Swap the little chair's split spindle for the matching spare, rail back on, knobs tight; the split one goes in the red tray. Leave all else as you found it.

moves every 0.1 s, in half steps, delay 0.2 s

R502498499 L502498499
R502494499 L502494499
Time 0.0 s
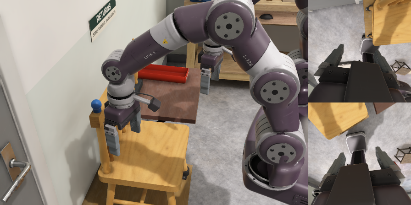C535 R546649485501600500549499587094e599548473 L476645410499600500548500588094e535554396

R502484499e500486500 L503484501e500486500
R503472501e498470501 L503470501e500470500
R503460501e500460500 L504458499e500460500
R504450499e506458498 L504450499e504458499
R504450499e506458498 L502450499e504458499
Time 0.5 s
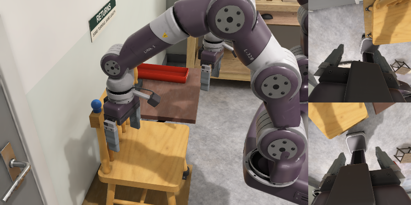C535 R546644485501600500549499587094e599545473 L476641410499600500548500588094e535551396

R504456499e502460499 L502456499e500460500
R502460499e498460501 L503460501e500460500
R502458499e500460500 L503456501e500458500
R503458501e500460500 L502456499e500458500
R503460501e498460501 L504460499e500460500
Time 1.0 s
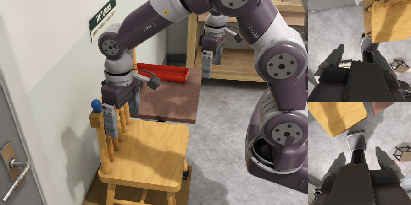C535 R546632485501600500549499587094e600533473 L476628410499600500548500588094e536540395

R502460499e500460500 L504460499e500460500
R502458499e500460500 L502458499e500460500
R504460499e500460500 L503460501e500460500
R504462500e498460501 L503460501e500460500
R503468501e494462502 L502468499e496462501
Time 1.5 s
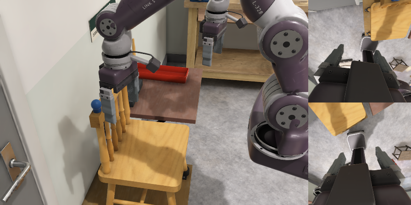C535 R546620485501600500549499587094e600522473 L476617410499600500548500588094e536528395

R502480499e492470501 L502478499e496472501
R502492499
hold
hold
hold
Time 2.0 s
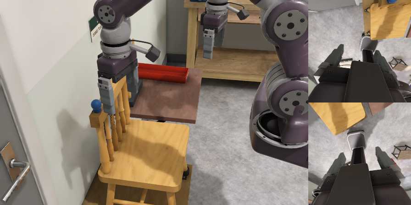C535 R546615485501600500549499587094e599514473 L476612410499600500548500588094e535520396

hold
B501499501
B504493504
B510485509
B516476515
B521467520
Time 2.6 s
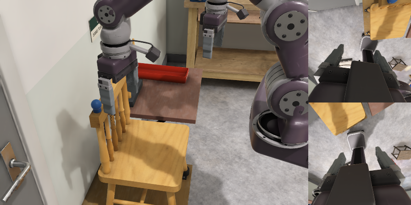C535 R545615486501600501548499588094e599514475 L476612410499600501547500588094e535521397

B526460524
B531455527
B534451530
B535447533
B536446534
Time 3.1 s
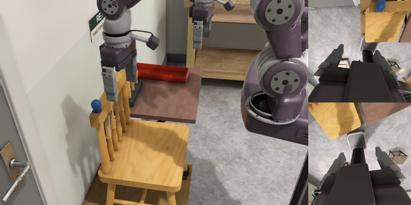C535 R537615506500600500540500591094e592514496 L475611425499600500540500592094e535520413

B537446533
B537446533
B534449531
B531454528
B527460525
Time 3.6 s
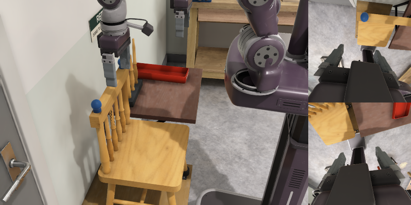C535 R522615532501600500528500596094e578514529 L471611443499600500527500596094e532521440

B523466521
B518474516
B512482511
B505491506
hold
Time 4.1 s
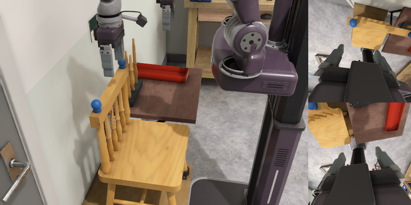C535 R511615548501600500520500598094e566514551 L467611456499600500520500598094e528520458

hold
hold
hold
hold
hold
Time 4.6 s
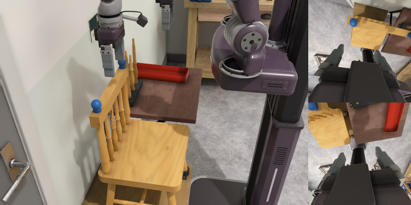C535 R511615548500600501520499598094e565514553 L468611455499600500519500598094e528520460

hold
hold
hold
R502500499500500500476 L502500499500500500476
R494506496500504500500 L501504502500502500500
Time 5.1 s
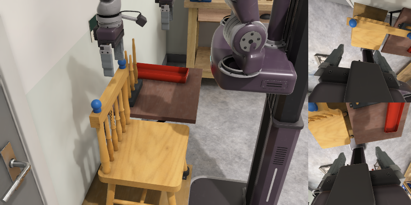C535 R510615548501600500520499598094e565514553 L467611456499600500519500598094e528520460

R484514491500508500500 L501512502500504500500
R467526480500516500500 L500524500500506500500
R451538471500524500500 L499536498500510500500
R437548462499528503500 L497550499500514500500
R428554456499532503500 L495562498500516500500
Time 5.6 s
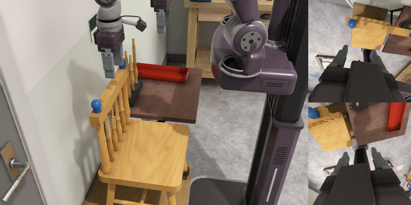C535 R505619545501600501529499596070e558516552 L467616456500600500523500597070e526522460

R422552452499536503500 L487568494500520500500
R420546451499538503500 L478566491501524502500
R417532450499536503500 L463544486501522502500
R417518448499534503500 L451524482500520500500
R422508450499532503500 L451508484500516500500
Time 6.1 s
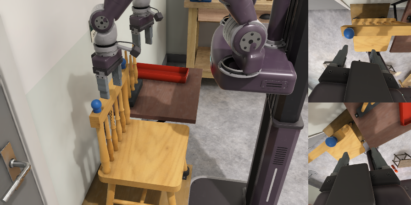C535 R484633533501600501558499582070e536528545 L462633454500600500540500592070e516529459

R433502459499528503500 L461500487499512503500
R454498472499518503500 L476496492499508503500
R472496483499514503500 L486496497501508502500
R489496493499528503500 L496496500501526502500
R500498500498548501500 L501496502498550501500
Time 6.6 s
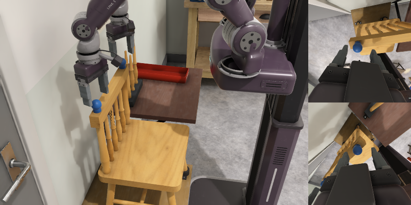C535 R466635522501600501576499565070e523540538 L451635450500600500552500586070e507537456

R501498502498568501500 L503496501498572501500
R501498502498582501500 L503498501500588500500
R503498501500588500500 L503498501502596499500
R503498501500590500500 L503498501500596500500
R503498501500590500500 L503498501501596502500
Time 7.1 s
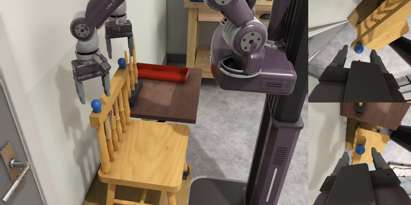C535 R465635521500600500599500513070e522541538 L450635450500600500592500540070e507537456

R503496503500588500500 L503498503501596502500
R503498503500590500500 L503496503500596500500
R503498501500588500500 L503496501500596500500
R503498501500574500500 L503498501500596500500
R503498501500556500500 L503498501500594500500
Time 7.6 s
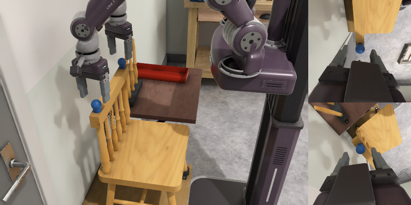C535 R465635521500600500574500433070e522541538 L450635450500600500587500451070e507537456

R503498501500532500500 L503498501500582500500
L503498501501562502500
L503498503501534502500
L503498503500510500500
hold
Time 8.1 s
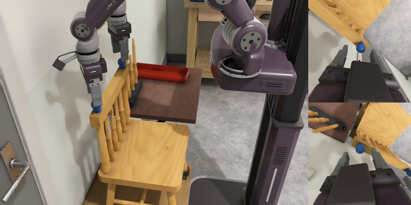C535 R465635521500600500547500412070e522541538 L450635450499600500533500406070e507537456

hold
hold
L503496501
R506498504 L505496502
L505496502
hold
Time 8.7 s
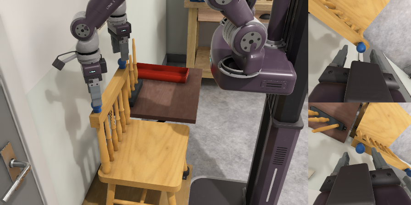C535 R465635521500600500547500412070e522541538 L450635450500600500531500405070e507537456

hold
R503506501500500500480 L503506501500500500480
R504518500 L502516499
R504534500 L503530497
R504544500 L505540496
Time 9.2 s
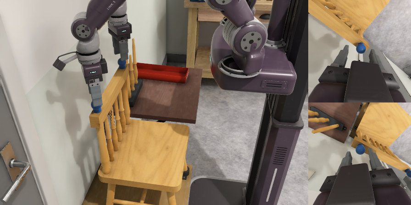C535 R465636521500600500547500412050e522541538 L451636450500600500531500405051e507537456

R504538500 L503534497
R504524500 L504522499
R504510500 L504508500
L504500500
hold
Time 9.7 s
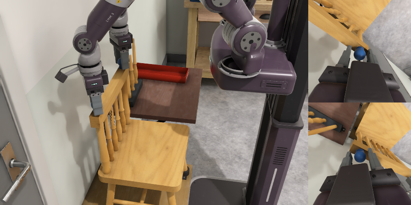C535 R465646521501600500547500412050e519546537 L451645449500600500531500405050e503542455

R501498502501500502460 L503498501500500500460
R501498502501500502460 L501498502500500500460
R503498501500500500467 L501498502500500500467
hold
hold
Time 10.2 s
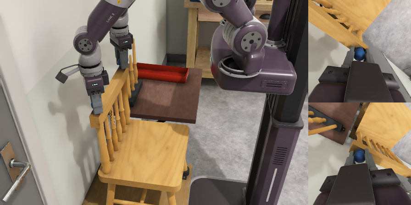C535 R465646521500600500547500412032e519546537 L451645449500600500531500405032e503542455

hold
R503498501500472500500 L501498502500472500500
R503498501500442500500 L501498502500442500500
R503498501500418500500 L501498502500416500500
R503498501500400500500 L503498501498400501500
R503498501500392500500 L503498501498392501500
R503498501500394500500 L503498501498392501500
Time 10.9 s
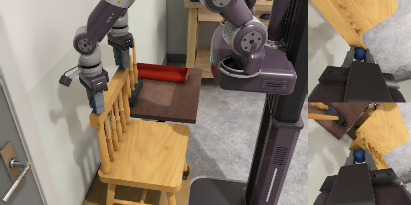C535 R465646521500600500577500436032e519546537 L451645449500600500565500424032e503542455

R504498500500394500500 L503498501499392498500
R504498500501390502500 L504498500499392498500
R504498500501392502500 L504498500499392498500
R504498500501392502500 L504498500499392498500
R505498502500392500500 L504498500499392498500
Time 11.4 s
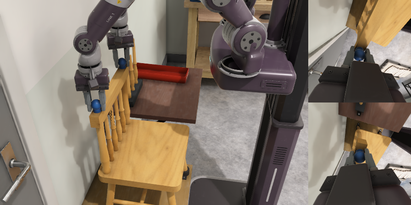C535 R465646521500600500594500533032e519546537 L451645449499600500599501516032e504542455

R505498502500390500500 L506498500499390498500
R507498502500392500500 L506498500499392498500
R507498502500392500500 L507498502499390498500
R507498502500392500500 L507498502499392498500
R508498504500390500500 L507498502499392498500
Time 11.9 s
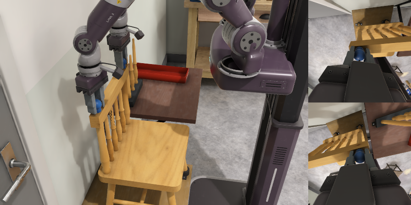C535 R465646521500600500520500598032e520546537 L450645449499600500537500593032e504542455

R506498504500390500500 L508498504499390498500
R506498504500392500500 L508498504499390498500
R506498504500392500500 L508498504499392498500
R506498504500392500500 L506498504499392498500
R506498504500390500500 L506498504499390498500
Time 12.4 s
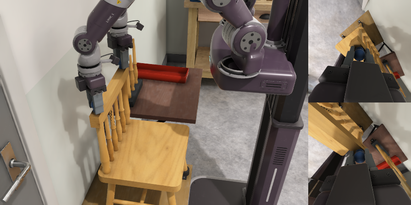C535 R465645521500600500426500567032e520546537 L450645448499600500438500579032e504542455

R506498504501390502500 L506498504499390498500
R504498505501390502500 L506498504499392498500
R504498505501392502500 L504498505499394498500
R504498505501392502500 L504498505499390498500
R504498505501392502500 L504498505499390498500
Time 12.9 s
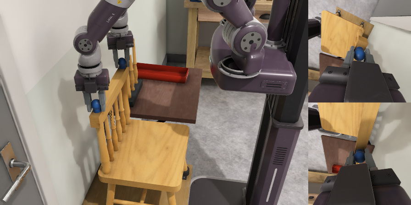C535 R465645520500600500404500471032e520546537 L451645448499600500401499488032e504542455

R502498506501392502500 L504498505499392498500
R502498506500394500500 L502498506499394498500
R501498504498410501500 L502498506502410499500
R501498504498430501500 L501498504500432500500
R501498504498460501500 L501498504500460500500
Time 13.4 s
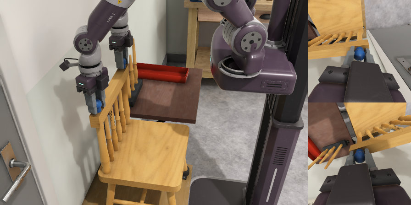C535 R466645521500600500475500403032e520546537 L451645448500600500459499409032e504542455

hold
hold
hold
R501498504498500501514 L501498504500500500514
hold
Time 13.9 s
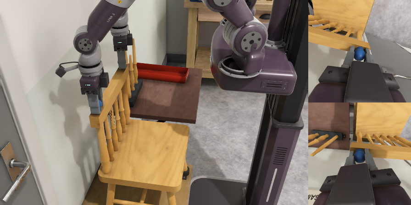C535 R466645521500600500508500400032e520546537 L451645448500600500491500400032e504542455

hold
R503498501501502502500
R504498500501516502500 L504496499500516500500
R504498500500542500500 L504496499502542499500
R503498501499570498500 L503498501502570499500
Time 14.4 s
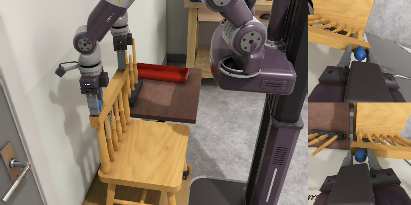C535 R465645521500600500508500400046e520546537 L451645449500600500491500400046e504542455

R503498501500592500500 L501498504501592502500
R503498501500604500500 L501498504501604502500
R503498501498608501500 L503498503500608500500
R503498501498606501500 L503498501500608500500
R503498501499608498500 L503498501500610500500
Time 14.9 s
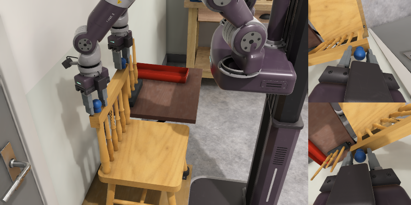C535 R465645521500600500442500418046e520546537 L451645449500600500429500429046e504542455

R503498501499608498500 L503496501500608500500
R503498501500608500500 L503496501502608499500
R503498503500610500500 L503498501502608499500
R503498503500610500500 L503498501501608502500
R503498501500608500500 L503498503501608502500
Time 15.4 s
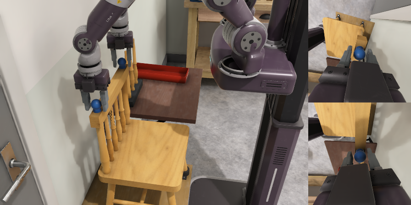C535 R465645521500600500400500507046e520546537 L451644449500600500403500524046e504542455

R503498501500608500500 L505498502500608500500
R503498501497608499500 L503498501500608500500
R503498501497608499500 L503498501500608500500
R503498501500606500500 L503498501500606500500
R503498501500608500500 L503498501500608500500
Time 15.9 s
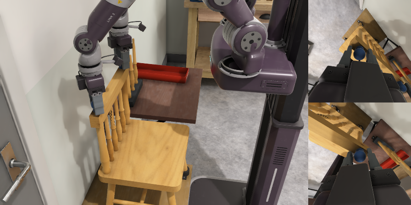C535 R466645521500600500456500590046e520546537 L451645449500600500472500596046e504542455

R503498501500608500500 L503498501500608500500
R503498501500608500500e494496500 L503498503500608500500e498504501
R503498501498608501500 L503496503500608500500
R503500501498608501500 L503496501500610500500
R503500503500608500500 L503498501500608500500
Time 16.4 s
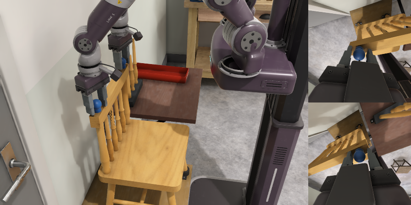C535 R465645521500600500554500584046e520546536 L451645449500600500567500574046e504543455

R503498501500608500500 L503498501503606501500
R503498501498608501500 L503498501503608501500
R503498501498608501500 L503498501500608500500
R503498501500608500500 L503496501500608500500
R503498501500606500500 L503496501501608502500
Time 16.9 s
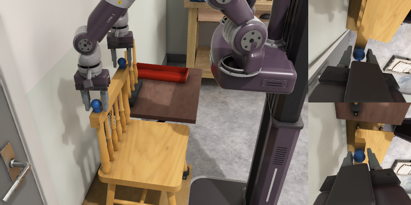C535 R465645521500600500600500497046e520546536 L451645449500600501598500480046e504543455

R503498501500598500500 L501498502501598502500
R503496503498580501500 L503498503500580500500
R503498503498554501500 L503498503500554500500
R503498501500524500500 L503498501501522502500
hold
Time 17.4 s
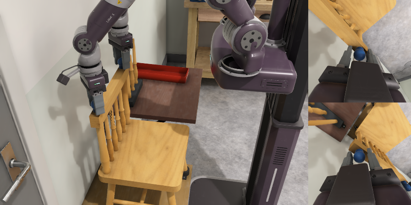C535 R465645521500600500556500417046e520546537 L451645449500600500541500409046e504543455

R503498501 L503498501500500500500
R503498501500498500460 L503498501500500500460
R503498503500500500460 L503496503500500500460
R503498503500500500460 L503496503500500500467
hold
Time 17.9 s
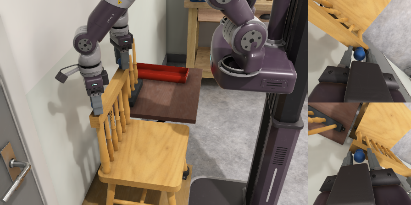C535 R465645521500600500547500412041e520546536 L451645448500600500531500405033e504543455

R504498500500484500500 L503496503500484500500
R504498500500458500500 L503496503500458500500
R504498500500432500500 L503496503500432500500
R504498500500408500500 L503496503498408501500
R504498500500394500500 L503496501497394499500
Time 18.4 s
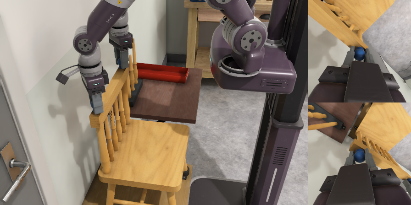C535 R465645521500600500559500420032e520546537 L451645449500600500545500411032e504542455

R504498500500390500500 L503496501499390498500
R504498500500390500500 L503496501499390498500
R504498500500390500500 L504496500499392498500
R504498500501390502500 L505496502499392498500
R504498500501392502500 L505496502499392498500
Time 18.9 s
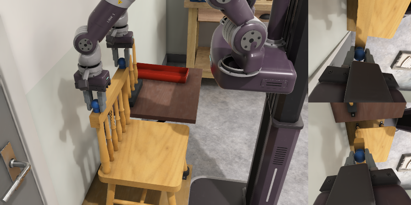C535 R465645521500600500600500502032e520546537 L451645449499600500599501485032e504542455

R504498500501390502500 L505496502499392498500
R504498500501390502500 L505496502499392498500
R504498500501390502500 L505496502499390498500
R506498500500392500500 L505496502499390498500
R506498500500390500500 L505496502499392498500
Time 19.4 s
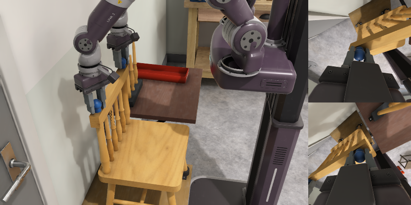C535 R465645521500600500549500587032e520546537 L451645449499600500564501577032e504542455

R506498500500390500500 L505496502500392500500
R506498500500392500500 L505496502500392500500
R505498502500392500500 L505496502500390500500
R505498502500392500500 L505496502500392500500
R505498502501390502500 L505496502500390500500
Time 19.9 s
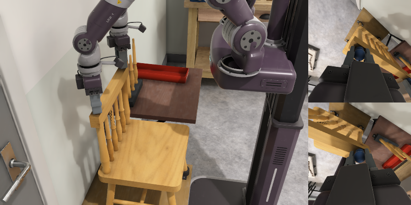C535 R465645521500600500450500587032e520546537 L451645448500600500466500594032e504542455

R505498502501390502500 L505496502499390498500
R505498502501392502500 L505496502499392498500
R505498502501390502500 L505496502499392498500
R505498502501390502500 L505496502499392498500
R505498502501392502500 L503496503499392498500
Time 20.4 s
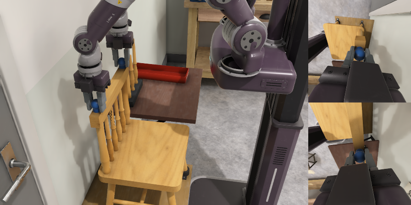C535 R465645521500600500400500503032e520546537 L451644448499600500402499519032e504542455

R504498500501390502500 L503496503499390498500
R504498500499390503500 L503496503499390498500
R504498500499390503500 L503496503499390498500
R504498500499400503500 L503496503499402498500
R504498500498418501500 L503496503500420500500
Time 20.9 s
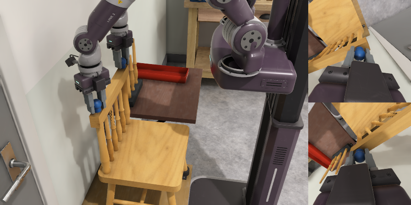C535 R465645521500600500447501415032e520546537 L451644448499600500434500425032e504542455

R504498500498446501500 L503496503500446500500
R504498500498476501500 L503496503500476500500
R504498500498494501500 L503496503500494500500
hold
hold
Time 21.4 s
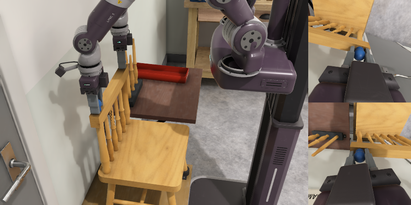C535 R465645521500600501507501400032e520546537 L451644448500600500490500400032e504542455

R504498500498500501514 L503496503500502500514
hold
hold
hold
hold
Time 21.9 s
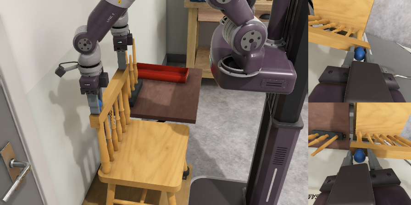C535 R466645521500600500508500400046e520546537 L451644448500600500491500400032e504542455

hold
R503498501500516500500 L503498501500516500500
R503498501500542500500 L502498499500542500500
R501498502500568500500 L500498500500568500500
R503498501500592500500 L501498502501590502500
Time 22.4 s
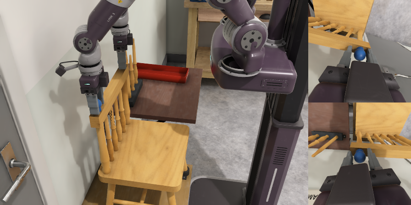C535 R466645521500600500503500400046e520546537 L451644449500600500486500401046e504542455

R503498501500604500500 L503498503501604502500
R503498503500606500500 L505496502500608500500
R503498503500606500500 L503496501500608500500
R503498501498608501500 L503498501502608499500
R503498501498608501500 L503498501502606499500
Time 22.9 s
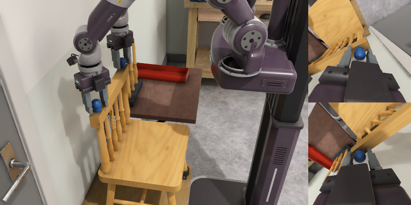C535 R466645521500600500427500432046e520546537 L451644449500600500416500446046e504542455

R503500501499608498500 L503498501500606500500
R503498501499608498500 L503498501501610502500
R503498501500608500500 L503498503500608500500
R503498503500608500500 L503496503500608500500
R503498503498606501500 L503496501500608500500
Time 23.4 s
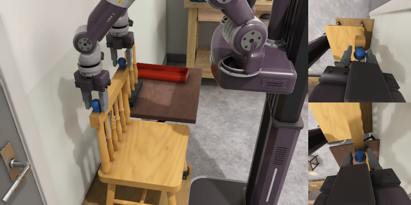C535 R465645521500600500404500528046e520546537 L451644448500600500410500544046e504542455

R503498501498608501500 L503498501500608500500
R503498501499608498500 L503498501502606499500
R503498501499608498500 L503498501502608499500
R503498501500606500500 L501498502501608502500
R503498501500608500500 L503498501501608502500
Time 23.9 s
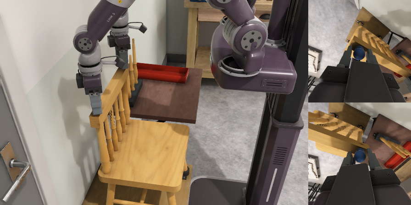C535 R466645521500600500475500597046e520546537 L451644449500600500492500600046e504542455

R503498503498608501500 L503498503500608500500
R503498503498608501500 L503498503500608500500
R503498501500608500500 L503498501500608500500
R503498501500606500500 L503498501501606502500
R503498501498608501500 L503496501501608502500
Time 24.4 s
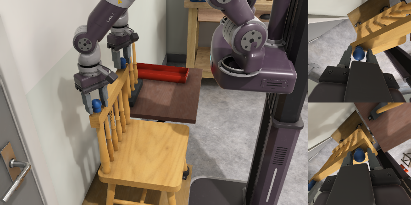C535 R466645521500600500570500571046e520546537 L451644449500600500582500558046e504543455

R503498501498608501500 L503496501500608500500
R503498501500608500500 L503498501500608500500
R503500501500608500500 L503498501501608502500
R503500501500606500500 L503498501501606502500
R503498503500598500500 L503498501500598500500
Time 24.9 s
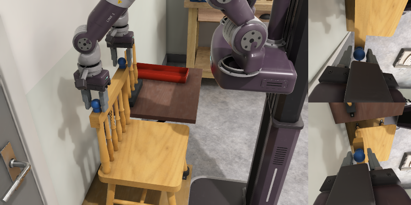C535 R466645521500600500597500476046e520546537 L451644449500600500592500460046e504543455

R503498503498582501500 L503498503500582500500
R503498501498554501500 L503496503500554500500
R503498501500522500500 L503496501500524500500
hold
R503498501500500500500
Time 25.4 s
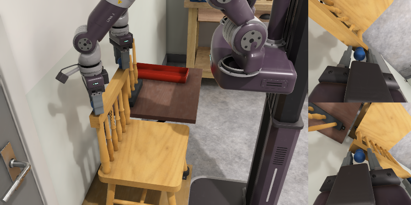C535 R466645521500600500550500414046e520546537 L451644449500600500534500406046e504543455

R503498501500500500460 L503498501501498502460
R503498503500500500460 L503498503500498500460
R503498503500500500462 L503498503500500500468
hold
R504498500500484500500 L503498503500486500500
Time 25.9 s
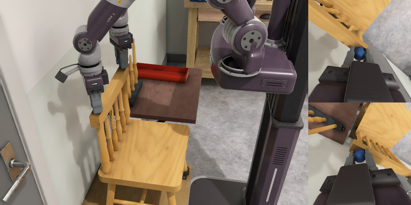C535 R465645521500600500548500412032e520546537 L451644448500600500532500405031e504543455

R504498500500458500500 L503498503500460500500
R504496500500432500500 L503496503500432500500
R504496500500410500500 L503496503498408501500
R504496500500396500500 L503496503498396501500
R504496500500390500500 L503496501499392498500
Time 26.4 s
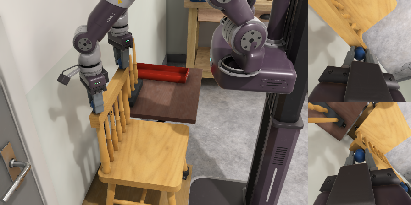C535 R465645521500600500571500430032e520546537 L451644449500600500557500418031e504542455

R504496500500392500500 L503496501499392498500
R504494500500392500500 L504494500499392498500
R504494500501390502500 L504494500499392498500
R504494500501392502500 L505494502499392498500
R506494500501392502500 L505494502499392498500
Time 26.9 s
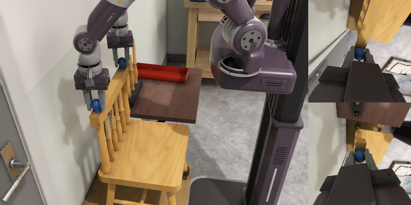C535 R465645521500600500598500522032e520546537 L451644449499600501600501505031e504542455

R506494500501392502500 L505492502499394498500
R506492500500392500500 L505492502499394498500
R506492500500392500500 L505492502499392498500
R506492500500390500500 L505492502499392498500
R506492500500392500500 L505492502500394500500
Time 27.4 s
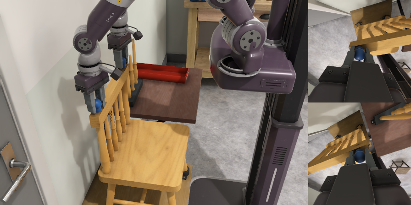C535 R465645521500600500533500595032e520546537 L451644448500600500548500587031e505542455

R507490502500392500500 L505490502500392500500
R507490502500392500500 L505490502500394500500
R507490502500392500500 L505490502498392501500
R505490502501392502500 L505490502498392501500
R505490502501394502500 L505490502499394498500
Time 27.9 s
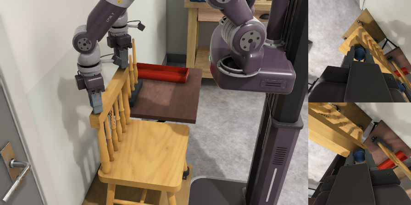C535 R465645521500600500436500577032e520546537 L451644448500600500451500587031e505542455

R505488502501392502500 L505488502499394498500
R505488502501392502500 L505488502497394499500
R505488502501392502500 L505488502497392499500
R505492502500402500500 L506494504499402498500
R503498501499420498500 L503500503500420500500
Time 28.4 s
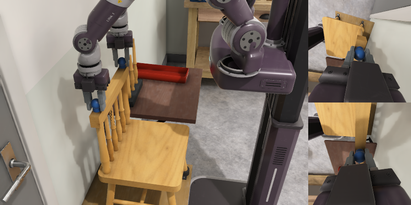C535 R465644521500600500401500486032e521546537 L451643448500600500400500503031e505541455

R503500501499446498500 L503502503500446500500
R503498503500476500500 L503500503500476500500
R503498503
hold
hold
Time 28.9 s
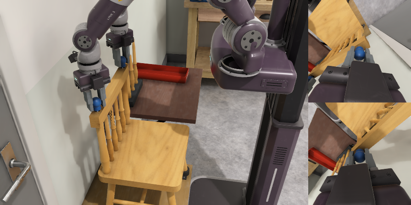C535 R466644521500600500429500430032e521546537 L451643449500600500417500444031e505542455

R503486501 L505488502
R507476502501502502500 L507478502500502500500
R525472497501510502500 L522472501500506500500
R545474490500518500500 L542472497500514500500
R568482481499526498500 L570480493500522500500
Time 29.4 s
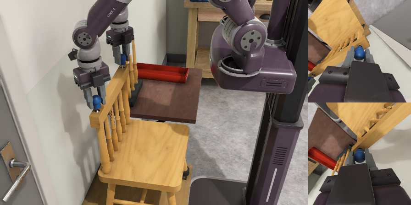C535 R466641521499600500428500431032e522544537 L451640449500600500417500445031e506540455

R582496478499534498500 L588494491502530499500
R578508480499538498500 L587508493501534497500
R568518483499538498500 L577522495499534498500
R553534487499538498500 L558542496499534498500
R537548491500536500500 L540560498500534500500
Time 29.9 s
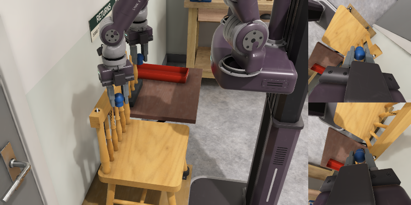C535 R485639515500600500411500455032e532535535 L471639446500600500405500467031e517531455

R524564495500536500500 L522578501500534500500
R514576497498536501500 L511588500500534500500
R506582500498538501500 L504594500500534500500
R503586501498538501500 L503596501499532503500
R503590501500534500500 L503596503499526503500
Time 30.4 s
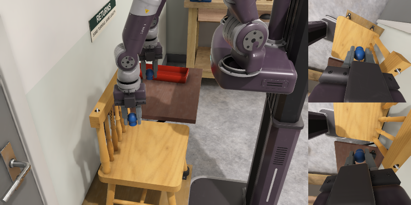C535 R492656513500600500401500489032e530541531 L478659446501600500400501500031e512539452

R501596502501532502500 L503596503501520502500
R501602502499524503500 L501596502501514502500
R501604502499514503500 L501596502
R501604502499506503500 L501594502
R501604502 L503592501499500503500
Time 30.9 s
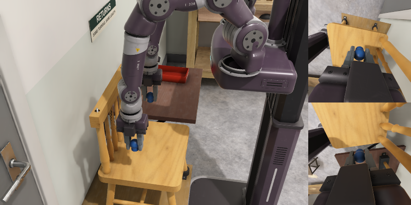C535 R492684513501600500402500518032e520560526 L478687446501600501402501520031e500561450

R501592502 L503580501
R503582501 L501566502
R501558502 L501546502
R501536502 L501528502
R501524502500500500500 L501518502
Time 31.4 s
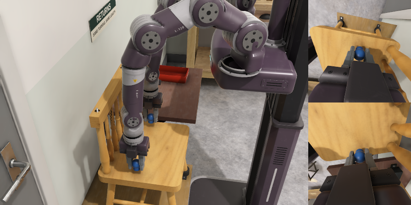C535 R492710513500600500402500520032e515585523 L478709446500600500402500520031e494583449

R500516500 L503512501
R500508500 L501506502
hold
R503498501
hold
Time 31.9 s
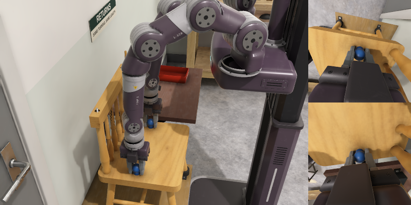C535 R492715513500600500402500520032e515592523 L478714446500600500402500520031e494589449

R503498501500500500534 L503498501500500500535
hold
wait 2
R503496501 L502496499
R503486501499500503500 L502488499499500503500
R501472502496500508500 L501476502500500504500
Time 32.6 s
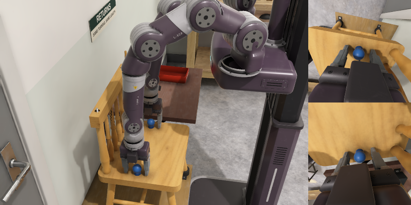C535 R492715513500600500402500520066e515592523 L478714446500600500402500520066e494589449

R498452501494498513500 L499456503498500511500
R496434500492496518500 L498438501495498517500
R494430496489492523500 L495434504496496523500
R492436495490486529500 L493438505496494529500
R489444493490484531500 L491442505497492533500
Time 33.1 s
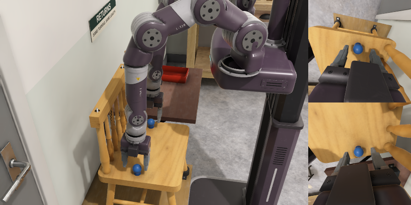C535 R491705512491600496402492518066e516581524 L478705446492600498402492519066e496579449

R489448493490484531500 L489446506497492533500
R489450493490484531500 L489448506497492533500
R489448493491486533500 L489448506497492533500
R489448493493486533500 L490448508500492534500
R489448493494488534500 L490448508500492534500
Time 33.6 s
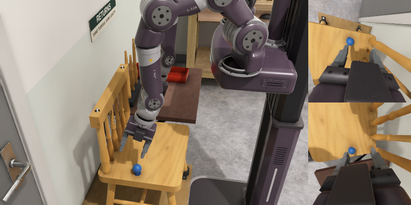C535 R488689510465592483407465506066e522568526 L475690447463593494408464513066e502567452

R485452495496490536500 L489452506502494533500
R484456497501494536500 L488456507504496535500e506498498
R485460499503500537500 L484460508504500535500
R483464500505504537500 L482462509506502534500
R484468502507506536500 L485464510506504534500
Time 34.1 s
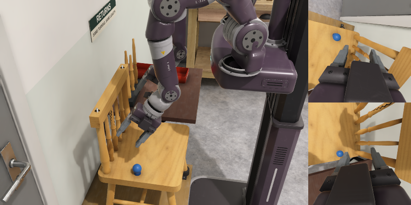C535 R484676509439575475422437499066e527563527 L472676449436577492423437507066e506563453

R482468504507508536500 L485466510506504534500
R482470504507512536500 L483468511508506533500
R482472504507514536500 L483468511509508535500
R484472504506516534500 L483470511508510533500
R485470506505518532500 L483470511506510534500
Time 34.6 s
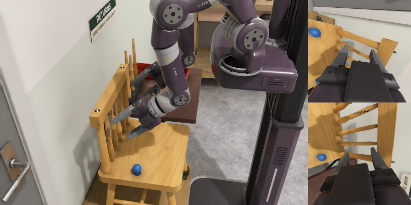C535 R479667509416552483448415499066e531568520 L467667451416554498446416505066e508567450

R485470506505518532500 L485468510506510534500
R486470507505520532500 L486468509505510532500
R488470507503522531500e492534456 L487468511505512532500
R488472507503522531500 L487470511505512532500
R489474504502520527500 L489474510506510528500
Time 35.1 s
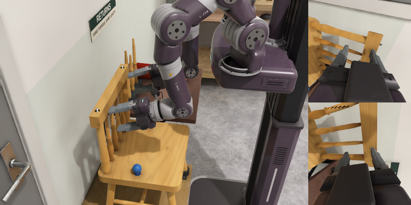C535 R473659510403524501476403499066e534576513 L462658453404525509475403503066e509576445

R491476505499518522500 L493476509504510522500
R496482506499512515500 L496482508502508516500
R498490505502508510500 L500488504500504511500
hold
L501498502501500502500
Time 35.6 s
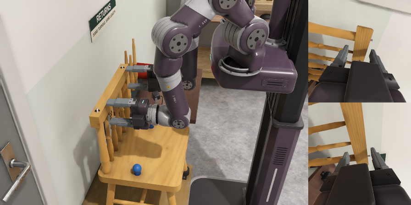C535 R470653511402502518498400500066e533583506 L459652455402502519498400500066e510583442

hold
hold
R496498501498500501500 L495498504
R485498501 L487498505
R472498504 L473498508
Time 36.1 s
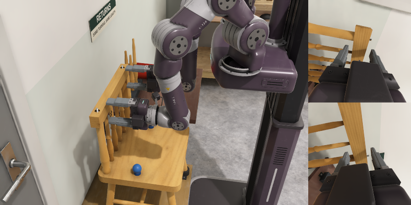C535 R470653511402500519500400500066e533584506 L458652455402500520500400500066e510584442

R462498506 L462498512
R457500510 L457498512
R459498509 L459498511
R470498507 L471496509
R482498504 L482496504
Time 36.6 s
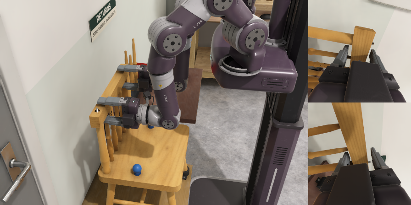C535 R461653512402500520500400500066e528585509 L450652457402500520500400500066e506584446

R495498504
L501498502
hold
R503498501
R503498501500500500460 L503498501500500500460
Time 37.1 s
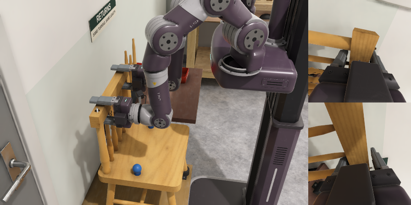C535 R456653513402500520500400500066e526585511 L444652458402500520500400500066e505584448

R503498501500500500460 L503498501500500500460
R503498501500500500460 L503498501500500500460
R503498501500500500490 L503498501500500500490
R503498501500500500490 L503498501500500500490
R503496501500500500490 L503498501500500500490
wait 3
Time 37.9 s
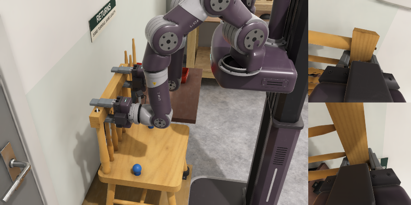C535 R456653513402500520500400500048e526585511 L444652458402500520500400500048e505584448

hold
hold
R503494501 L503494503
R503490501 L503490503
R503488501 L503486503
R503486501 L503484503
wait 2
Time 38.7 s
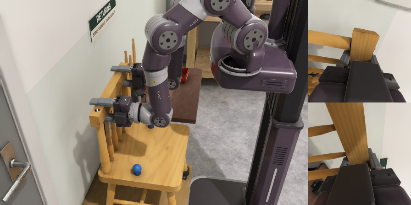C535 R456651513402501519499400500049e526584511 L444651458402500520500400499048e505583448

hold
R503496501 L501494504
R503494501 L501492504
R503490501 L503486503
R503484501 L503482503
R504482500 L503480503
R504480500 L503480503
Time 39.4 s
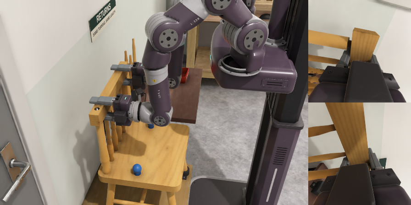C535 R456650513402501519499400500049e526582512 L444649458402500520500400499048e505581448

R503480501 L501478504
R503478501 L503476503
R503476503 L503474503
R503474503 L503472503
R503470503 L503468501
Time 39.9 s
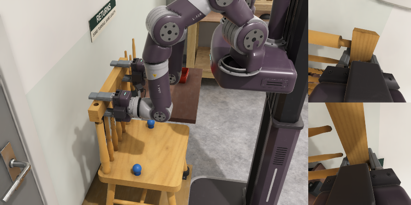C535 R456645513402501519499400500048e527578512 L444645458402500520500400499048e506577448

R505468502 L503464501
R503466501 L503464501
R503464501 L501464502
R503468501 L501468502
R503474501500500500521 L503474501
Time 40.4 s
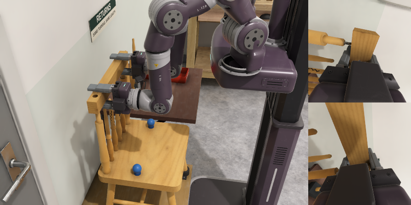C535 R456638513402500520500400500049e528571513 L445637459402500520500400500048e508569449

R503484503 L503484501
hold
hold
R503498501
hold
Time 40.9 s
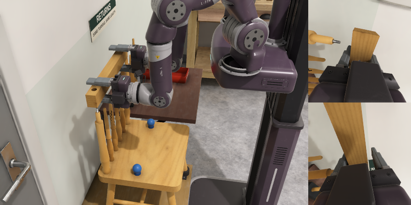C535 R456633513402501520500400500070e529566514 L445632459402500520500400501048e509564449

hold
hold
R513498500 L501496491
R523498498 L501494478
R535498496 L501494457
R542498493 L500492436
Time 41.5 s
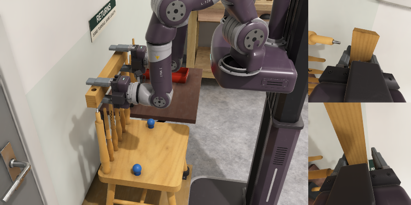C535 R457633513402500520500400500070e530566513 L444632458402500520500400501048e510564448

R544498492 L499494417504498499500
R542500493498500501482 L499496404
R532510488489500500500 L504500401
R520520486478500498500 L510502400
R508528482471498496500 L517508402
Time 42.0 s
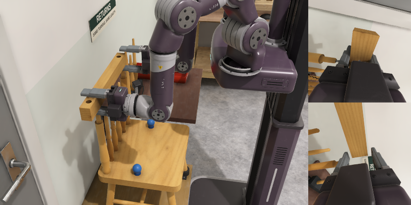C535 R467633511402501519500400501055e535565509 L444631439402500521500400500048e513564434

R501532480468498495500 L522512404
R499532481466498494500 L524514404
R501532480466498494500 L526516403
R501532480466498494500 L527516405
R501532478466498494500 L525516407
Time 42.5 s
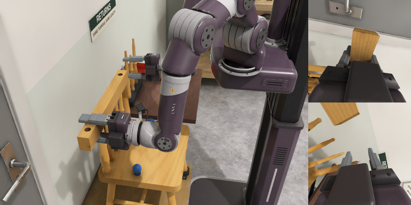C535 R469641505402509517496404527052e537568507 L448635411402500521500400501048e521570416

R501532478466496494500 L521512420
R501532478466496494500 L518510434
R501532480466498494500 L513506455
R501532478466498494500 L509502473503498501500
R501532478466496494500 L505498490
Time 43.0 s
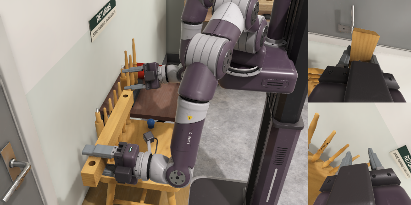C535 R468650499402519510490418557052e537572506 L454640387402501521500400501048e528579403

R501532480466496494500
R501530478466498494500
R501530478466498494500 L501494504504500499500
R502530476466498494500
R500530477466496494500
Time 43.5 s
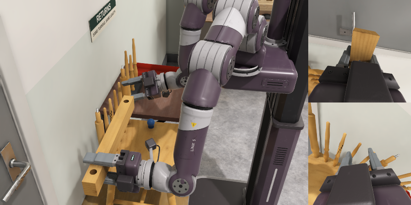C535 R468660493404527501485442580052e536577505 L455641383402500520500400501048e529581402

R501532478464496494500
R501530480466498494500
R502528478466498494500
R502528478468496495500
R502522482473496495500
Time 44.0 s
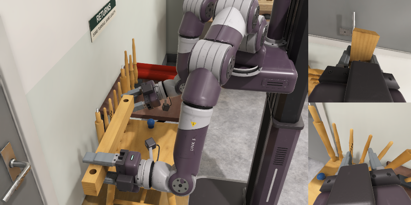C535 R467669486405531490481472594052e535584505 L455640383402500520500400500048e529581402

R501516487477498496500
R502514489482498498500
R501510491487498499500
hold
R503498501
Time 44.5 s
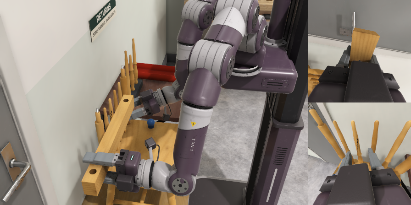C535 R467675481407531480478497598052e535591506 L455640383402500520500400500048e529581402

hold
hold
R493502498500500500481
R481508494
R464514490
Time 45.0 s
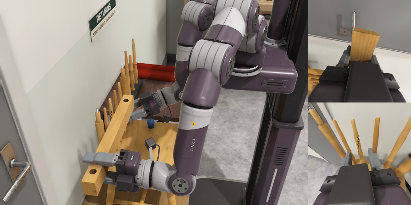C535 R467676480407531479478500597046e534591506 L455640383402500520500400500048e529581402

R453514488
R460512491
R475508496
R489502498
hold
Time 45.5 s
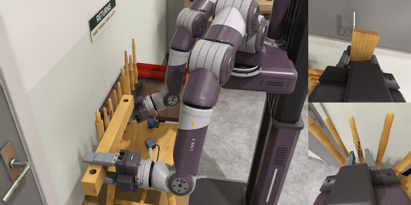C535 R456680477407531479478500598033e531598507 L455641383402500520500400500048e529581402

hold
R503498503498500501467
hold
R501498502500500500500
hold
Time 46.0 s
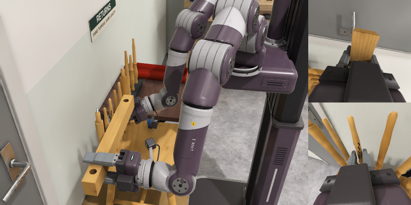C535 R455680477407530479478500598014e530599508 L455640383402500520500400500048e529581402

hold
hold
R503486501
R503476501
R503466501
R505460502
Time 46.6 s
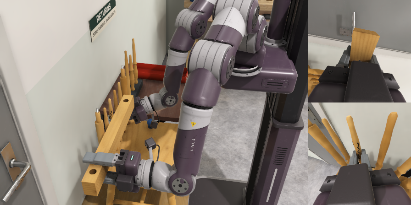C535 R455680477407531479478500598014e530598508 L455641383402500520500400500048e529581402

R512454504501498497500 L505496502
R524456506504492492500
R538464511508486486500
R552470519511482479500
R561474533512480474500
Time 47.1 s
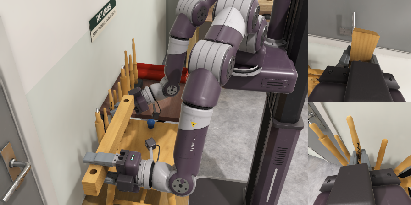C535 R458670477409534477475500597014e530586509 L455641383402500520500400500048e529581402

R564476547514482474500
R559482572514488474500
R551490592511496477500
R545496603509502478500
R541496604509504478500
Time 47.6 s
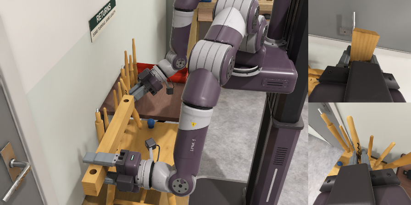C535 R473663488424556468460496591014e533563518 L455641383402500520500400500048e529581402

R542498608509506478500
R542502608510510475500
R540508607509516473500
R535514606511520472500
R532518603510522471500e504484550
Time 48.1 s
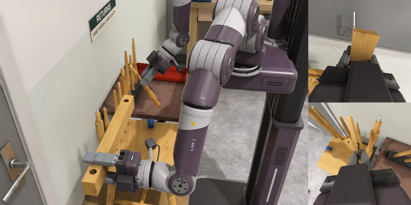C535 R484662516436573476463498593014e533551535 L455641383402500520500400500048e529581402

R530518600509524471500
R532518597509526471500
R531518595507526472500
R532518593505526473500
R531518591503526473500
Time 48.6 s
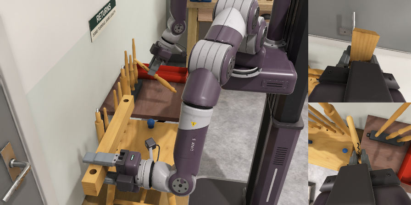C535 R492666543455589493481498598014e532546549 L455640383402500520500400500048e529581402

R531516589502526471500
R530516587500528472500
R529514585498528473500
R527514579497524475500
R523510562496518482500
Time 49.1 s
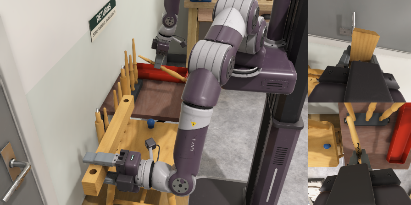C535 R500671566478598502505499600014e530547563 L455641383402500520500400500048e529581402

R515504541496512489500
R513502529497508492500
R511502524498508494500
R508502523498508494500
R510504526499506492500
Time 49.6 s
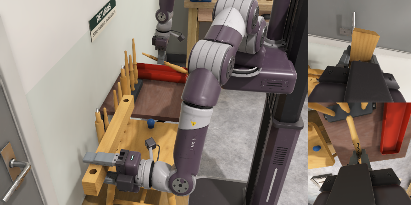C535 R505673580494600501520500598014e529549573 L455641383402500520500400500048e529581402

R512504526499506492500
R508502516499506496500
hold
R504500500
hold
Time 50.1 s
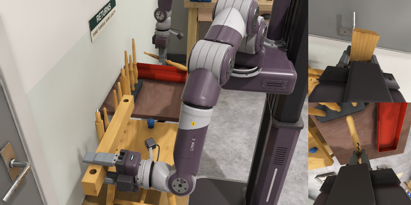C535 R507674586499600500526500596014e528550577 L455641383402500520500400500048e529581402

hold
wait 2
R501500502
hold
hold
R503498503499500498500
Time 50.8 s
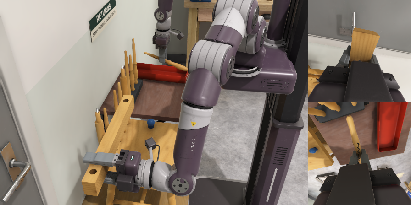C535 R507674585499600500526500596014e528551577 L455641383402500520500400500048e529581402

R500502511
R496508523499500496500
R493516543497500492500
R488524560497500491500
R482530577498500488500
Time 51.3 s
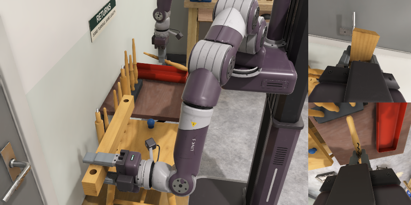C535 R506675588501600500526500596014e527552579 L455641383402500520500400500048e529581402

R480534589497500486500
R480536595496500484500
R480538595499500485500
R480542591499500485500
R481550582498500488500
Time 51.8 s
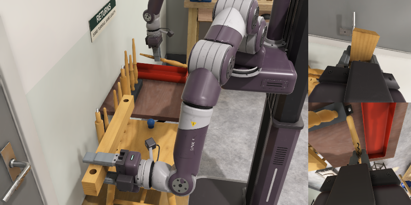C535 R501684608514599495526501596014e523567593 L455641383402500520500400500048e529581402

R486568561499500492500
R491584540500500496500
R497584520
R500572506
R500552500503498501500
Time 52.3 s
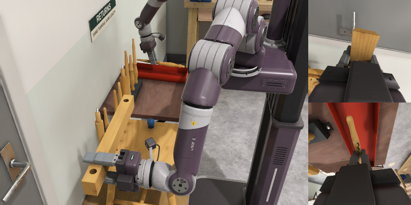C535 R497701627525597492527501596014e520595602 L455641384402500520500400500048e530581402

R500534500
R500522500
R502516499 L503496501
R502510499
Re497502503 Le499500498
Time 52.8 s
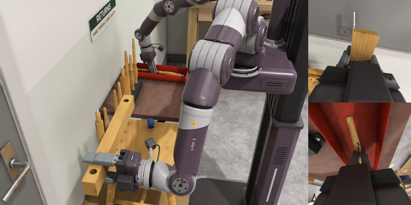C535 R496714628525597493526500597014e522610601 L455641383402500520500400500048e530581402

hold
hold
R501502502499500503520
hold
hold
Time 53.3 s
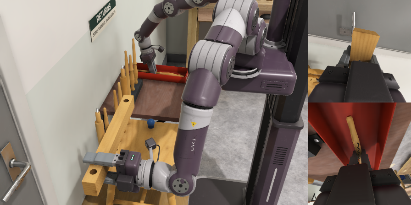C535 R497715627526596493526500597014e521612601 L455641383402500520500400500048e529581402

R503498501
R503496501
R503486501503502501500
R501474502503504503500
R501452502504506505500
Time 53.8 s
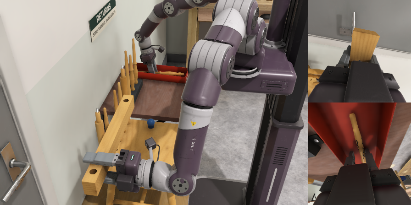C535 R496716627525597493526501597034e521612601 L455641383402500520500400500048e529581402

R502432499505508507511
R499414492506510511500
R496400482507510512500
R493398470506506511500
R492402462506504511500
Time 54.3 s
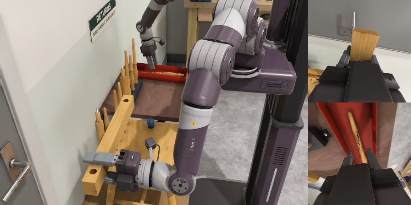C535 R496701627519598496532497595045e521591602 L455641383402500520500400500048e529581402

R488404457504504511500
R488404457504504511500
R488402457505502513500
R490404457503502514500
R490406457502502512500
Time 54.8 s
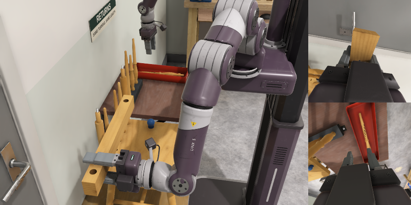C535 R492674617507600503537495593045e524561593 L455641383402500520500400500048e529581402

R484406457502500512500
R466416455501500515500
R447430456499498515500
R433458463499496513500e487482475
R430484473498496511500e474502486
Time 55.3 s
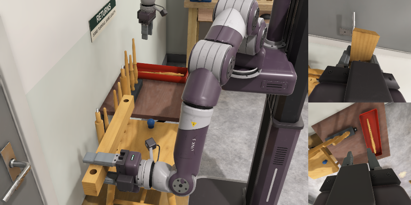C535 R487649605493600507538496592045e533540580 L455641383402500520500400500048e529581402

R446498482499496509500e478512491
R469500490e487512494
R488496496e493504498
R500498500499500503500e498500501
Re500500500
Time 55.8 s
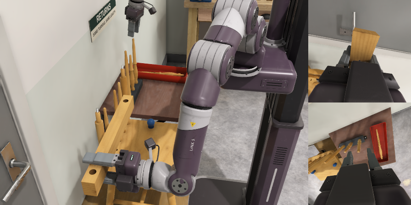C535 R471644598485599506536499593045e529540576 L455641383402500520500400500048e529581401

hold
R501500502500500500489
R503506501
R504514500
R504528499
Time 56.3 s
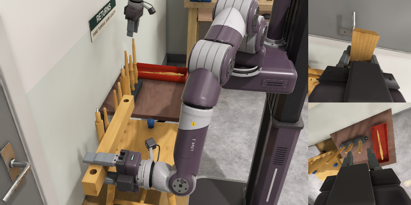C535 R471644597484598506536500593036e529540576 L455641383402500520500400500048e529581401

R504540499
R504544499
R503538501
R503530501
R503518501
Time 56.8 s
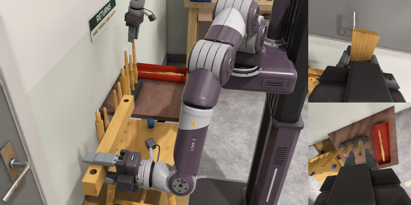C535 R471652597484599506536500593034e525545576 L455641383402500520500400500048e529581401

R503508501
hold
hold
R503498503500500500466
hold
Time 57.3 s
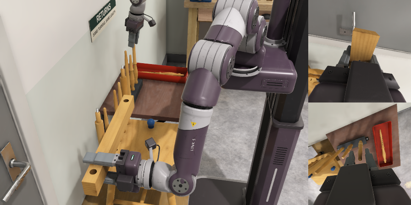C535 R471657597484599506536500593034e524548577 L455641383402500520500400500048e529581401

hold
hold
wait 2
R503488501
R503474501
R504458500
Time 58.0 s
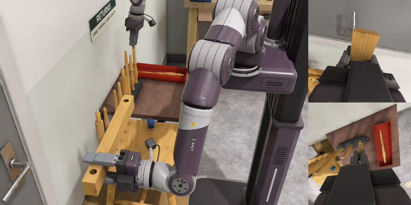C535 R471657597484599506536500593010e524548577 L455641383402500520500400500048e529581401

R513452495
R540462481500498500500
R567482462500496500500
R578494446498492501500
R574500430497486499500
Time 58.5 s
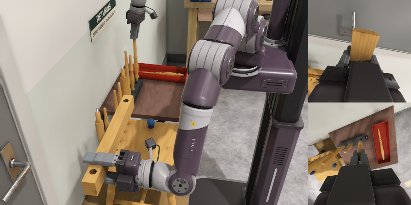C535 R475648595484598506535500594010e529540575 L455641383402500520500400500048e529581401

R547502414499478498500
R514504401499472498500
R495506393499468498500
R486506392498466501500
R482504394498468501500
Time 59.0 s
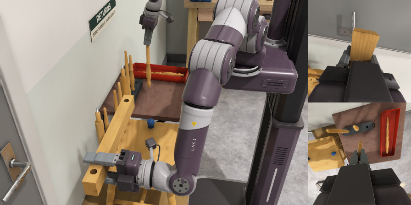C535 R489648574483598504520500598010e536533564 L455640383402500520500400500048e529581401

R482504394498468501500
R482504394498468501500
R482504394498468501500
R481504392498470501500
R481504392496472501500
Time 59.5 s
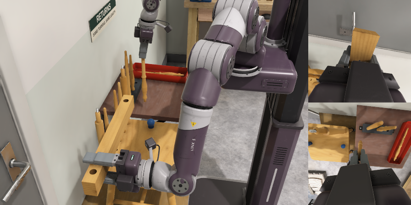C535 R483649544483598499490499599010e533535550 L455641383402500520500400500048e529581401

R481504392496472501500
R481504392498474501500
R481502392498476501500
R482502394498476501500
R482504394498478501500
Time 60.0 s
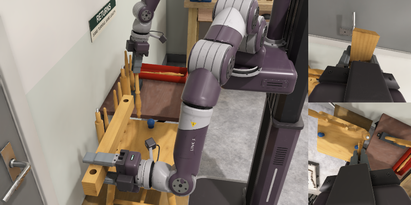C535 R477651515484598495465499594010e529540535 L455641383402500520500400500048e529581401

R480504394498480501500
R466506404498484501500
R450510416498488501500
R441512443
R439512469496502501500
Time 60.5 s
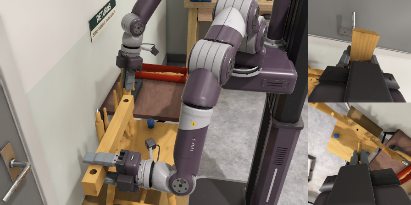C535 R471652487486599492448499585010e525551520 L455641383402500520500400500048e529581402

R452508486
R468504495499502503500 L503494503503500501500
R487500499
hold
R503498501
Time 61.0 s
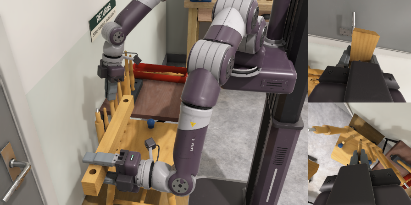C535 R456655478486599491447500585010e518566516 L455641383402500520500400500048e529581402

hold
L503496503
R503504503
R503510503
R503514501
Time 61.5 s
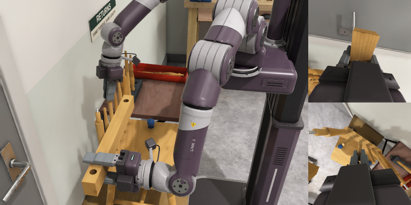C535 R456655478485598491447500585010e518567516 L455641383402500520500400500048e529581401

R503514501
R503514501
R503516501
R503518501
R504520500
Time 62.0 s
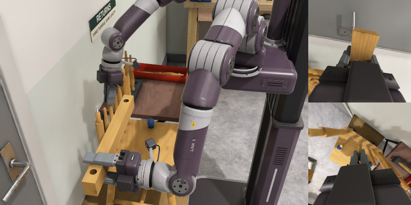C535 R456660478485598491447500585010e517570515 L455641383402500520500400500048e529581401

R505522502
R506524504
R506522504
R508524505
R508526505
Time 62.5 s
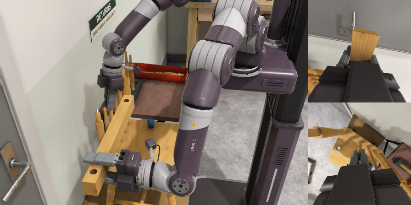C535 R456664477484598490447500585010e517573515 L455640383402500520500400500048e529581401

hold
R506526504
hold
R506524504
R506514504
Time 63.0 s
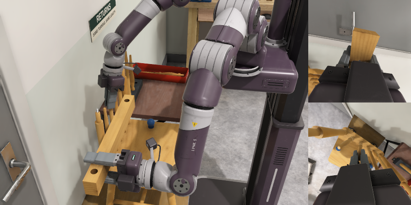C535 R456664477484598490448500585010e517573515 L455640383402500520500400500048e529581401

R504502505
R504500505
hold
hold
R506500504500500500520
hold
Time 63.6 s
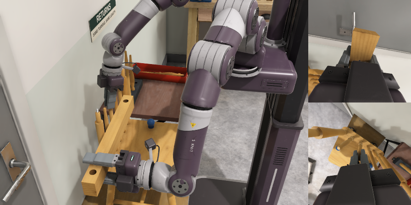C535 R456664477485598491447500585010e517572515 L455641383402500520500400500048e529581401

hold
hold
R503496501
R503488501
R503474503
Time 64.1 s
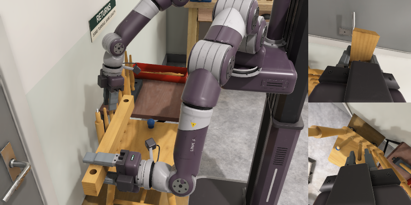C535 R456664478485598491447500585030e517573515 L455641383402500520500400500048e529581401

R503452503
R510438505500498500500
R539448520504488499500
R568466534506478498500
R588486542506472498500
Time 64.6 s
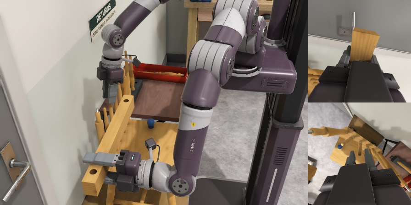C535 R456655478485598490447500585030e518566516 L455641383402500520500400500048e529581401

R594502546508468497500
R592516551509466497500 L502494512
R586528553509466495540 L499490526
R567550554507468495500 L497484548
R548570559507472495500 L496478570
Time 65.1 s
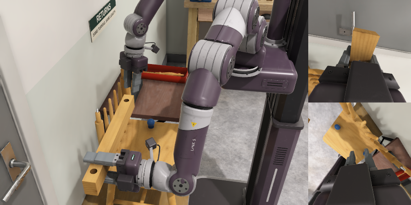C535 R478653489488599493427496568030e528548521 L455640384402500520500400500048e529581402

R530580557507476495500 L497474589
R518586553505478496500 L494472600
R512588551505480496500 L494472605504504500500
R512588549505480496500 L494472605
R513590542505480496500 L494476605
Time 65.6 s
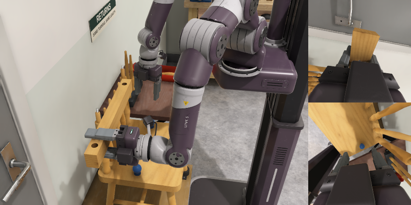C535 R489672503494600496412497546070e525555523 L453635403402500518500400500048e525571411

R510590533503478497500 L492480605e474480561
R505582519502478499500e487546500 L486486607e474486567
R503570509502480499500e478564491 L484490606
R503550501502484499500e486550492 L484492606
R502530499500490500500 L482496602502506499500
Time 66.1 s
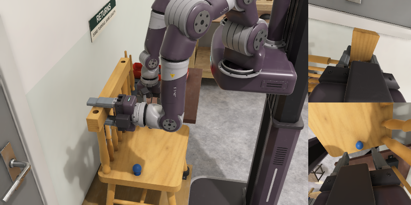C535 R492696513499600499404499528070e517574525 L450631431402500518500400499048e518563428

R502512499500496500500 L485500593
L490504576
L496512546
L499516520503502501500
L501512504
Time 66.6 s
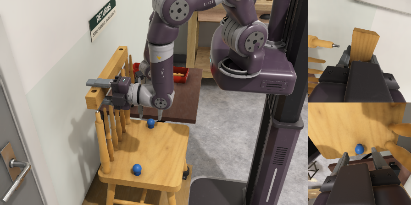C535 R492704513500600500402500519070e515581524 L445631456402500520500400500048e510563447

hold
hold
hold
hold
hold
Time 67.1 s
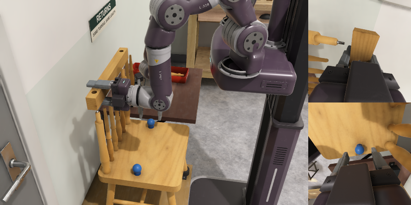C535 R492704513500600500402500520070e515581524 L445634458402500521500400500048e509566448

hold
R503496501
hold
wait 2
L503504501
L503514501502498499500
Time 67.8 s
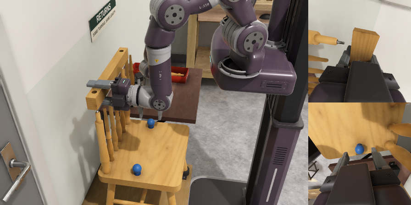C535 R492704513500600500402500520070e515581524 L445634459402500521500400500048e509566448

L503518501
L503520503
L505522502
L504522500
L503522501
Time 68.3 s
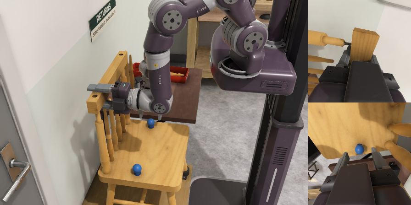C535 R492704513500600500402500520070e515581524 L444638459402500520500400500048e507570448

L503522501
L503522503
L503524503
L503524503
L503524503
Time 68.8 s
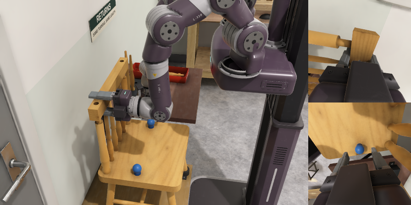C535 R492704513500600500402500520070e515581524 L445645459402499520501400500048e505577448

L503522503
L503516501
L503508501
hold
hold
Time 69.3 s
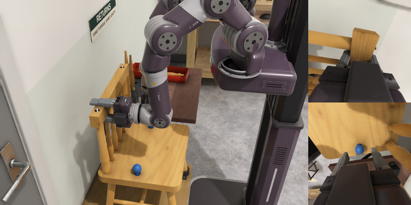C535 R492704513500600500402500520070e515581524 L444652459402499520501400500048e504584448

hold
L503498503
L503496503500500500521
hold
R503498501
hold
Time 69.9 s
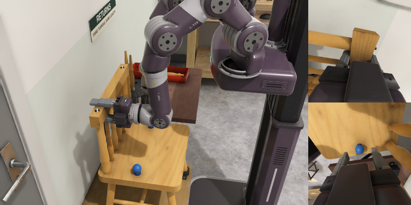C535 R492704513500600500402500520070e515581524 L444652459402500520500400500063e504584448

L504496500
L512496498
L526498497
L548498493
L564498489499500498500
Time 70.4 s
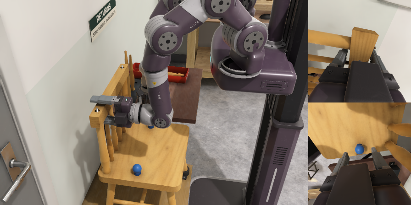C535 R492704513500600500402500520070e515581524 L445651458402500520500400500069e505583447

L562508488500496487500
L549522488497490475500
L532530488495488470500
L523530492495488468500
L518530491492488467500
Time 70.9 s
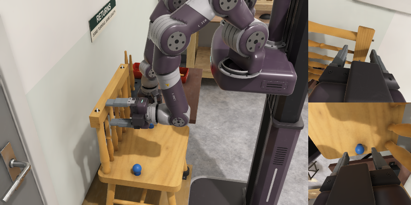C535 R492704513500600500402500520070e515581524 L459654455402510516490400501069e509581443

L520530490492488467500
L520528490494488466500
L521528492494490466500
L521528492492492467500
L523530492491492465500
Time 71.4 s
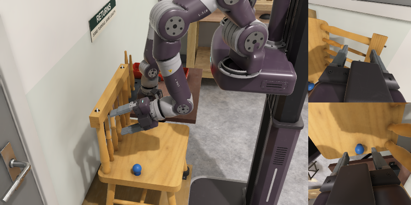C535 R492704513500600500402500520070e515581524 L464663452409540504460409504069e508572447

L521530492491492465500
L521532492493494464500
L521534492493498464500
L519536493493500464500
L518540496495502463500
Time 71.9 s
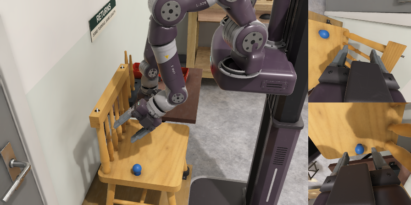C535 R492704513500600500402500520070e515581524 L470672450427568494432427506069e507564452

L516542496498504465500
L514544497499504464500
L514544497501506463500
L514546497502508465500
L514544497502508465500
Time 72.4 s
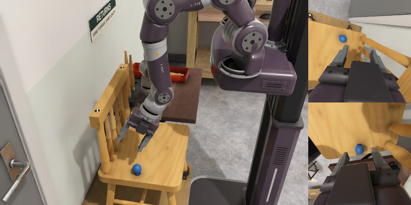C535 R492704513500600500402500520070e515581524 L474684448453588493412454510069e503564453

L514544497504508464500
L515542499505508466500
L514538497504506471500e471534491
L512530498503506473500
L510522498502504482500
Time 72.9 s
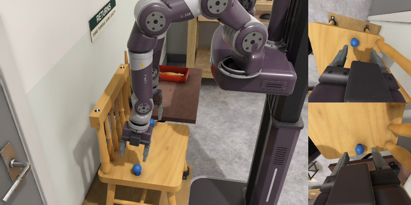C535 R492704513500600500402500520070e515581524 L477697447485599498403485517069e497572450

L507512502503502490500
hold
L503498501
hold
L500498500500500500500
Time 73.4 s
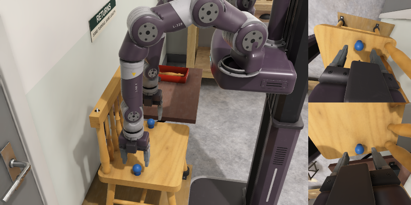C535 R492704513500600500402500520070e515581524 L478703446500600500402500519069e493577449

hold
hold
R501508502500500500480 L503508501500500500480
R501520502 L503518503
R503534501 L503534503
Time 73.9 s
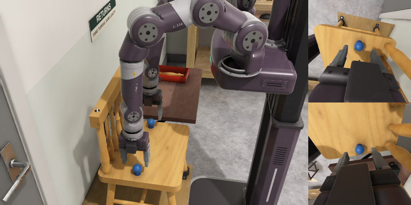C535 R492704513500600500402500520070e515581524 L478703446500600500402500520069e493577449

R503544503 L503544501
R501538504 L503538501
R501524502 L503522501
R503510501 L503508501
hold
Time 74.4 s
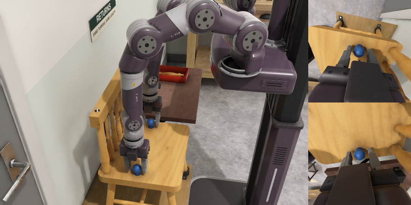C535 R492713513501600500402501520050e514590524 L478712446500600501402500519049e492587448

hold
R502498499500500500460 L501498502498500501460
R500498500500500500460 L501498502500500500460
R501498502500500500464 L503498501500500500460
L502498499500500500490
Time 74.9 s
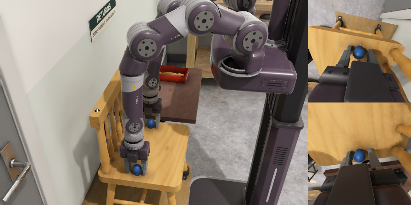C535 R492715513500600500402500520036e514592523 L478714446500600500402500520044e491588449

L503498501500500500490
L503498501500500500490
hold
hold
hold
hold
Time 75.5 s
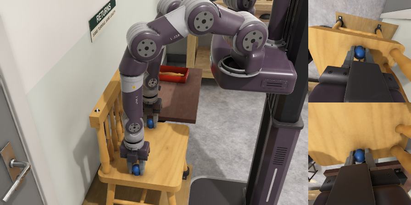C535 R492715513500600500402500520032e514592523 L478714446500600500402500520031e491588448

R503488501 L501486502
R503474501 L501472502
R503450501 L503452501
R501430504 L502430499
R500412506500500500500 L499410498
R499400509 L495400498500500500500
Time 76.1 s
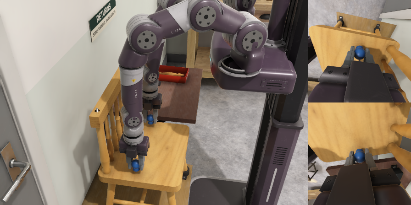C535 R492707513500600500402500520032e515586524 L478706446500600500402500520031e492582449

R497396510 L494396496
R497394510 L493394494
R497394510500498500500 L493394494499498498500
R499394509500494500500 L494394496499494498500
R498394507501486497500 L497394497499486498500
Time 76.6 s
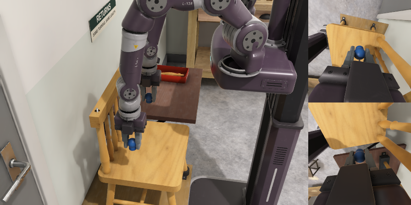C535 R491680515499600500402499519032e519562527 L477679445499600500402499519031e498558449

R500394506501476497500 L497394499500478500500
R501396504500470500500 L497396499500470500500
R497398503500466500500 L496398501501464497500
R484414504502464499500 L484414504501464497500
R467434508502464499500 L466434506500464500500
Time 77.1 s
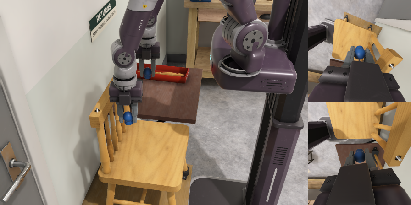C535 R490651516499600499400499500032e530541533 L475650444499600500400499500031e512536451

R443458513500464500500 L441458513500464500500
R423478516500464500500 L423478518500464500500
R421494517500468500500 L421494517500468500500
R429500516500474500500 L429500516500474500500
R451500512501482502500 L451502512499482503500
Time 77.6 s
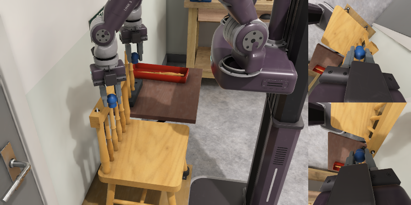C535 R476639519500600500406500467032e529537536 L461638446500600500406500467031e513532454

R472500506499484503500 L473498508499486503500
R491498503499470503500 L491496505501474502500
R499498503501450502500 L501498502501456502500
R501498502501428502500 L502498499498438501500
R501498502501412502500 L501498502500424500500
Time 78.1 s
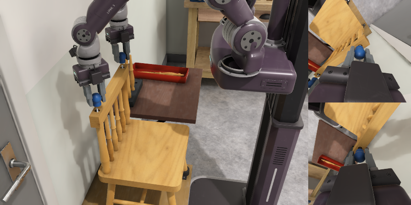C535 R465639521500600500417500444032e522543537 L451638449500600500416500445031e506538455

R503498501501406502500 L501498502500418500500
R503498501500406500500 L503498501498420501500
R503498503500420500500 L503498503498430501500
R503498503498440501500 L503498503500448500500
R503498501498466501500 L503498501500472500500
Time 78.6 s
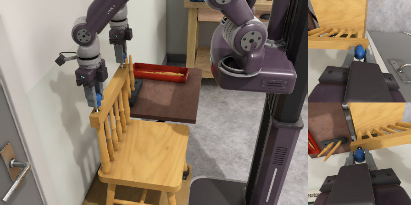C535 R465639521500600500486500401032e522544537 L451638448500600500472500404031e506538455

R503498501500488500500 L503498501500490500500
hold
hold
R504504500 L501502502
R505510502 L501506502
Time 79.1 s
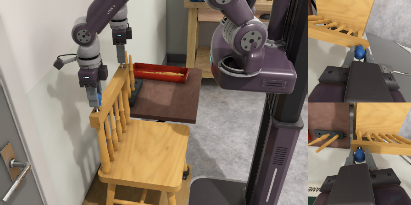C535 R465639521500600500507500400032e522544537 L451638449500600500491500400031e506538455

R503514503 L501510502
R503514501 L501514502
R503514501 L501514502
R503512501 L503512501
R503510501 L503510501
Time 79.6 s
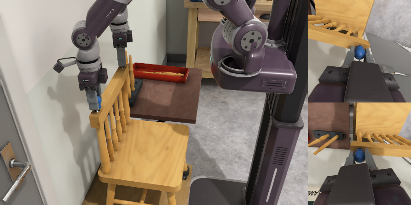C535 R465643521500600500507500400032e521545537 L450642449500600500491500400031e504540455

R503508501 L503506501
L503502503
R503502501
hold
hold
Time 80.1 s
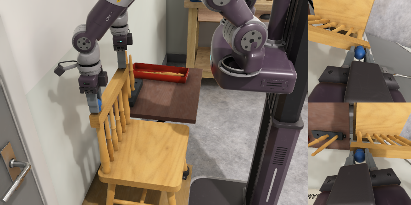C535 R465645521500600500507500400032e520547537 L450644448500600500491500400031e503542455

R503502501500526500500 L503500503500526500500
R503502501498558501500 L503500503500558500500
R503502501498584501500 L503500503500584500500
R503502501500600500500 L503500503503600501500
R503502501500606500500 L503500503503608501500
R503502501497610499500 L505500502500610500500
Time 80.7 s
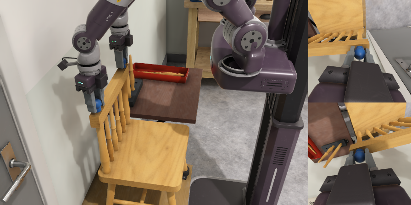C535 R465645521500600500461500408032e520547537 L450644449500600500446500416031e503542455

R503502501497610499500 L505500502500608500500
R503502501498610501500 L504500500502610499500
R501502502500608500500 L504500500502610499500
R501502502498608501500 L504500500502608499500
R501502502498610501500 L503500501502608499500
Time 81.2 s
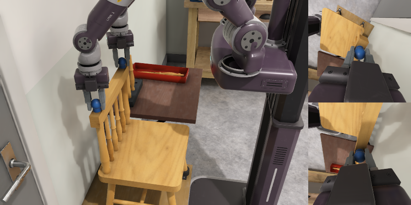C535 R465645521500600500401500486032e520547537 L451644449500600500400500503031e503541455

R501502502499610498500 L503502501500608500500
R501502502499610498500 L503502501500608500500
R501502502498608501500 L503502501502608499500
R501502502498610501500 L503502501502608499500
R501502502497610499500 L503502501500608500500
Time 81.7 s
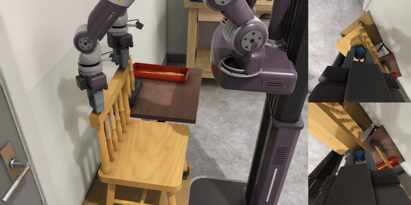C535 R465645521500600500437500578032e520547537 L451644449500600500451500587031e504542455

R501502502497610499500 L503502501502608499500
R501502502497610499500 L501502502502610499500
R501502502497608499500 L501502502502608499500
R501502502497610499500 L501502502502610499500
R501502502498610501500 L501502502502608499500
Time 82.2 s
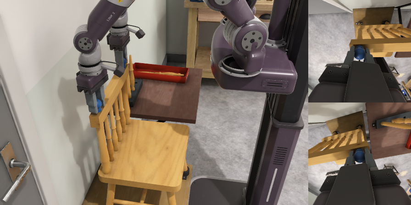C535 R465645521500600501534499594032e520547537 L451644448500600500550501586031e504542455

R503502501498610501500 L501502502502608499500
R503502501498608501500 L501502502502608499500
R503502501498610501500 L501502504502608499500
R503502501498610501500 L501502504502608499500
R503502501498608501500 L501502504502608499500
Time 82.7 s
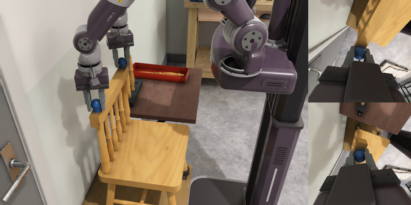C535 R465645521500600501598499518032e520547537 L451644448499600500600501501031e504542455

R503502501498608501500e500504500 L501502504502608499500e491498499
R503502501498606501500 L501502504502604499500
R503502501498592501500 L503502503500588500500
R503502501500570500500 L503502503500568500500
R503502501500540500500 L503502503500540500500
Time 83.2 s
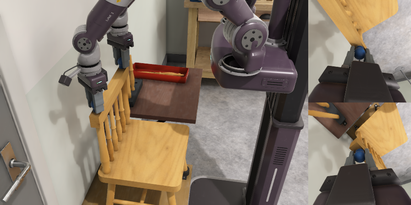C535 R465645521500600500568500427032e520547537 L450644448499600500555500416031e503541455

hold
hold
R503502501500500500514 L503502503500498500515
hold
hold
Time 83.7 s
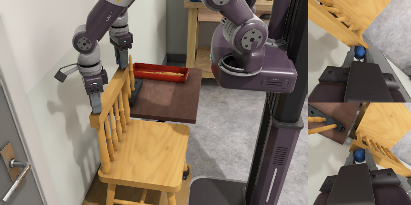C535 R465645521500600500548500412033e520547537 L450644448499600500532500405031e503541455

hold
hold
hold
R503498503500496500500 L503496501500496500500
R503498503500472500500 L503496501500472500500
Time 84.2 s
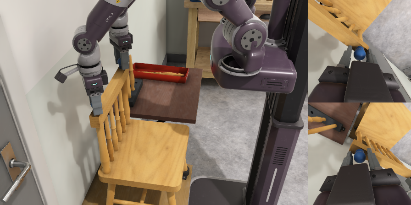C535 R465646521500600500548500412046e520547537 L450645448500600500533500406046e503541455

R503498501500446500500 L503498501500444500500
R503500501500420500500 L503498501500418500500
R503500501501400502500 L503498501500400500500
R503498503499392503500 L503498503500394500500
R503498503500392500500 L505498502497392499500
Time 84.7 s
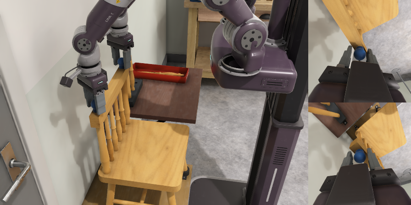C535 R465646521500600500583500445046e520547537 L450644448500600500573501432046e503541455

R503498501500392500500 L505496502497392499500
R503498501500392500500 L503498501500392500500
R503498501500392500500 L503498501500392500500
R503498501500392500500 L503498501500392500500
R503498501500394500500 L503498501500392500500
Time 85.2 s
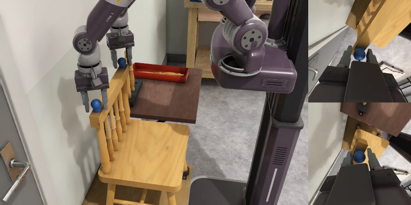C535 R465646521500600500590500544046e520547537 L451644448500600500596500528046e503541455

R503498503501392502500 L503498501499392498500
R503500503501392502500 L503498503497394499500
R503500501500392500500 L503498503498392501500
R503498501500394500500 L503496501500392500500
R503498501500392500500 L503496501500390500500
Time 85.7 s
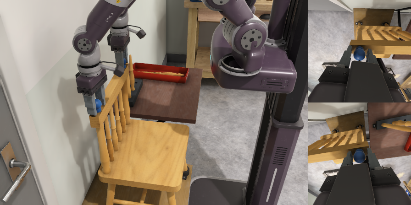C535 R465646521500600500509500600046e520547537 L451645448500600500526500597046e503541455

R503498501500392500500 L503498501500392500500
R503498501501392502500 L503498503500394500500
R503498503501394502500 L503498503500394500500
R503498503500392500500 L503498503498390501500
R503498501500392500500 L503498501498390501500
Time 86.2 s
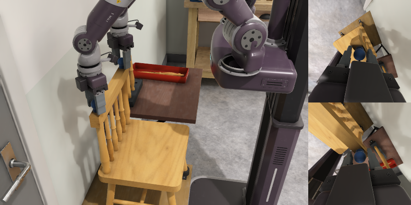C535 R465646521500600500419500559046e520547537 L451644448500600500430500572046e503541455

R503498501501392502500 L503498501500392500500
R503498501501392502500 L503498501500392500500
R503498501500392500500 L504498500500392500500
R503498501500392500500 L503496501500392500500
R503498503501392502500 L503496501500392500500
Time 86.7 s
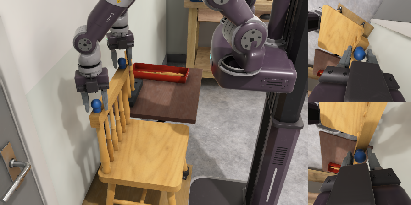C535 R465646521500600500408500461046e520547537 L451645448500600500403500476046e503541455

R503498503501392502500 L503498503498392501500
R503498501500394500500 L503498503497394499500
R501498502500412500500 L503498501500412500500
R501500502498432501500 L503498501500432500500
R503500501498460501500 L503498501500460500500
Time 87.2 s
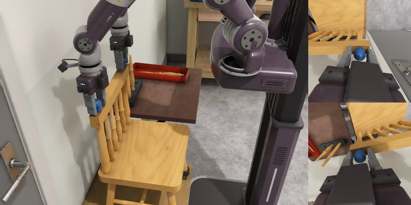C535 R465645521500600500483500401046e520547537 L451644449500600500468500405046e503541455

hold
hold
R503498503500500500460 L503496501498502501460
R503498503500500500460 L503496501498500501460
R503498501500502500460 L503498503500500500465
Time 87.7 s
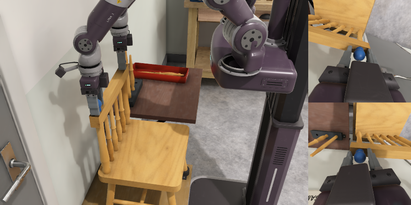C535 R465646521500600500508500400046e520547537 L451644448500600500492500400046e503541455

R503498503500502500490
R503498503501504502490 L503498501500504500500
R503498503500526500490 L503498501500528500500
R503498503500556500500 L503498501500556500500
R503498503500582500500 L503498501500582500500
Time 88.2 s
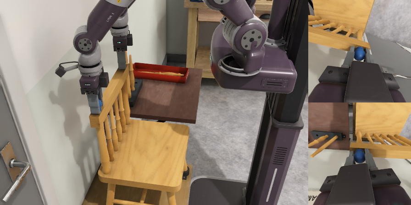C535 R465646521500600500504500400032e520547537 L451644448500600500488500401032e503541455

R503498503500600500500 L503498503500600500500
R503498503499608498500 L503498503502606499500
R503498503499610498500 L503498503502608499500
R503498503499608498500 L503498503502608499500
R503498503499610498500 L503498503502608499500
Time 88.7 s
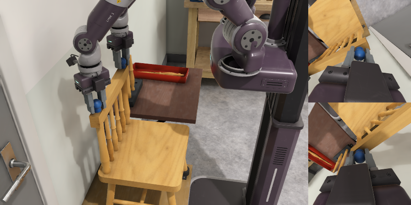C535 R465646521500600500427500432032e520547537 L451644448500600500417500444032e503541455

R503498503499608498500 L506498504502608499500
R503498503499608498500 L506498504502608499500
R503498503499608498500 L506498504502608499500
R503498503497608499500 L506498504502608499500
R503498503497608499500 L506498504502608499500
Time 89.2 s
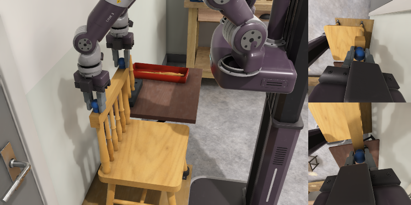C535 R465646521499600500404499528032e520547537 L451644448499600500410500543032e503541455

R505498502497610499500 L508498504502608499500
R505498502497608499500 L508498504500608500500
R505498502497608499500 L508498504502608499500
R505498502497606499500 L507498502502608499500
R505498502496608500500 L507498502502608499500
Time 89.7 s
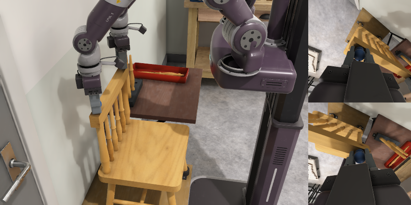C535 R465646521499600501475499597032e520547537 L450645448500600500490500600032e503541455

R505498502496608500500 L507498502502608499500
R505498502496608500500 L507498502502608499500
R505498502496608501500 L507498502502608499500
R505498502498608501500 L506498500502608499500
R504498500498608501500 L506498500502608499500
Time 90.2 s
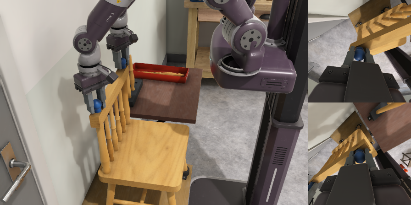C535 R465646521501600501570499571032e520547537 L450645449499600500581501559032e503541455

R504498500498610501500 L506498500502608499500
R503498501498608501500 L506498500502606499500
R503498501499608503500 L506498500500608500500
R503498501499608503500 L504498500500608500500
R503498501498604501500 L504498500500604500500
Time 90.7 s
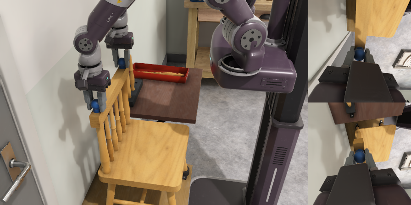C535 R465646521501600500597499476032e520548537 L451645449499600500592501461032e504542455

R503498501500588500500 L504498500500590500500
R503498501500568500500 L504498500500568500500
R503498501500538500500 L504498500500538500500
R503498503500514500500
hold
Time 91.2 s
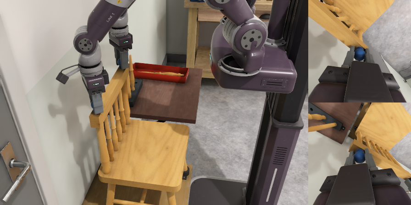C535 R465646521500600500549500413032e520547537 L451645449500600500535500406032e503542455

hold
R503498503500498500514 L503498501500500500514
hold
R503498501500500500500 L503498501500498500500
hold
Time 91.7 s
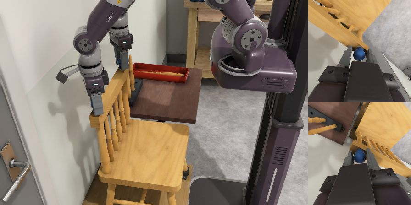C535 R465646521500600500547500412046e520547537 L451645448500600500532500405046e503542455

R503498501500496500500 L503498501500494500500
R503498501500474500500 L503498501500474500500
R503498501501448502500 L503498501500448500500
R503498501501422502500 L503498503500422500500
R503498503500404500500 L503496503498406501500
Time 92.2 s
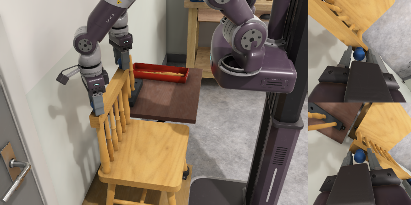C535 R465646521500600500559500419046e520547537 L451645448500600500546500411046e503542455

R503498503500398500500 L503496501498398501500
R503498501498396501500 L503498501500396500500
R503498501500396500500 L503498501500396500500
R503498501500396500500 L503498501499396498500
R503498501500398500500 L503498501499398498500
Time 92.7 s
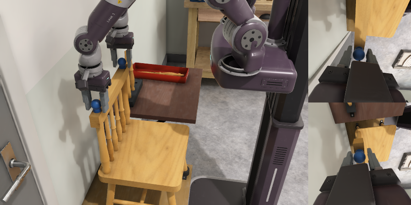C535 R465646521500600500600500498046e520547537 L451645448500600500598501482046e504542455

R503498503501398502500 L503498501500396500500
R503498503501398502500 L503498503498398501500
R503498501500398500500 L503496503498398501500
R503500501500396500500 L503496503500396500500
R503500501500396500500 L503498501500398500500
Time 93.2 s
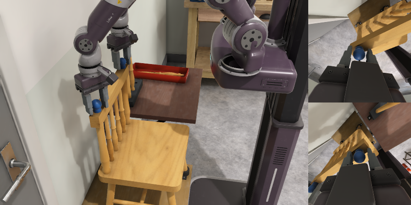C535 R465646521500600500557500582046e520547537 L451645448500600500569500572046e503542455

R503498501500398500500 L503498501499398498500
R503498501500398500500 L503498501500396500500
R501498504501396502500 L501498502500398500500
R503498503501396502500 L503498501500398500500
R503498501500398500500 L503498501500396500500
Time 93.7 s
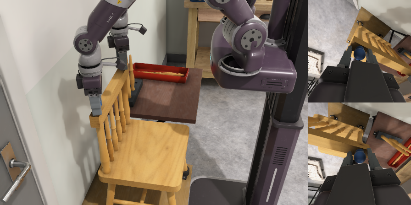C535 R465646521500600500463500593046e520547537 L451645448500600500478500598046e503542455

R503498501500398500500 L503498501500398500500
R503498501501396502500 L503498501500396500500
R503498501501398502500 L503496503498398501500
R503498501500396500500 L503496503497398499500
R503498503500396500500 L503498503500396500500
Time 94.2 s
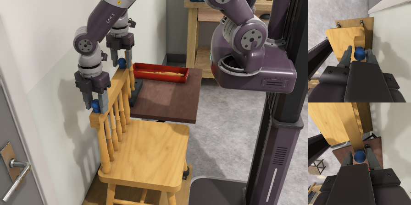C535 R465646521500600500402500521046e520547537 L451645448500600500407500536046e503542455

R503498503501398502500 L503498501500398500500
R503498501501398502500 L503498501500398500500
R503498501500398500500 L503498501498398501500
R503498501500400500500 L503498501498400501500
R503498501500416500500 L503496501500414500500
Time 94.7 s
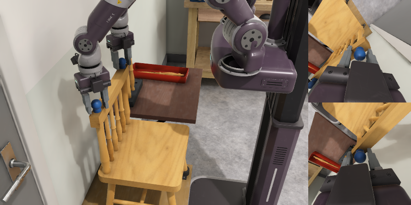C535 R465646521500600500429500430046e520547537 L451645448500600500419500442046e503542455

R503498501500436500500 L503496501500436500500
R503498501499464503500 L503498501500464500500
R503498503499488503500
R503498503500498500500 L503498503
R503498501500500500460 L501498504498500501460
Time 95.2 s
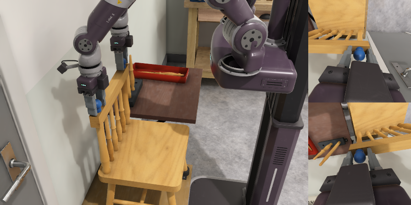C535 R465646521500600500481500402046e520547537 L451645448500600501465501406046e503542455

R501498502500500500460 L501498502500500500460
R503498501500500500465 L503498503500500500468
hold
R503498503500506500500 L503498503500506500500
R503498503500528500500 L503498503500526500500
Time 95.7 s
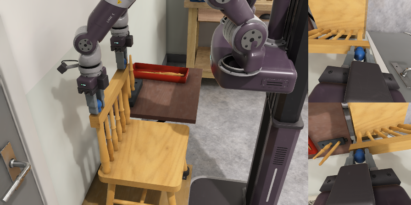C535 R465646521500600500481500402032e520547537 L451645448500600500466500406031e503542455

R503498503500552500500 L503498503500552500500
R503498503500576500500 L503498503500578500500
R503498503499594498500 L503498503500594500500
R503498503499602498500 L503496503502600499500
R503498503500602500500 L503496503502604499500
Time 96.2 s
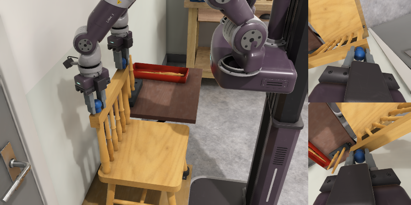C535 R465646521500600500439500421032e520547537 L451645448500600500427500432031e503542455

R503498503500602500500 L503496503502604499500
R503498503500602500500 L505496502502602499500
R503498503499604498500 L506496504502604499500
R503498503497604499500 L506496504502604499500
R504498505497604499500 L506496504502602499500
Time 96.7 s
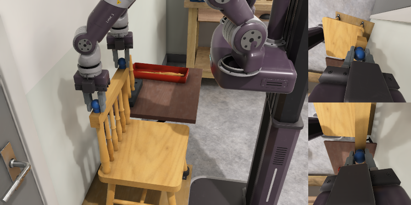C535 R465646521500600500400500506032e520547537 L451645448500600500403500523031e504542455

R504498505499604498500 L506496504502604499500
R504498505499602498500 L506496504502604499500
R506498504499604498500 L508496504502604499500
R505498502497604499500 L507496502502602499500
R505498502497602499500 L507496502502602499500
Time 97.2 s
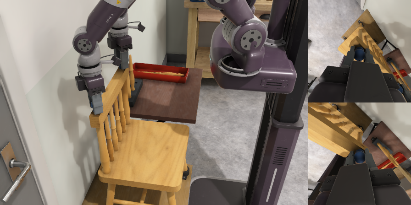C535 R465646521499600500451499587032e520547537 L450645448500600500466500594031e503542455

R505498502497604499500 L507496502502604499500
R505498502497604499500 L507496502502602499500
R505498502497604499500 L507496502502604499500
R505498502497602499500 L507496502502604499500
R505498502498602501500 L507496502502602499500
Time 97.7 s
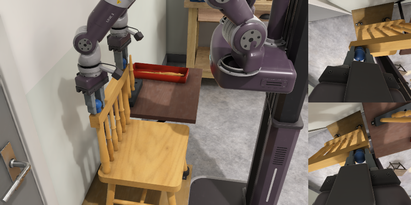C535 R465646521500600501545499589032e520547537 L450645449499600499559501581031e504542455

R505498502498604501500 L506496500501604497500
R504498500498604501500 L506496500501604497500
R504498500498604501500 L506496500501602497500
R504498500498604501500 L506496500501604497500
R503498501498606501500 L504496500500606500500
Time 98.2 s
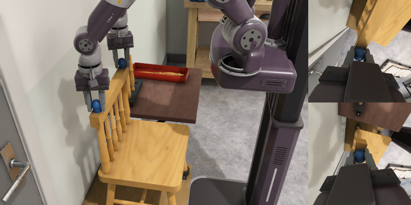C535 R465646521501600501599499513032e520547537 L451645449499600500600501496031e504542455

R503498503500606500500 L504496500500606500500
R503498501500604500500 L504496500500606500500
R503498501500588500500 L504496500500590500500
R503498501500572500500 L504496500500572500500
R503498501500544500500 L504496500500542500500
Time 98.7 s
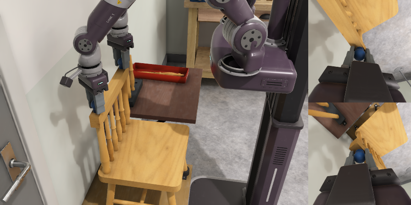C535 R465646521500600500569500428033e520547537 L451645449500600500556500417032e504542455

L504496500500518500500
hold
hold
R503498503500504500529 L503496501500504500528
hold
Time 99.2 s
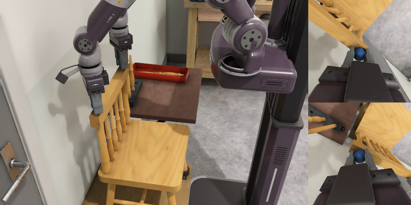C535 R465646521500600500549500413031e520547537 L451645449500600500534500406032e504542455

hold
hold
R503496501 L503496501
R503488501 L503488501
R503476501 L503476501
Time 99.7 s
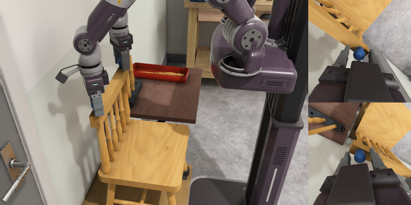C535 R465646521500600500547500412060e520547537 L451645448500600500533500406060e504542455

R507456502500498500500 L507456502500498500500
R519444499500496500500 L517444500500496500500
R551454494500490500500 L548454493500490500500
R581472487500482500500 L582472487500482500500
R598486483500478500500 L598484483500478500500
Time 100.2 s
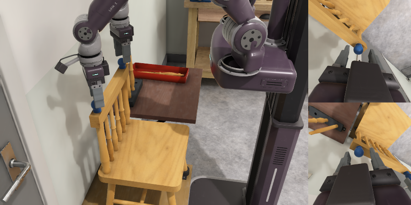C535 R468636520500600500550500413060e523542538 L453635448500600500535501406060e508537455

R598494483500478500500 L597492481500478500500
R588496484500480500500 L586496485499480498500
R572498488499482498500 L571496489499482498500
R549500495499488498500 L548496493499488498500
R531498497499492498500 L533498496499494498500
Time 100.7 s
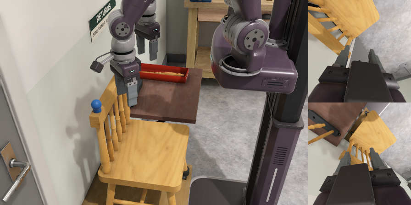C535 R492633516499600500565501424060e539530537 L477632443499600501552501415060e524526454

R516498498 L516500498499496498500
hold
L503498501
hold
hold
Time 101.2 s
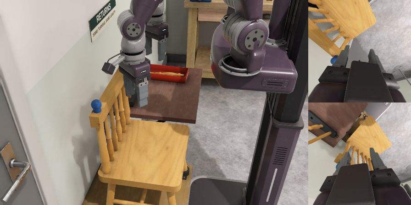C535 R497633515500600500569500428060e543528537 L483632442500600501557501418060e528524453

hold
hold
hold
hold
hold
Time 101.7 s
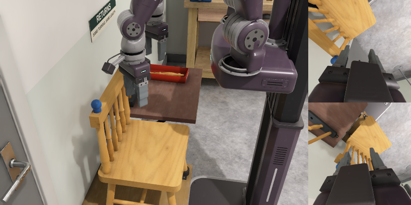C535 R497633515500600500569500428060e543528537 L483632442500600500557500418060e528524453

hold
hold
hold
hold
hold
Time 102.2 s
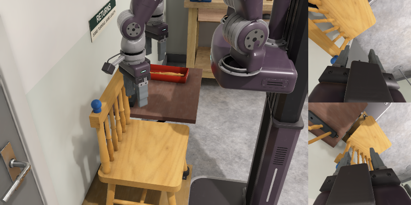C535 R497633515500600500569500428060e543528537 L483632442500600500557500418060e528524453

done
